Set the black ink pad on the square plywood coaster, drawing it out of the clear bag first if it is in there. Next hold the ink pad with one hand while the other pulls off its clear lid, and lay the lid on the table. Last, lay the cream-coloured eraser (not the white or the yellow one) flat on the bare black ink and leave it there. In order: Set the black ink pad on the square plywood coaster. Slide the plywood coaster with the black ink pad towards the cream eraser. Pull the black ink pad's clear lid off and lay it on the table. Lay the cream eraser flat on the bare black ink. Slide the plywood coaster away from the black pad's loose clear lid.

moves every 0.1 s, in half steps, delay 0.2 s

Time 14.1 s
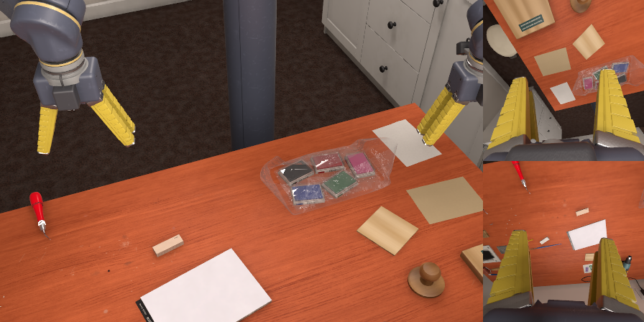C545 R429651416500600500599500511110e385602489 L597669434500600500401500489110e643624506

hold
L488504505500506500500
L469508512500514500500
L445514519500524500500
L427518526500532500500
L416522531500536500500
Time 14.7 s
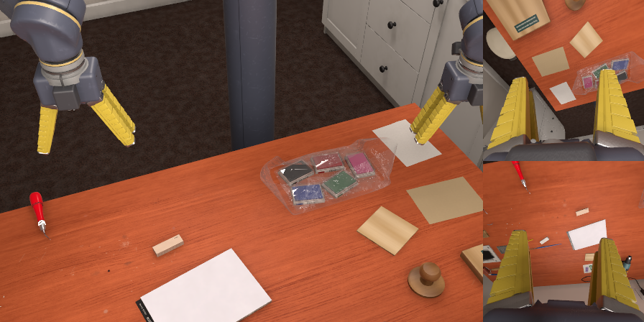C545 R429651416500600500599500511110e385602489 L591670436500600500400500498110e641626505

L414520531500538500460e471528478
L416520531500538500460e467532476
L418522531502538500460e465530476
L418522531502538502460e460528474
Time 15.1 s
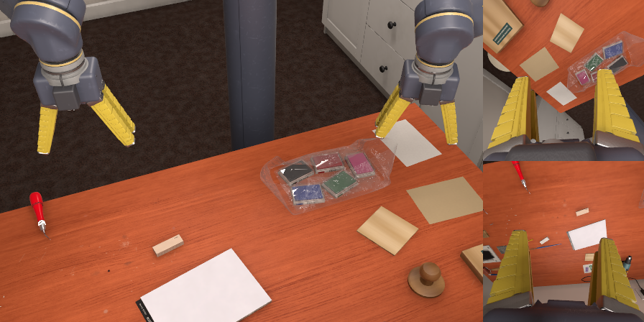C545 R429651416500600500599500511110e385602489 L571675443501600499404501528086e636631501

L416520531500540502460e458528474
L418520531500540500460e454530473
L418520531500538500460e450530473
L416522531500538500460e448530473
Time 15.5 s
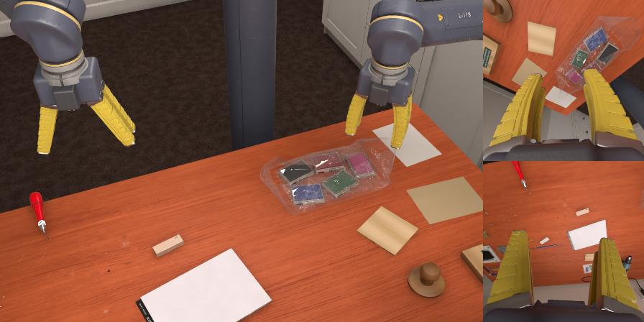C545 R429651416500600500599500511110e385602489 L554679450500600500416501554057e627637495

L416524531500538500462e444532473
L416530531502538500500e439540478
L416544531502538502500
L427562526500532502500
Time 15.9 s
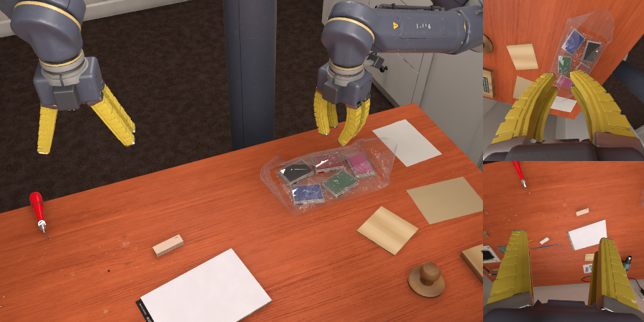C545 R429651416500600500599500511110e385602489 L539684455500600500431500572014e615644489

L445580521500524500500
L469578512500514500500e464572528
L486566505
L496540502
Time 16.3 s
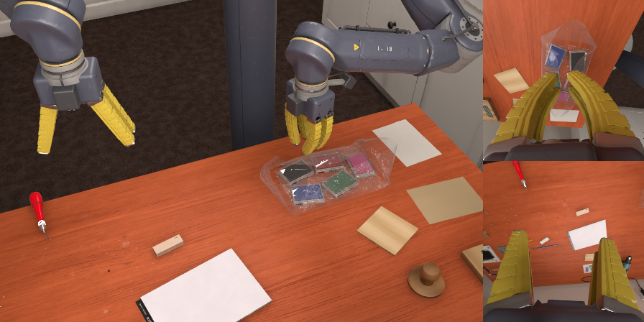C545 R429651416500600500599500511110e385602489 L527700459500600501446500584014e605657491

L500518500
hold
hold
L502502500
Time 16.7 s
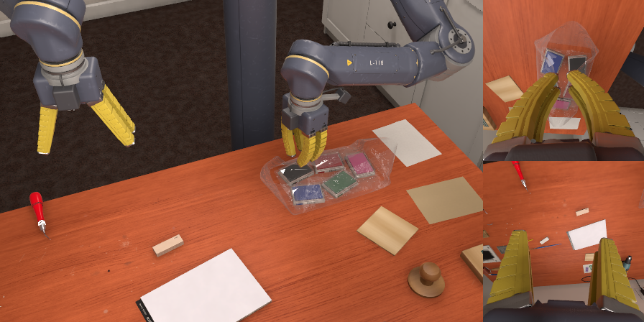C545 R429651416500600500599500511110e385602489 L526704460500600500446500584014e603662494

L506522504500502500500
L512546505
L516564507500502500500e503548544
L514568507498502500500
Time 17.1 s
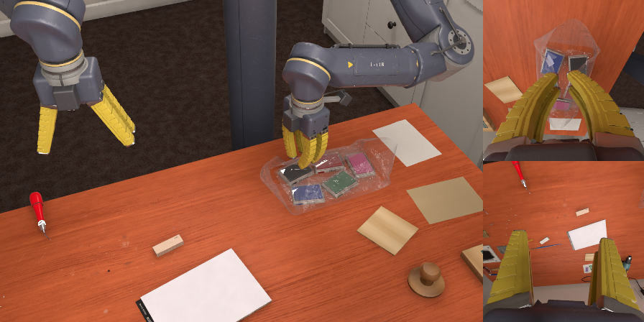C545 R429651416500600500599500511110e385602489 L528708460500600501446500584014e604665497

L507560510
L501544512498500500536
L495524518500500500500
L494510526
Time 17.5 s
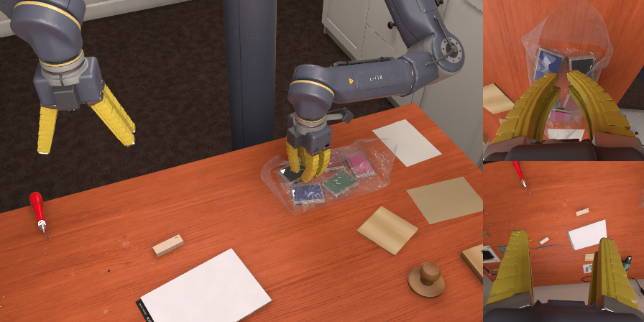C545 R429651416500600500599500511110e385602489 L529720462500600500447500585014e603673504

L492500529
L492498531
L492500531e501508510
L492500529500500500521
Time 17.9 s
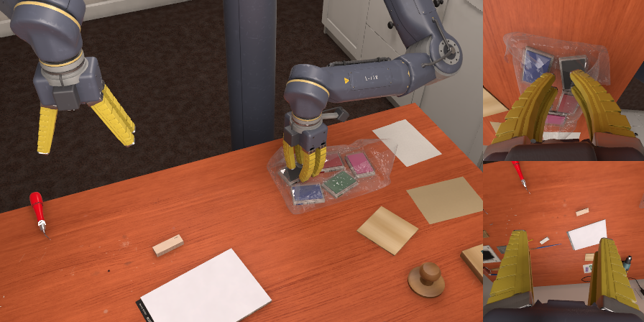C545 R429651416500600500599500511110e385602489 L528721468500600500447500585038e604674506

L495500518
L498500506
L500510500
L500518500
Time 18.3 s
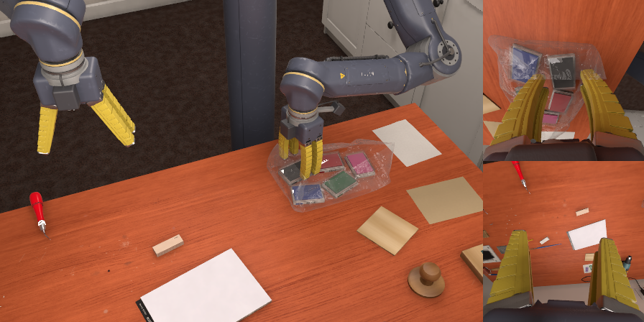C545 R429651416500600500599500511110e385602489 L527722472500600500447500585060e604675507

L500522500
L500520500
L502516500
hold
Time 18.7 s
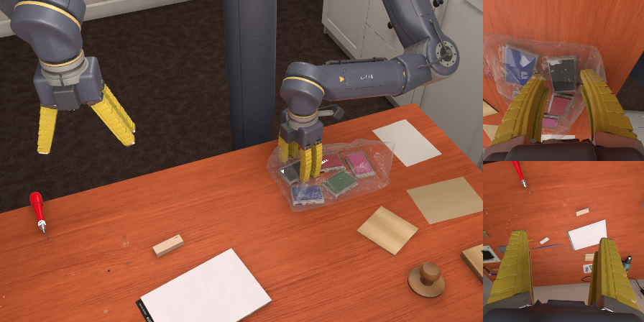C545 R429651416500600500599500511110e385602489 L527726472500600500447500585060e603677509

L500500500
L500500500500500500473
L500500500
hold
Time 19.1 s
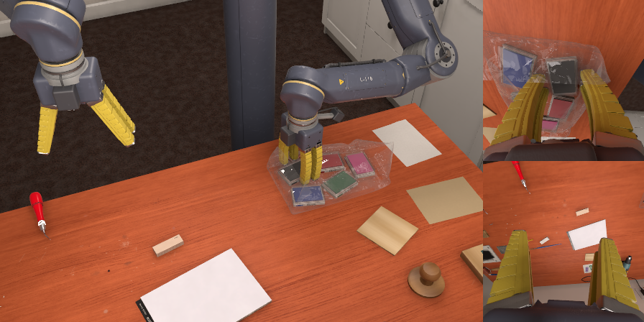C545 R429651416500600500599500511110e385602489 L527726471500600500447500585060e603678510

hold
hold
hold
hold
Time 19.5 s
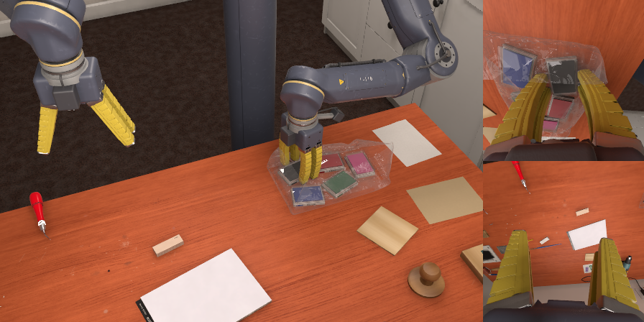C545 R429651416500600500599500511110e385602489 L527726471500600500447500585049e603678510

hold
L500498500
L500484500
L500466500
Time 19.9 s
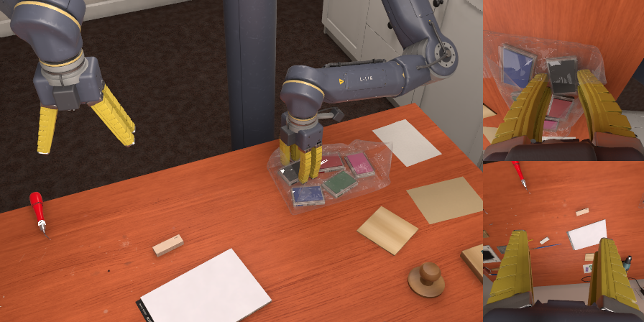C545 R429651416500600500599500511110e385602489 L527726471500600500447500585048e603677509

L500448500e509474475
L500440500e508468469
L500446500
L500460498
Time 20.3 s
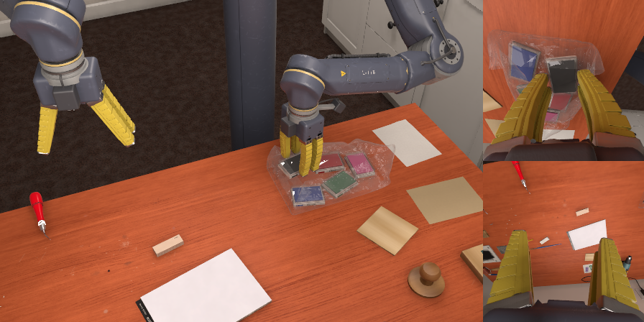C545 R429651416500600500599500511110e385602489 L527715471500600499447500585048e605673505

L500480500
hold
hold
hold
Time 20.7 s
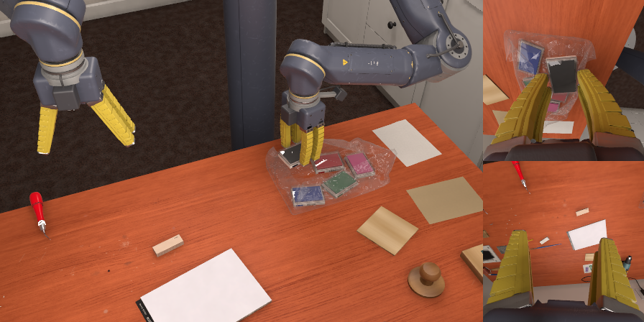C545 R429651416500600500599500511110e385602489 L527711471500600500447500585048e606668501

hold
hold
hold
hold
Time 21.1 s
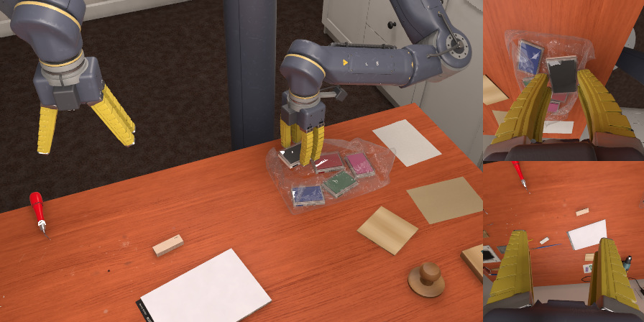C545 R429651416500600500599500511110e385602489 L527711471500600500447500585048e606668501

hold
hold
hold
hold
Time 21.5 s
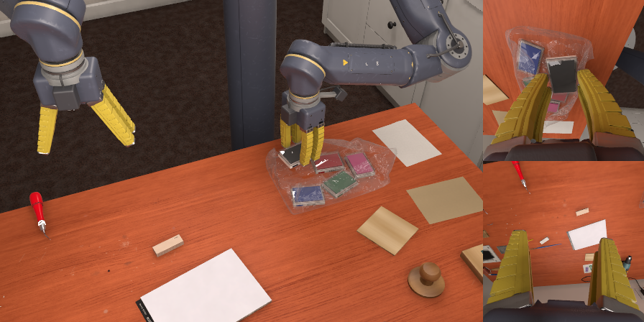C545 R429651416500600500599500511110e385602489 L527711471500600500447500585048e606668501

hold
hold
hold
hold
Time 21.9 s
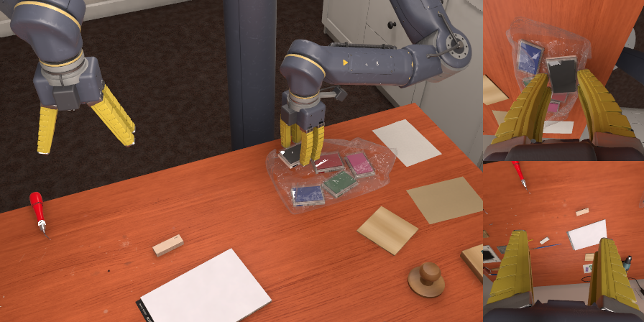C545 R429651416500600500599500511110e385602489 L527711471500600500447500585048e606668501

hold
hold
hold
hold
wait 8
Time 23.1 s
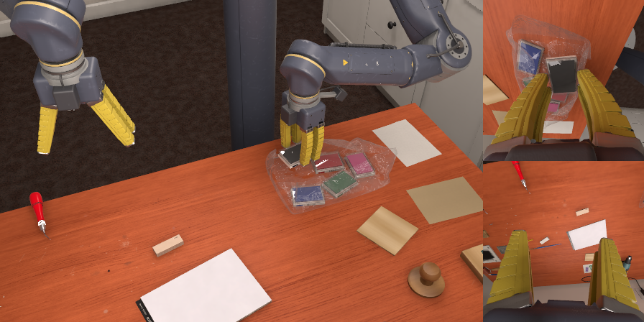C545 R429651416500600500599500511110e385602489 L527711471500600500447500585048e606668501

hold
hold
hold
hold
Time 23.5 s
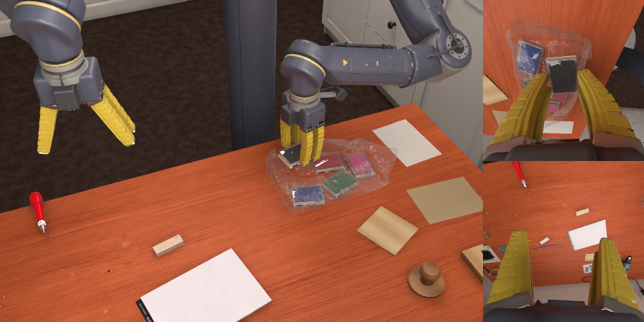C545 R429651416500600500599500511110e385602489 L527711471500600500447500585048e606668501

hold
hold
hold
hold
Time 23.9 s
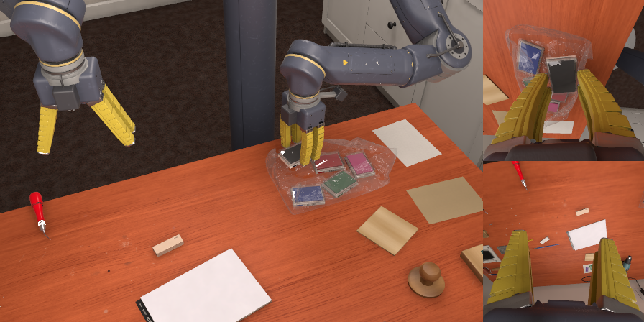C545 R429651416500600500599500511110e385602489 L527711471500600500447500585048e606668501

hold
hold
hold
hold
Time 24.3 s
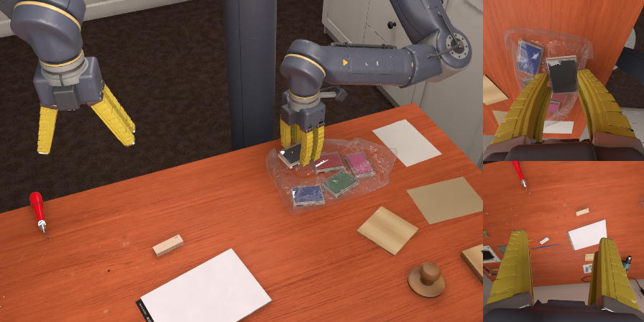C545 R429651416500600500599500511110e385602489 L527711471500600500447500585048e606668501

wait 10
L498518500500504500500
L498538500500508500500
L496550500500510500500e486540533
L496550500500510500500
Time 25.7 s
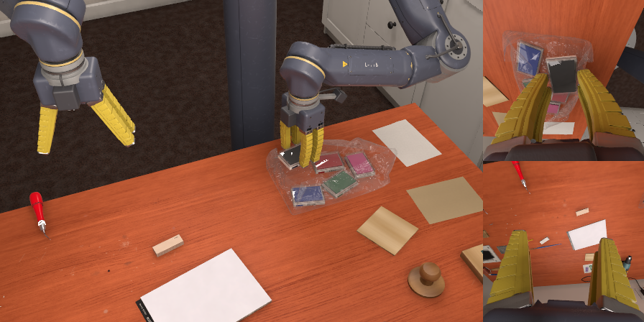C545 R429651416500600500599500511110e385602489 L527716471500600501450500587048e605671503

L496542500500508500500
L500530500498506500500
L500522500
L500520500498500500510
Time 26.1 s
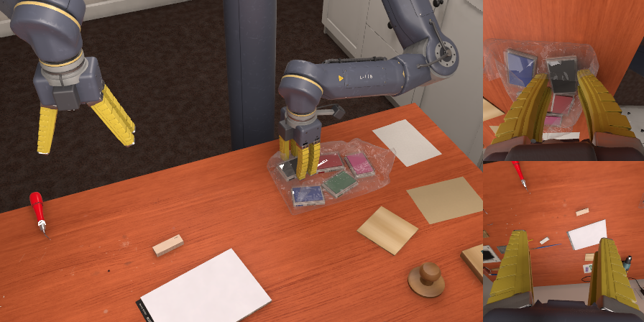C545 R429651416500600500599500511110e385602489 L526724471500600500455500589048e603677508

L498512500500500500500
hold
L500502500
hold
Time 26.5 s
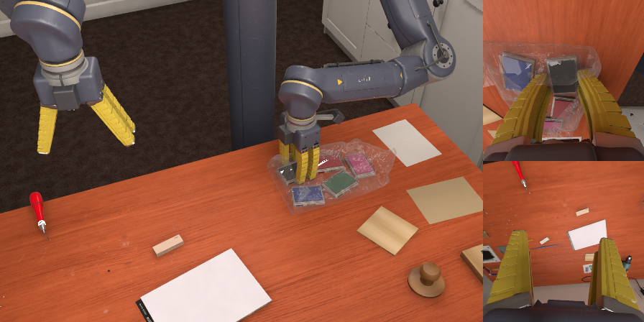C545 R429651416500600500599500511110e385602489 L526726471500600500455500589055e602678510

hold
hold
L490498495
L479498489
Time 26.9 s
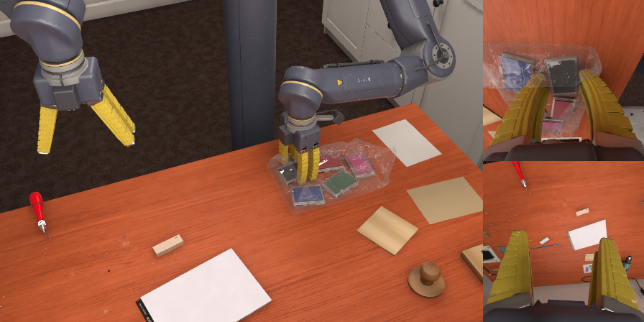C545 R429651416500600500599500511110e385602489 L526726471500600500455500589056e602678510

L473498488
L477498489
L486498493
hold
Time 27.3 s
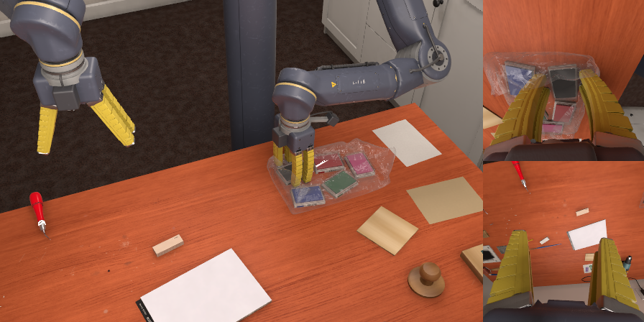C545 R429651416500600500599500511110e385602489 L521726469500600500455500589056e598678507

hold
L500500500500500500490
L500500500500500500477
hold
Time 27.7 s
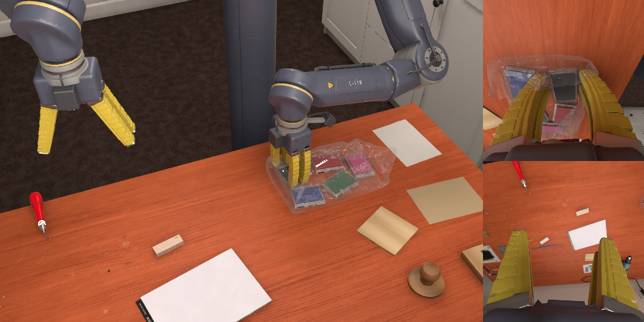C545 R429651416500600500599500511110e385602489 L521726469500600500455500589056e597678506

hold
hold
hold
L500500500
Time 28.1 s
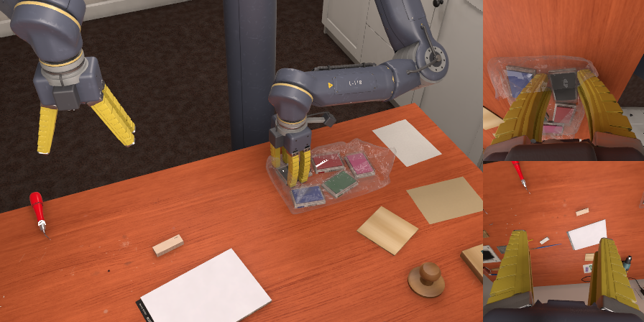C545 R429651416500600500599500511110e385602489 L521725469500600500455500589048e597678506

L500484500e502496498
L502466500
L500450500
L500446500
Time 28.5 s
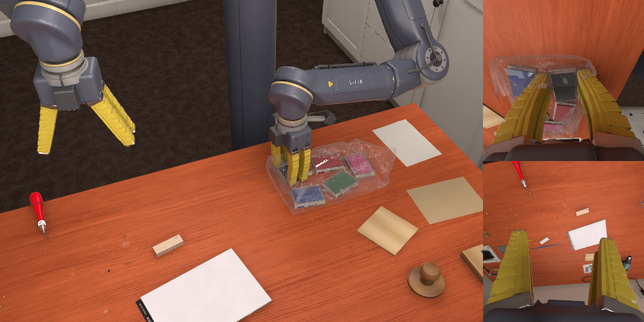C545 R429651416500600500599500511110e385602489 L521722469500600500455500589047e598677505

L498450500
L500460500
L500476500
Le500500500
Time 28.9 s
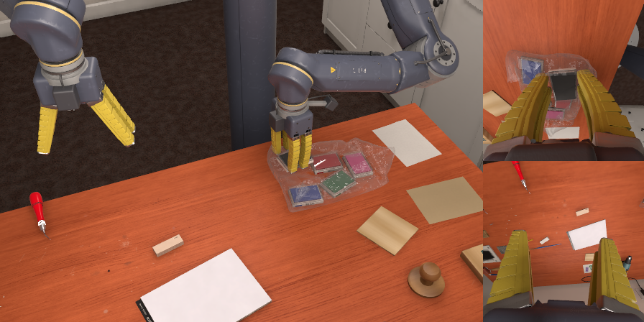C545 R429651416500600500599500511110e385602489 L521711469500600500455500589047e600670499

L500500500
hold
hold
hold
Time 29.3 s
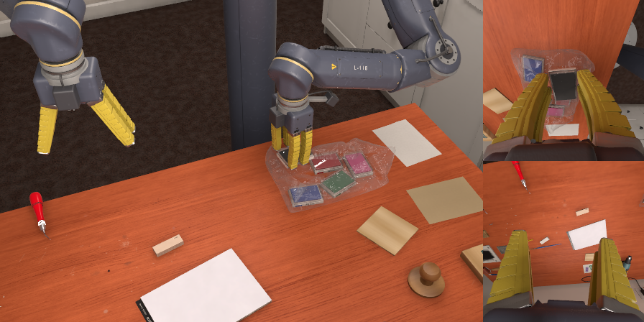C545 R429651416500600500599500511110e385602489 L521711469500600500455500589047e599670499

hold
hold
hold
hold
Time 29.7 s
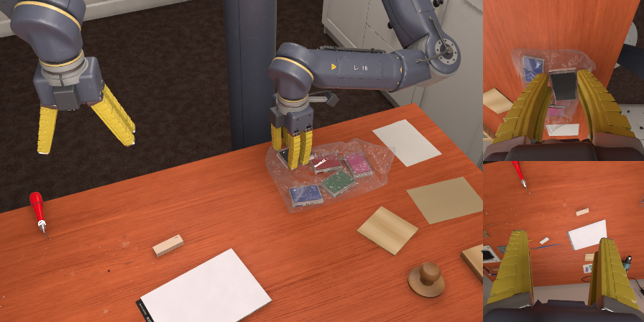C545 R429651416500600500599500511110e385602489 L521711469500600500455500589047e599670499

hold
hold
hold
hold
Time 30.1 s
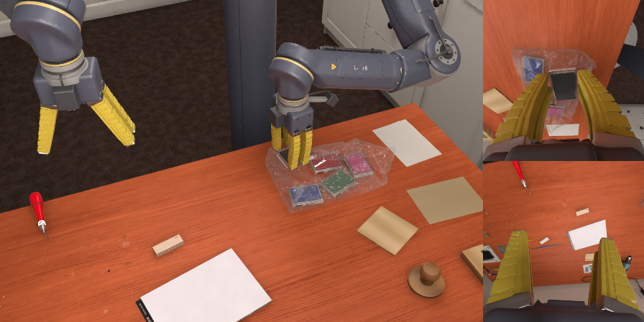C545 R429651416500600500599500511110e385602489 L521711469500600500455500589047e599670499

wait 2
L506474496500496500500
L513450487500492500500
L536446464500482500500
L559464442502470500500e542460492
L574480430502462500500e544474505
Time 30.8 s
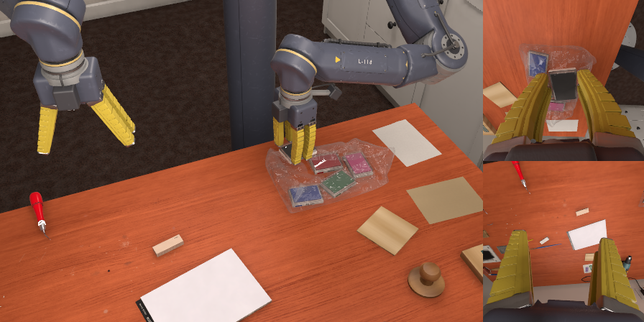C545 R429651416500600500599500511110e385602489 L524704466500600500450501586047e603663495

L576492427500460500500
L574500428498462500500
R502502500500502500478 L574502428498460500500
R518510503506508496500 L574500428498460500500e522488507
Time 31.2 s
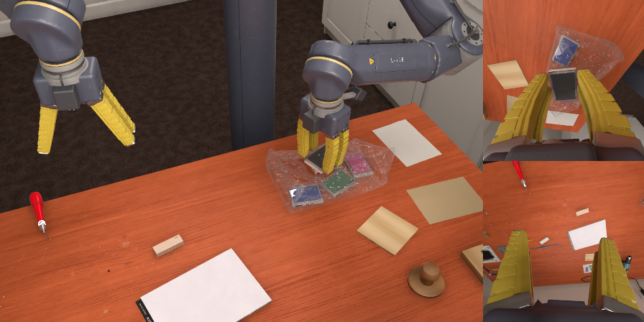C545 R429651416500600500599500511110e385602489 L539701451500600501428499569047e611658496

R534520506509516489500 L574498428498460498500e516490503
R550528507513524483500 L574500430498462498500
R557532509515528481500 L574502430498462498500
R559532509517528481500 L574508430498462500500
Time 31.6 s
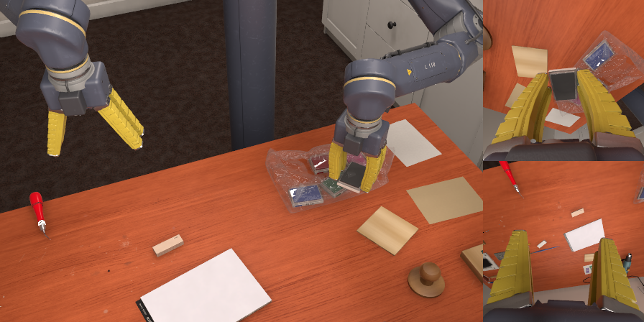C545 R435654417507600505600493500102e388604488 L555701436500600501411500546047e615655496

R559530509517530481500 L566522434498466500500
R557530509517530479500 L549548451498474500500
R555530509517530479500 L528572472498484498500e477538509
R554528507517530479500 L511580489
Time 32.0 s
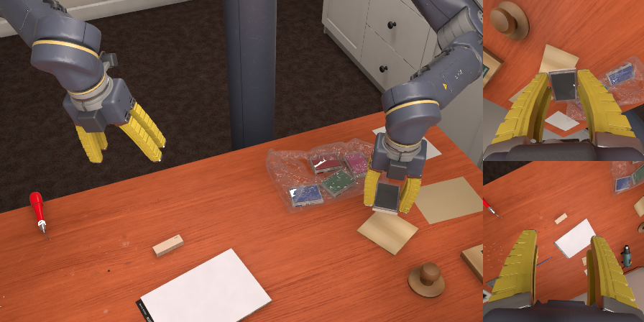C545 R449662419524596515595480474088e392608486 L569708423499600501403499522047e615655496

R552528507517530481500 L502574498
R550528507517530481500 L500554500
R550526507517530479500 L496538500
R550526507517530479500 L498524500
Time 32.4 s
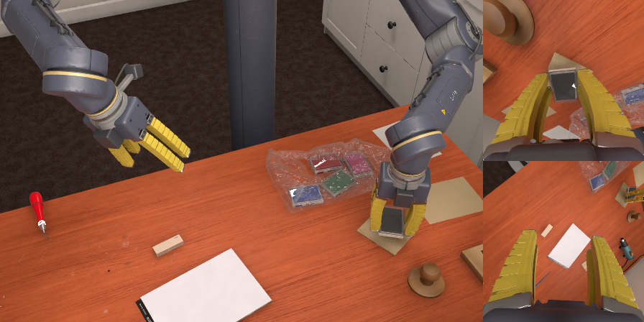C545 R460668421541589520583472452088e395614485 L570721422500600500402500521047e610662498

R548528507517528479500 L500520502500500500517
R550526507517528481500 L500512502
R550526505517530481500
R548526505517530479500
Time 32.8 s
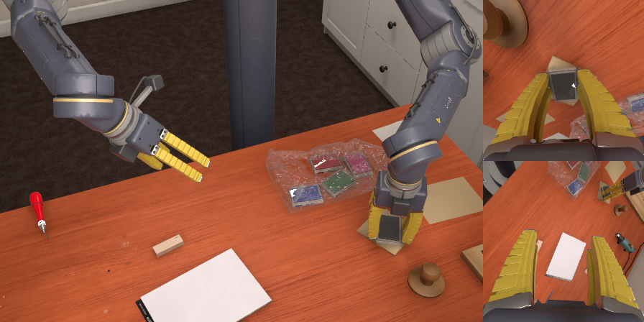C545 R470673422557580520567469432088e396622486 L570724422500600500402500521047e609663499

R548528507517530479500
R548526505517530481500
R550524505517530481500
R550526505517530479500
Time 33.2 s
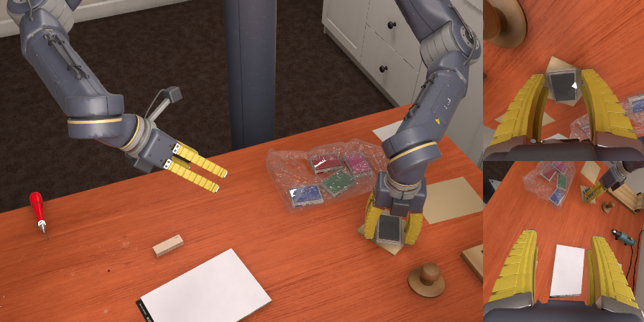C545 R479678423569570516549471418088e396631489 L570725422500600500402500521061e609664499

R548528507515530479500 L500500502
R550528507517530479500 L503502518
R550528507517530481500 L508506532
R552528507517532481500 L507510526
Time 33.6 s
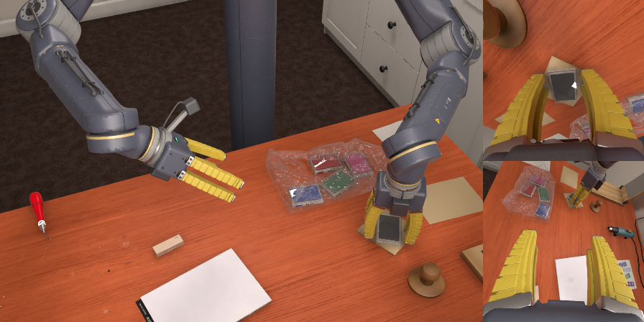C545 R489683425581558508526476407088e396641493 L570725423500600500402500521061e610664500

R554528505515532481500 L499512510
R556532505517530479500 L480508495
R560536507517530479500 L463502492
R568546504517530481500 L451502489
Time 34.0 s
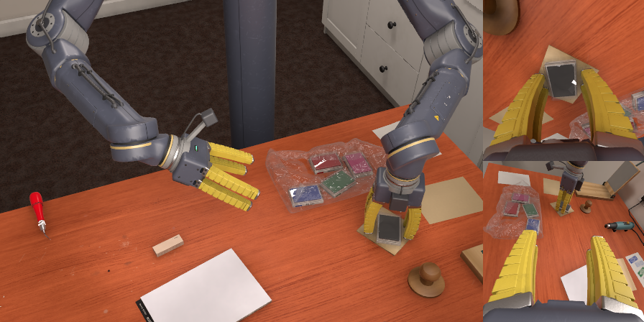C545 R502690426589545495500488401088e398651497 L569727426500600500402500521061e611665502

R576556502515528481500 L447502487
R582568497511522485500 L445502485
R578580491507516490500 L443502485
R573582488504510496500 L443502487
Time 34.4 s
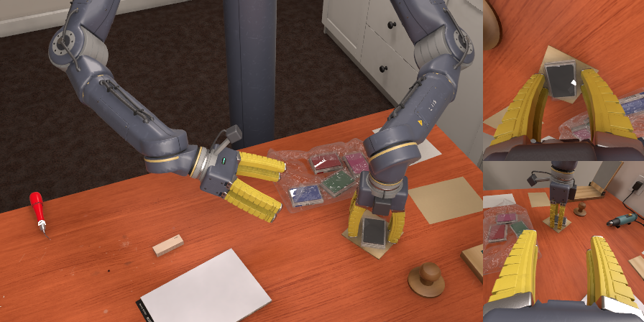C545 R518702426592535483482499402088e408664502 L558727423500600500402500521061e604666497

R567582488 L447502487
R553564489 L451502489
R536546492 L459502490
R516524495 L478502495
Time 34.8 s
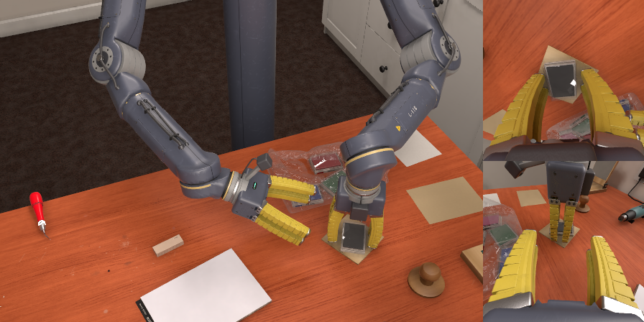C545 R530716424592534481479501402088e428672504 L549727421500600500402500521061e595666493

R506510498 L492502498
hold
L500502500
R500498500
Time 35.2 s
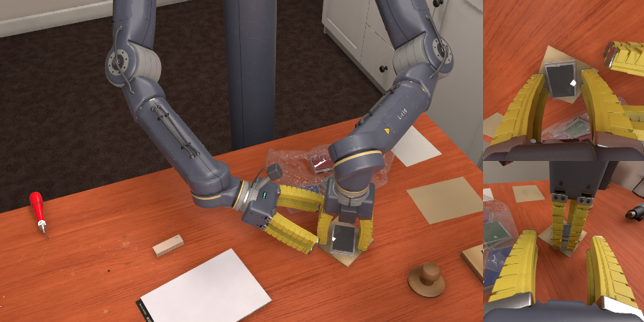C545 R532719424592534480479500402088e432673504 L546727420500600500402500521061e593666492

R504500498
R520502493 L500496500
R537504488 L502492500
R547504485 L504494498
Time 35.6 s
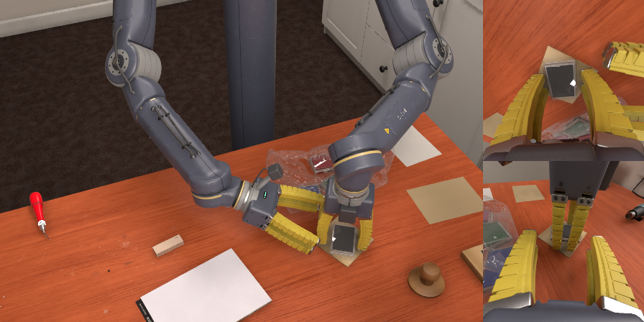C545 R533719423592534480479500402088e434673503 L545726420500600500402500521061e593666492

R545504487500500500494 L506498496
R539502490
R532502492500500500500
R518502495
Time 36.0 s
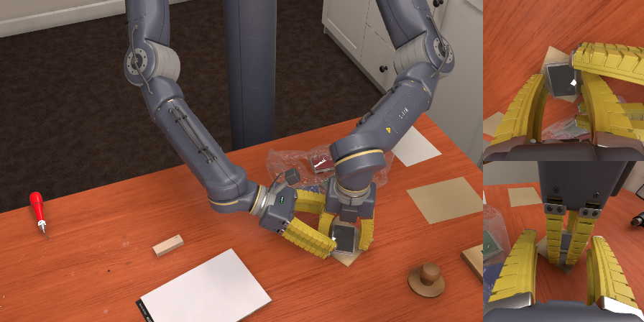C545 R542720420592534480479500402086e446670501 L546726419500600500402500521061e593665492

R506500498
hold
R500500500500500500471 L500500500500498500472
hold
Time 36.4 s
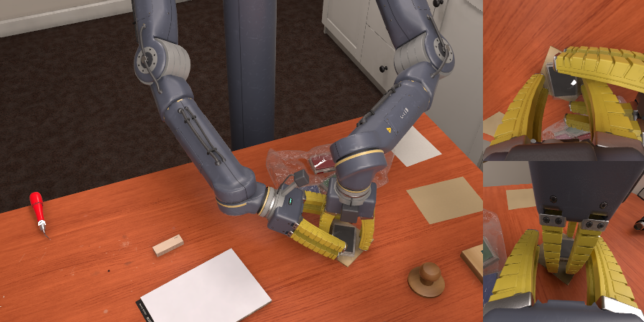C545 R544720420592534481479500402081e449669501 L546726419500600500402500521061e593665492

R500500500 L500500500500500500500
hold
hold
hold
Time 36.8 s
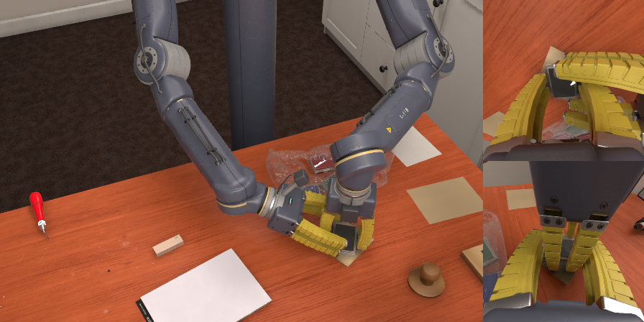C545 R544720420592534481480500402068e449669501 L546726419500600500402500521049e593665492

L500502500
R500498500 L500504500
R500494500 L500508500
R502490500 L500510500
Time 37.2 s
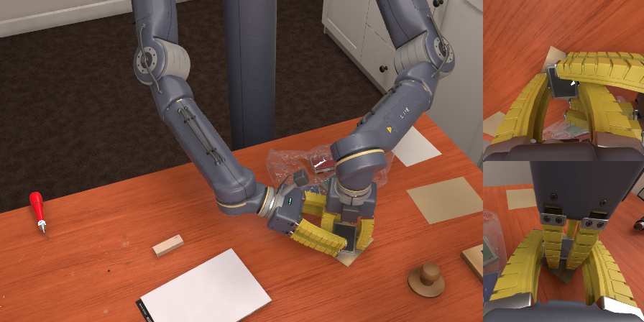C545 R544720420592534481479500402068e449669501 L546725419500600500402500521048e593665492

R502484500 L502512502e492510504
R502476500
R504470500 L502512502
R504464500 L504510502
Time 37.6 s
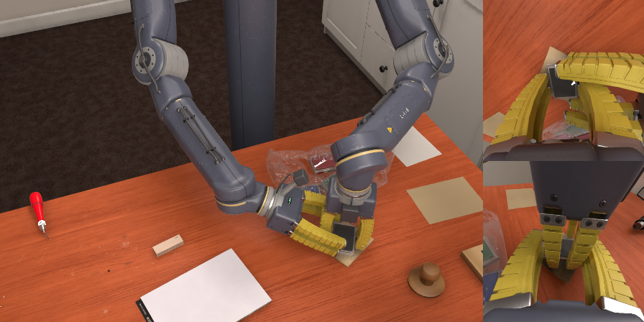C545 R544719420592535480479500402068e448669501 L546725419499600500402499521048e593666492

R500478500 L500502500
R498490500
hold
hold
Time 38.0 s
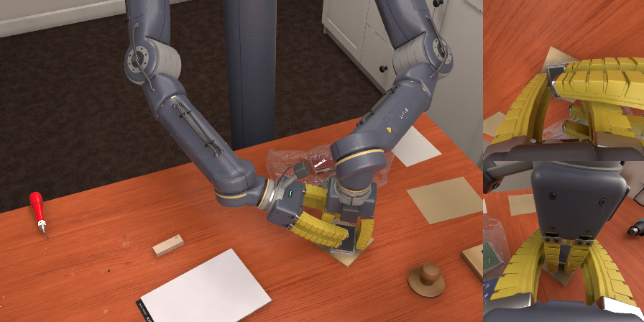C545 R545714420592534481479500402054e444668500 L546725419500600500402500521048e593666492

R500500500 L500500500500500500500
hold
hold
hold
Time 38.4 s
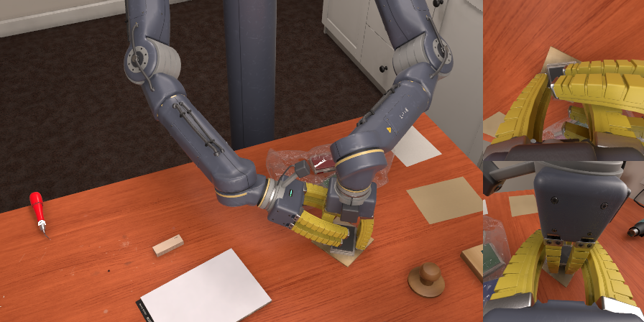C545 R545714420592534481479500402054e444669500 L546725419500600500402500521048e593666492

hold
R500500500500500500527 L500500500500500500510
hold
hold
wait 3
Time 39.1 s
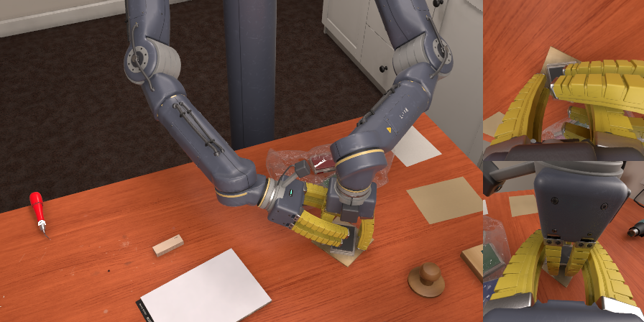C545 R545714420592534481479500402071e444669500 L546725419500600499402500521057e593666492

hold
hold
R500502500
R496512500 L500504502
R494526502 L502508504
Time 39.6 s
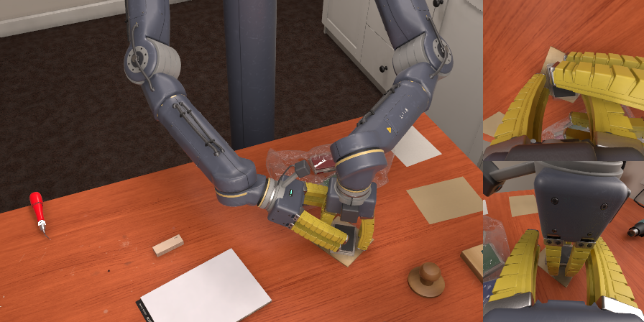C545 R545714420592534481479500402082e444669500 L546725419500600499402500521057e593666492

R492534502 L502508502
R494530502
R496520500
hold
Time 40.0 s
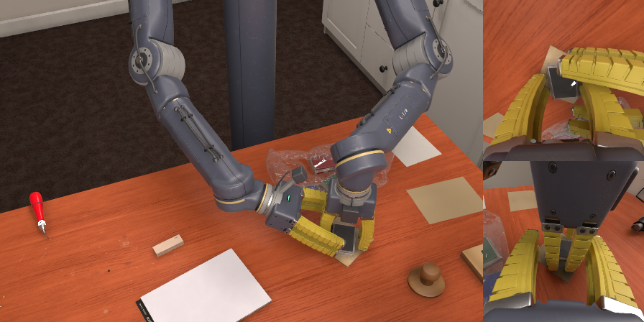C545 R543720420592534481480500402082e447670501 L546727420500600500402500521057e593667493

hold
R500500500500500500472 L500500500502500500490
L500500500502500500490
L500500500500500500477
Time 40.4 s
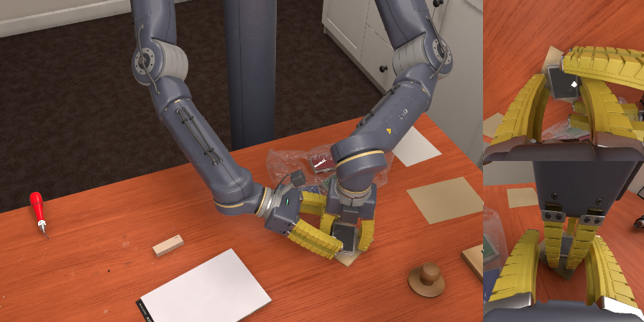C545 R543721420592534481480500402082e448670502 L546727420500600500402500521057e593666492

hold
hold
L500502500
hold
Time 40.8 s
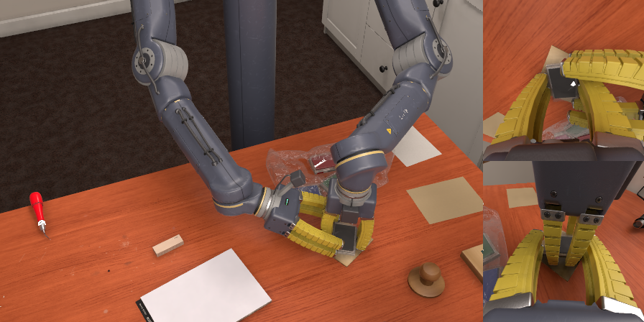C545 R543721420592534481479500402069e448670501 L546726420500600500402500521048e593666492

hold
hold
R502498500 L498504500
R502494500 L498506500
R502490500 L500508500
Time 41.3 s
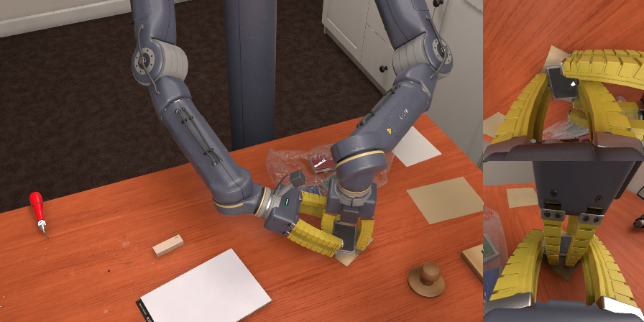C545 R543721420592534481479500402069e448670501 L546726420500600500402500521048e593666492

R502484502500500500500 L500510500
R502478502
R502472502
R504466500 L502510500
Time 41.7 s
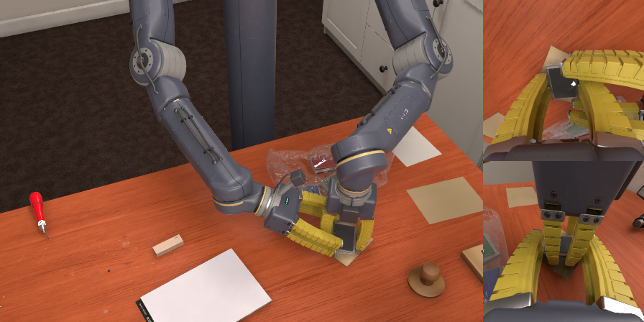C545 R543720420592535480479500402069e446670501 L546726420499600500402499521048e593666492

R504462500 L504508500
R500476500 L502504500
hold
hold
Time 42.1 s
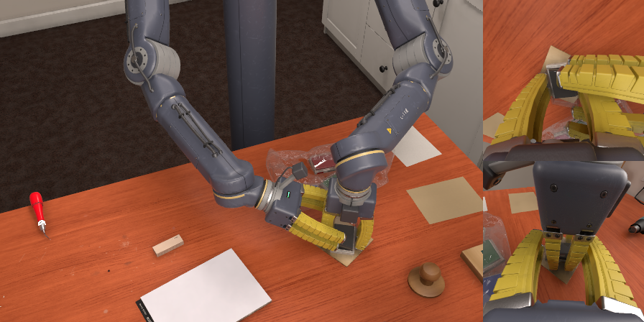C545 R543714420592534481479500402069e443669500 L546726420499600500402499521047e593666492

hold
L502504500500500500521
hold
hold
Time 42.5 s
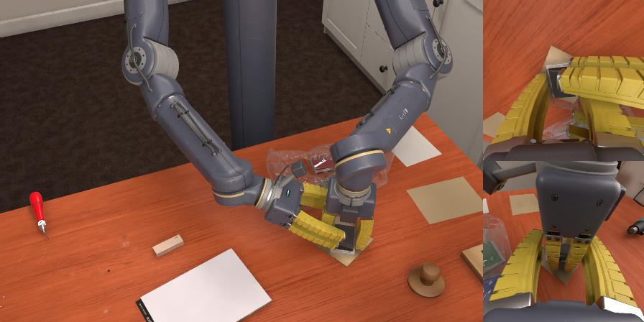C545 R543714420592534481479500402069e443669500 L546726420500600500402500521047e593666492

hold
hold
hold
R500498500 L500488500
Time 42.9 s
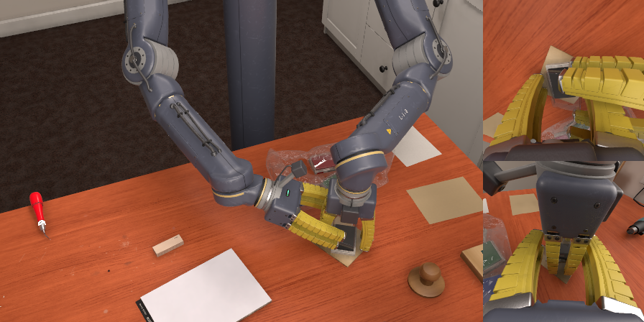C545 R543714420592534481479500402069e443669500 L546727420500600500402500521065e593666492

R500496500 L500462500
R500494500 L500432500
R500492500 L500408500
R488492501 L498404500
R464496500 L500422498
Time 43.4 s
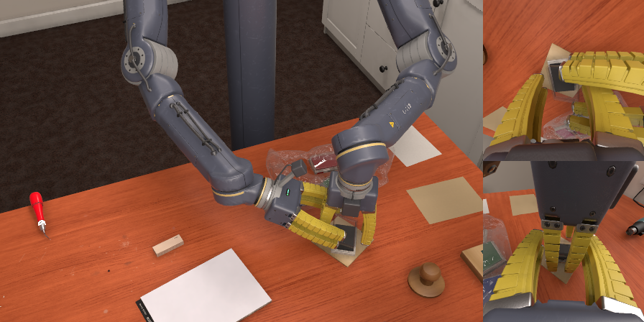C545 R543713420592534481479500402069e442669500 L546717420500600500402500521065e596662490

R436500498 L500450500
R410504495 L500476500
R400504496
R402508496e431502512
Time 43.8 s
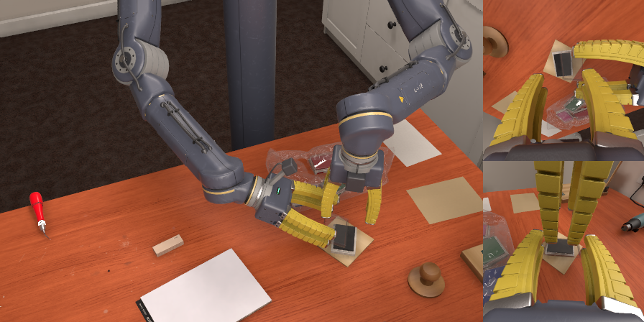C545 R531713420592534480479500402069e432670501 L546703420500600500402500521065e599655487

R424518498500500500500
R456534499
R482540501
R496534500
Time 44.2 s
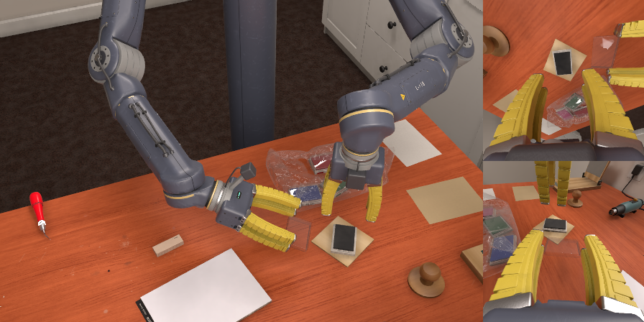C545 R516715419592534480479500402069e423671504 L546703420500600500402500521065e599655487

R498524500
R502520500
R502522500500500502519
hold
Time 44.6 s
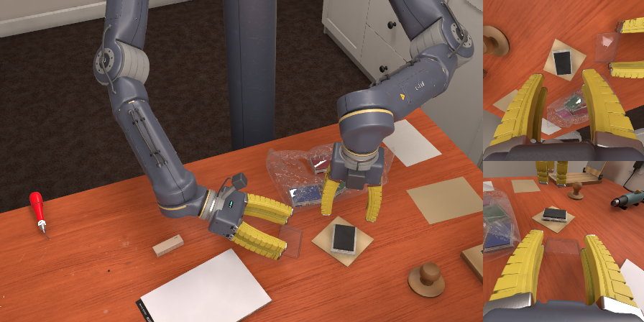C545 R514721419592534481479500402069e426673504 L546703420500600500402500521065e599655487

hold
hold
hold
hold
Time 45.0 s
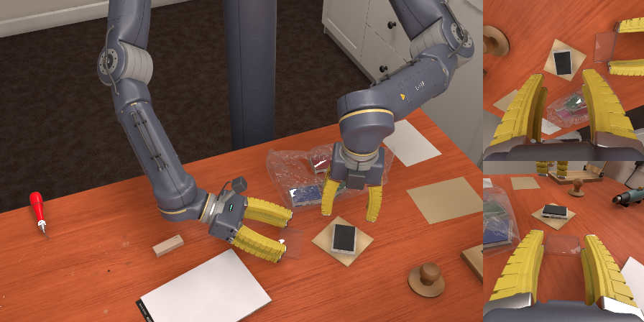C545 R515723419592534481480500402074e427673504 L546703420500600500402500521065e599655487

hold
R500500500
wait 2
R494474500
R484444503
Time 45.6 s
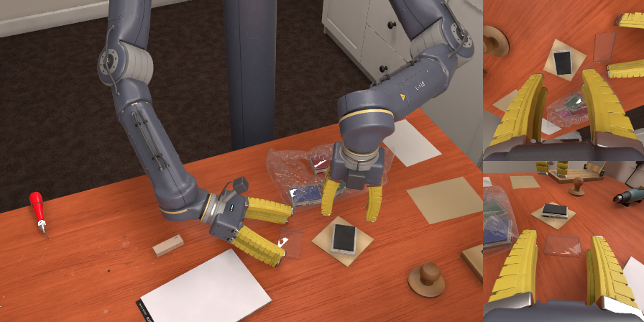C545 R515723419592535481479500402088e427673504 L546703420500600500402500521065e599655487

R465418510500504500500 L500500500
R451414525500506500500 L496500500500500500480
R432426542500508498500 L480500499500504500500
R417446557500510498500e369480548 L456500499498510500500
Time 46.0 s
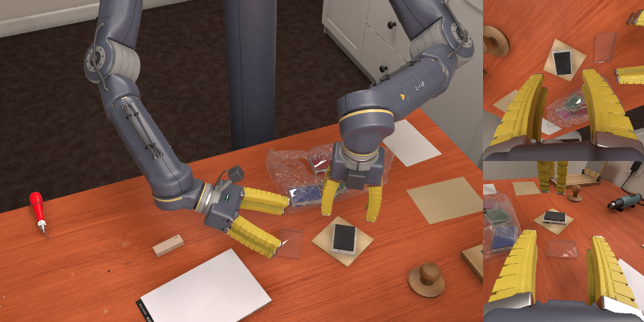C545 R510711420591535479477500403088e410670506 L546703420500600500402500521065e599655487

R408466565500514498500e369480560 L426500498498518500500e447512485
R406474568500516498500 L402498500496524502500e429512482
R406482570500516498500 L390498498496528502500e421510481
R404482568500516500500 L386498497496528502500e417506481
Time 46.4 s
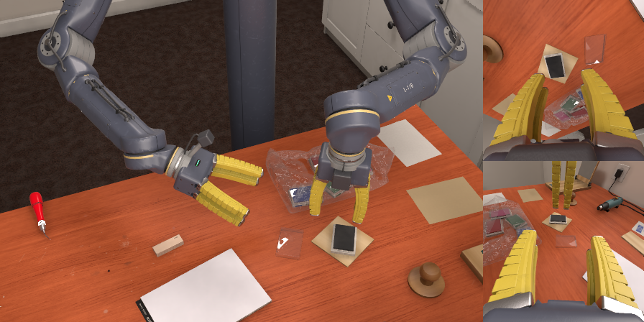C545 R493701432589535470468500405088e384665517 L535703419499600499404499530052e589657484

R406480568500516500500 L384498497496528502500e413504481
R408480567500516498500 L386498497496528502500e411500485
R408480569500514498500 L386498499496530502500
R408480567500514500500 L386500499496530502500
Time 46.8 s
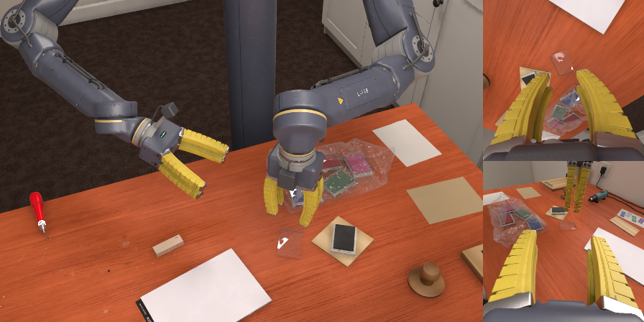C545 R474697446584535459457499410088e362657532 L512702418497600497412499548046e571657480

R406478568500516500500 L386498499494530504500
R408480569500516500500 L386498499494528504500
R408480569500516500500 L386498499496528502500
R410480567500516500500 L386498497496528502500
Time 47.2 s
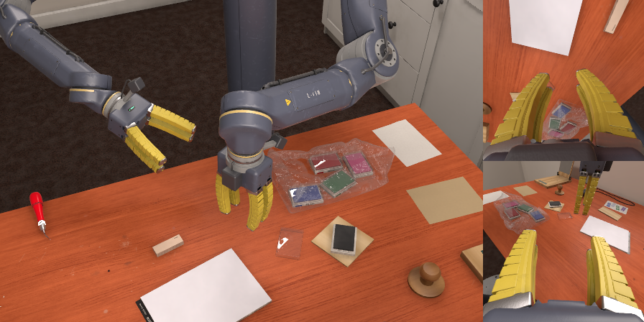C545 R454693460579534449446500416088e346646550 L488702418494600495425499566046e552655478

R416482563500516498500 L386498497494528504500
R427482556500514498500 L392504498494526504500
R446488541500508500500 L406520497496522502500
R465492524500504500500 L426540498496518502500
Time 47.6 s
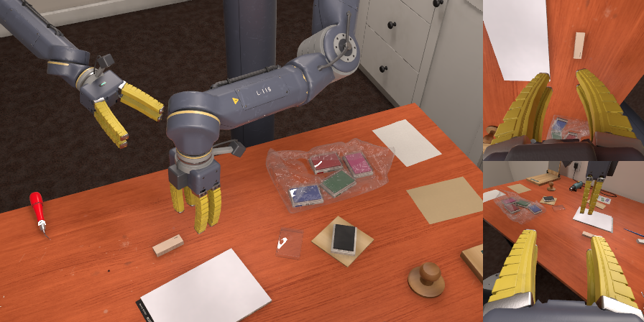C545 R435689473573534440437500423088e337638571 L464702417491599495440499580046e531649478

R485496511 L456552499496512502500
R496498502500502500500 L482550499
L498532498
L500514498
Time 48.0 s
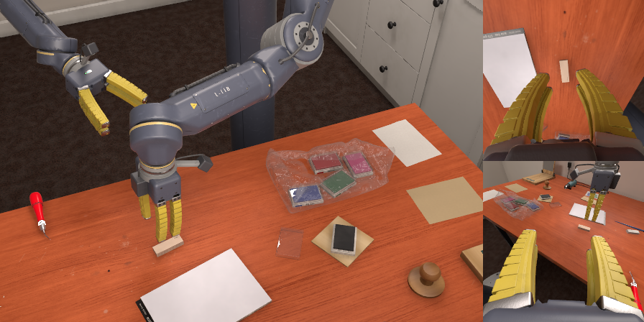C545 R429687478571534438434500425088e336637578 L451710417490599494449500586046e518646481

hold
L500500500
L502502500
L506520504
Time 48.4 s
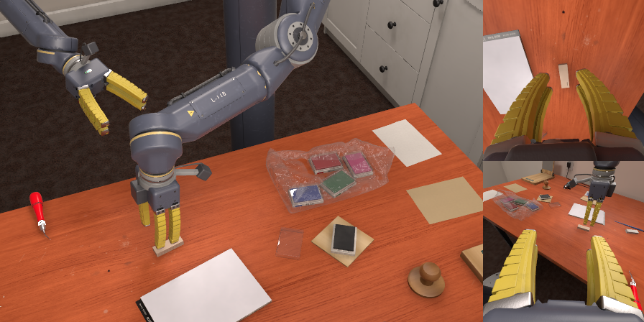C545 R429687478570534438434500425088e336636577 L451713417490599494449500586046e518646482

L510538507500498500500
L512548507
L508546504500498500500
L504540502
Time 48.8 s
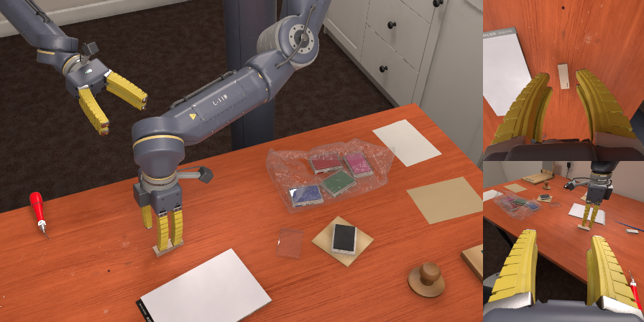C545 R429687478570534438434500425088e336636577 L452718418490599493448500586046e519650483

L502534502
L500522502
hold
hold
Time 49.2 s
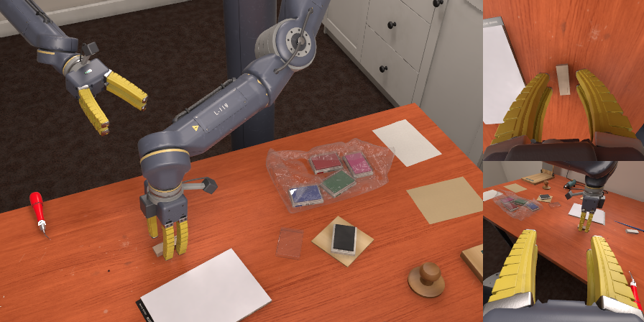C545 R429687478570534438434500425088e336636577 L453726418490599494448500585046e516651484

L502500500500500500464
hold
hold
hold
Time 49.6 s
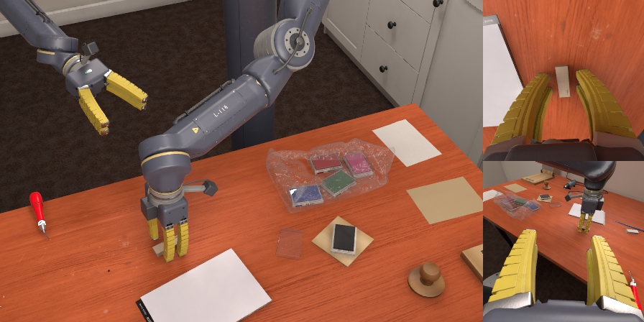C545 R429687478570535438434500425088e336636577 L453726418490599493448500585046e517651484

hold
hold
hold
hold
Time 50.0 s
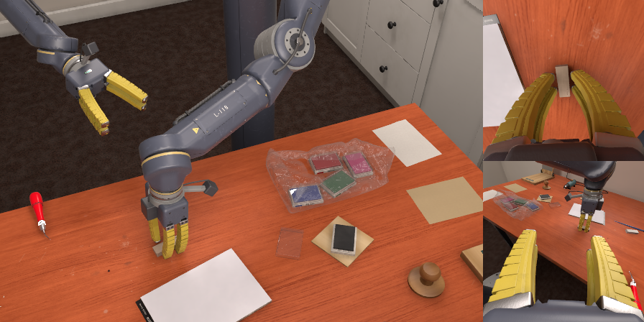C545 R429687478570535438434500425088e336636577 L453726418490599493448500585020e517651484

hold
hold
L500500498
L500486498500500500493
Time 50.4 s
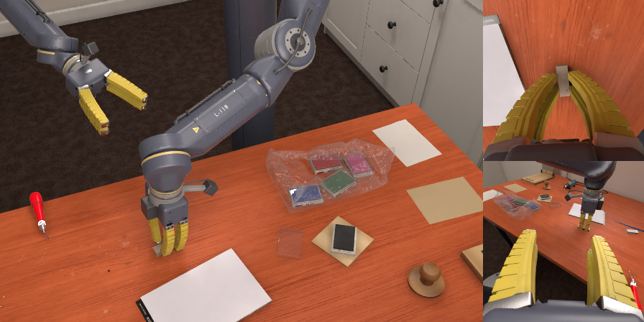C545 R429687478570534438434500425088e336636577 L453726418490599493448500585016e517651484

L500470500
R500500502 L500462500
L498466500
L498478500
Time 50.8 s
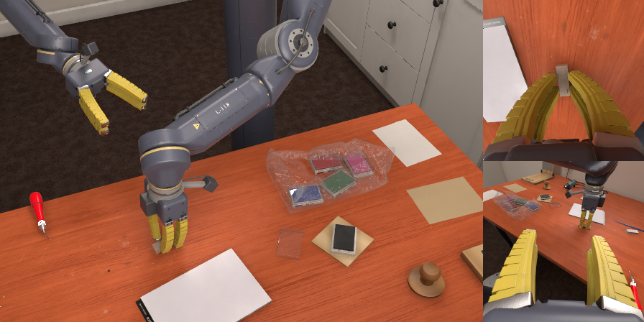C545 R429687478570534438434500425088e336637577 L453721418490599493448501585016e519651483

hold
hold
hold
L500500500
hold
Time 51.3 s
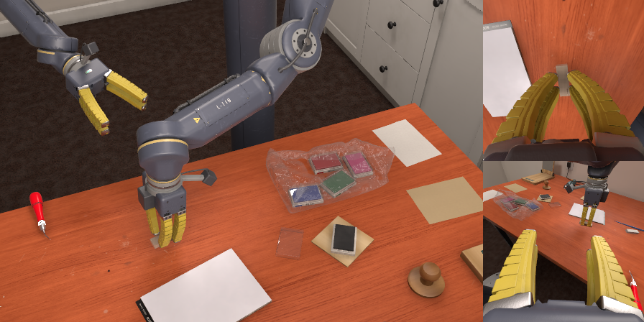C545 R429687478570534438434500425088e336636577 L453718418490599493448500585015e520650483

hold
L500474500
L504446500500498500500
L524422499500494500500
L548422499502488500500e565500476
L580444499502482500500
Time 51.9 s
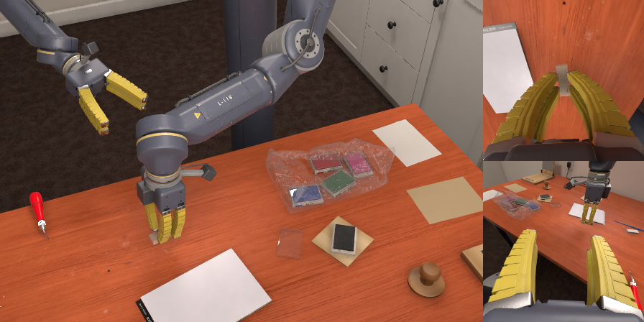C545 R429687478570534438434500425088e336636577 L454711418490599493447501585015e524650481

L602474500502476500500
L614494501502472500500
L616500501502470500500
L616502499502470500500
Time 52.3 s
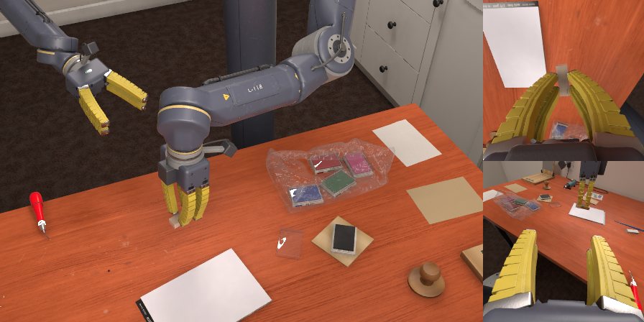C545 R429687478570534438434500425088e336637577 L471701418490599491436501576015e544655479

L616504499502470500500
L618502499502470500500
L616502501502470498500
L614502501502470498500
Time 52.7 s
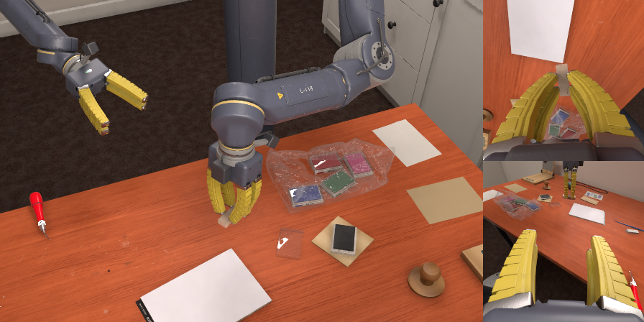C545 R429687478570534438434500425088e336637577 L497701419492599489419500559015e566660481

L616502499502472500500e587506521
L616502499502472500500e586506525
L614500499500472500500
L610504502500472500500
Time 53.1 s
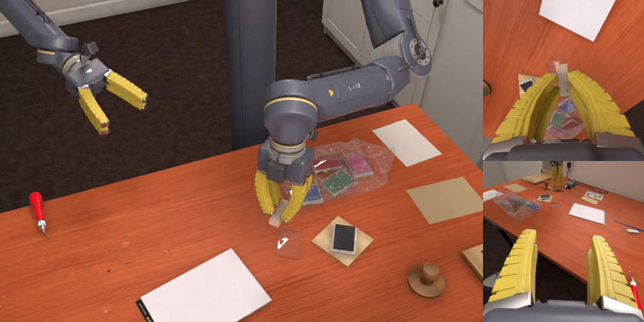C545 R429687478570534438434500425088e336637577 L521701419495599489409500541015e584661485

L604510502502474500500
L584534499502478500500
L560556499500484498500
L530572500e502536530
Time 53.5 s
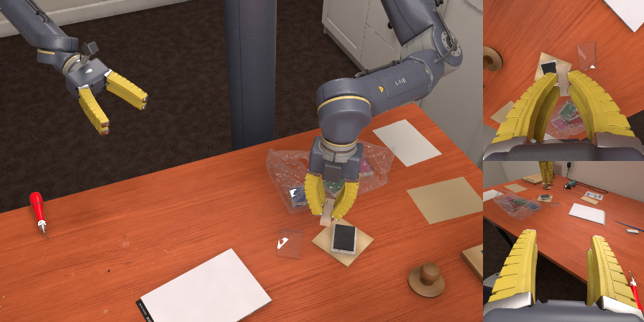C545 R429687478570534438434500425088e336637577 L541703419496599488403499525015e599661491

L512570501e489536525
L500554500
L500534500
L498524500
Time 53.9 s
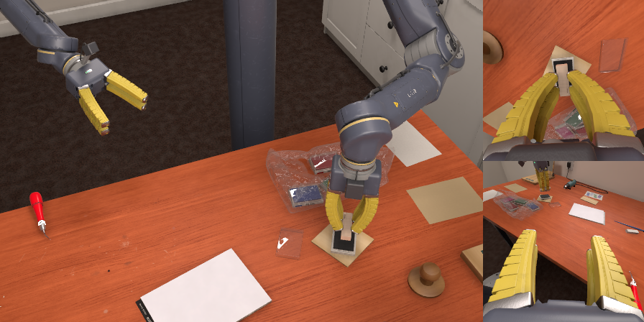C545 R429687478570534438434500425088e336636577 L547717419498599488402500520015e598667496

L498520500500500500540
L500512500500500500540
L500506500500500500540
L500504500500500500540
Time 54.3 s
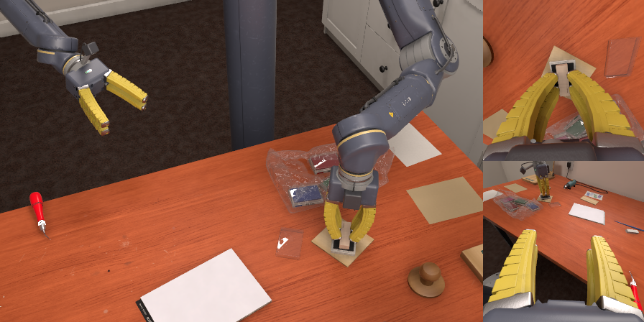C545 R429687478570534438434500425088e336636577 L546721419498599488402500520018e597668496

L498500500500500500531
L500498500
hold
hold
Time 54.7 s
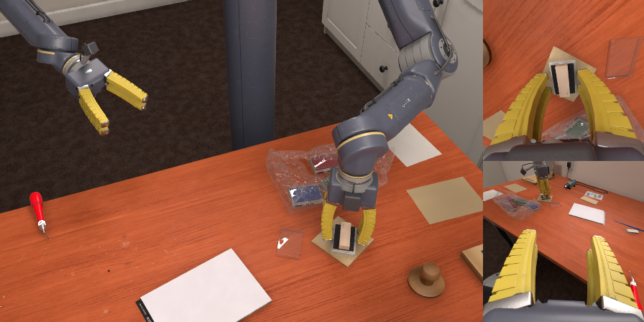C545 R429687478570535438434500425088e336636577 L546722419498599488402500520062e597669496

hold
hold
L500512502510500499500
L500522502518500497500
L500526500518500497500
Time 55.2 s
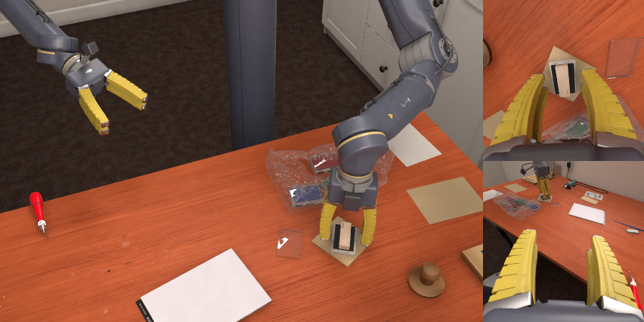C545 R429687478570534438434500425088e336636577 L546723419498600493402500520062e597668496

R500500500 L502520502512500497500
L518512505
L535504508
L551504513
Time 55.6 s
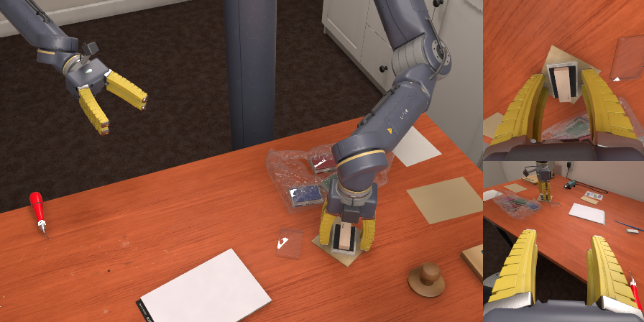C545 R429687478570534438434500425088e336636577 L547727420500600500402500520061e593667493

L557504515
L557504515
L557504515
L557502515
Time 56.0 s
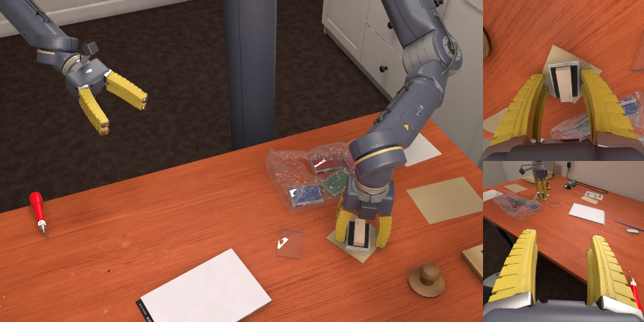C545 R429687478570534438434500425088e336637577 L558727422500600500402500520061e601667497

L557502515
L551504513
L541504512
L522504507
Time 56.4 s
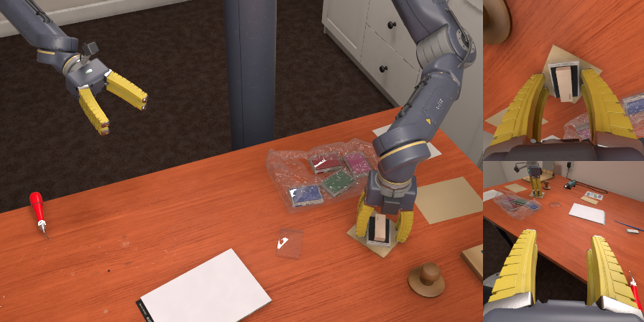C545 R429687478570534438434500425088e336637577 L570727425500600499402500520061e610666502

L510504503
hold
hold
L502482502
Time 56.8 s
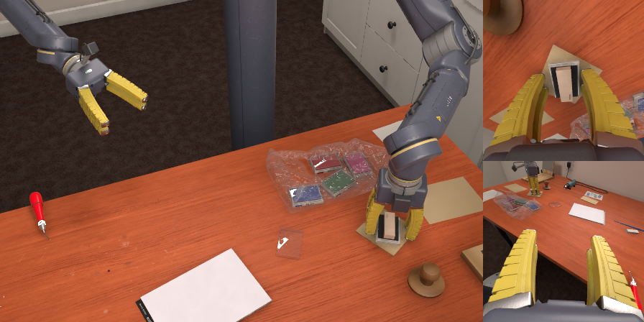C545 R429687478570534438434500425088e336636577 L572727426500600500402500520061e612666503

L502458502
L500428502e518474491
L498414508502500500528
L497408524
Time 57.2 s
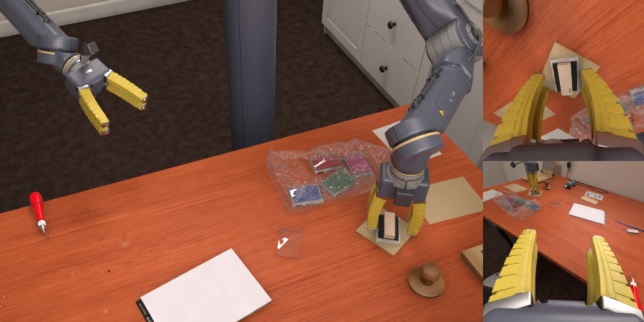C545 R429687478570534438434500425088e336636577 L572716426500600499402500520062e614663502

L496412540
L497422552
L495434554
L497452548
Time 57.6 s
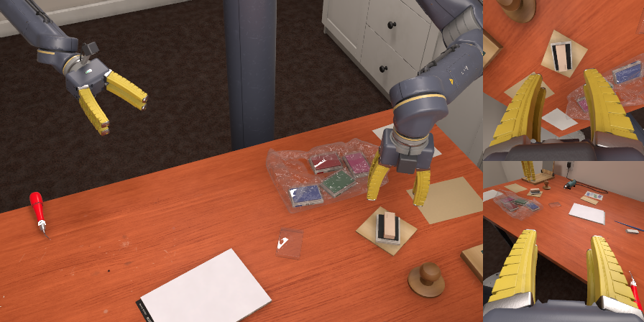C545 R429687478570534438434500425088e336637577 L571701433500600499402500520083e623654502

L496466536
L499482518
hold
hold
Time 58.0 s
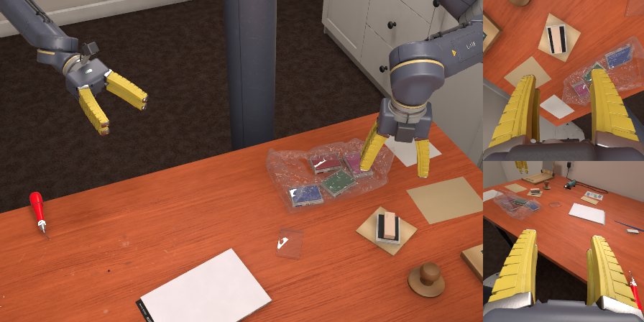C545 R429687478570534438434500425088e336637577 L571693441500600500402500520090e629648503

L500500500500500500500
Le496508502
hold
hold
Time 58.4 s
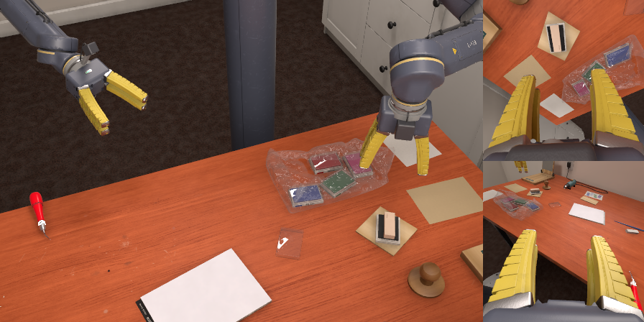C545 R429687478570534438434500425088e336636577 L571693441500600500402500520090e629648503

hold
hold
hold
hold
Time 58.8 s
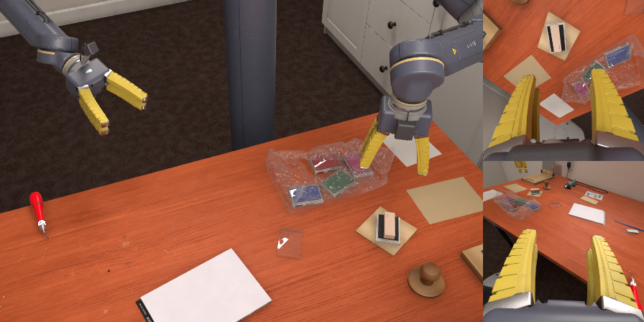C545 R429687478570534438434500425088e336636577 L571693441500600500402500520090e628649503

hold
hold
hold
hold
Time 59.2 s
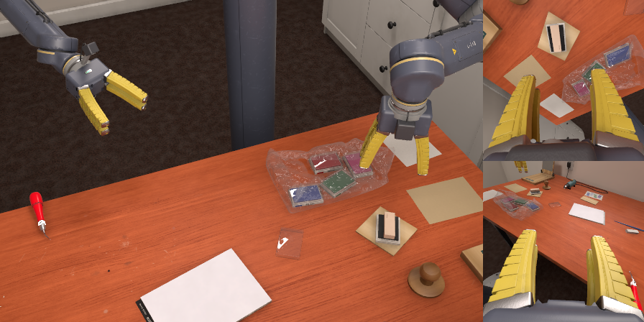C545 R429687478570535438434500425088e336636577 L571693441500600500402500520090e628649503

hold
hold
hold
hold
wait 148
done
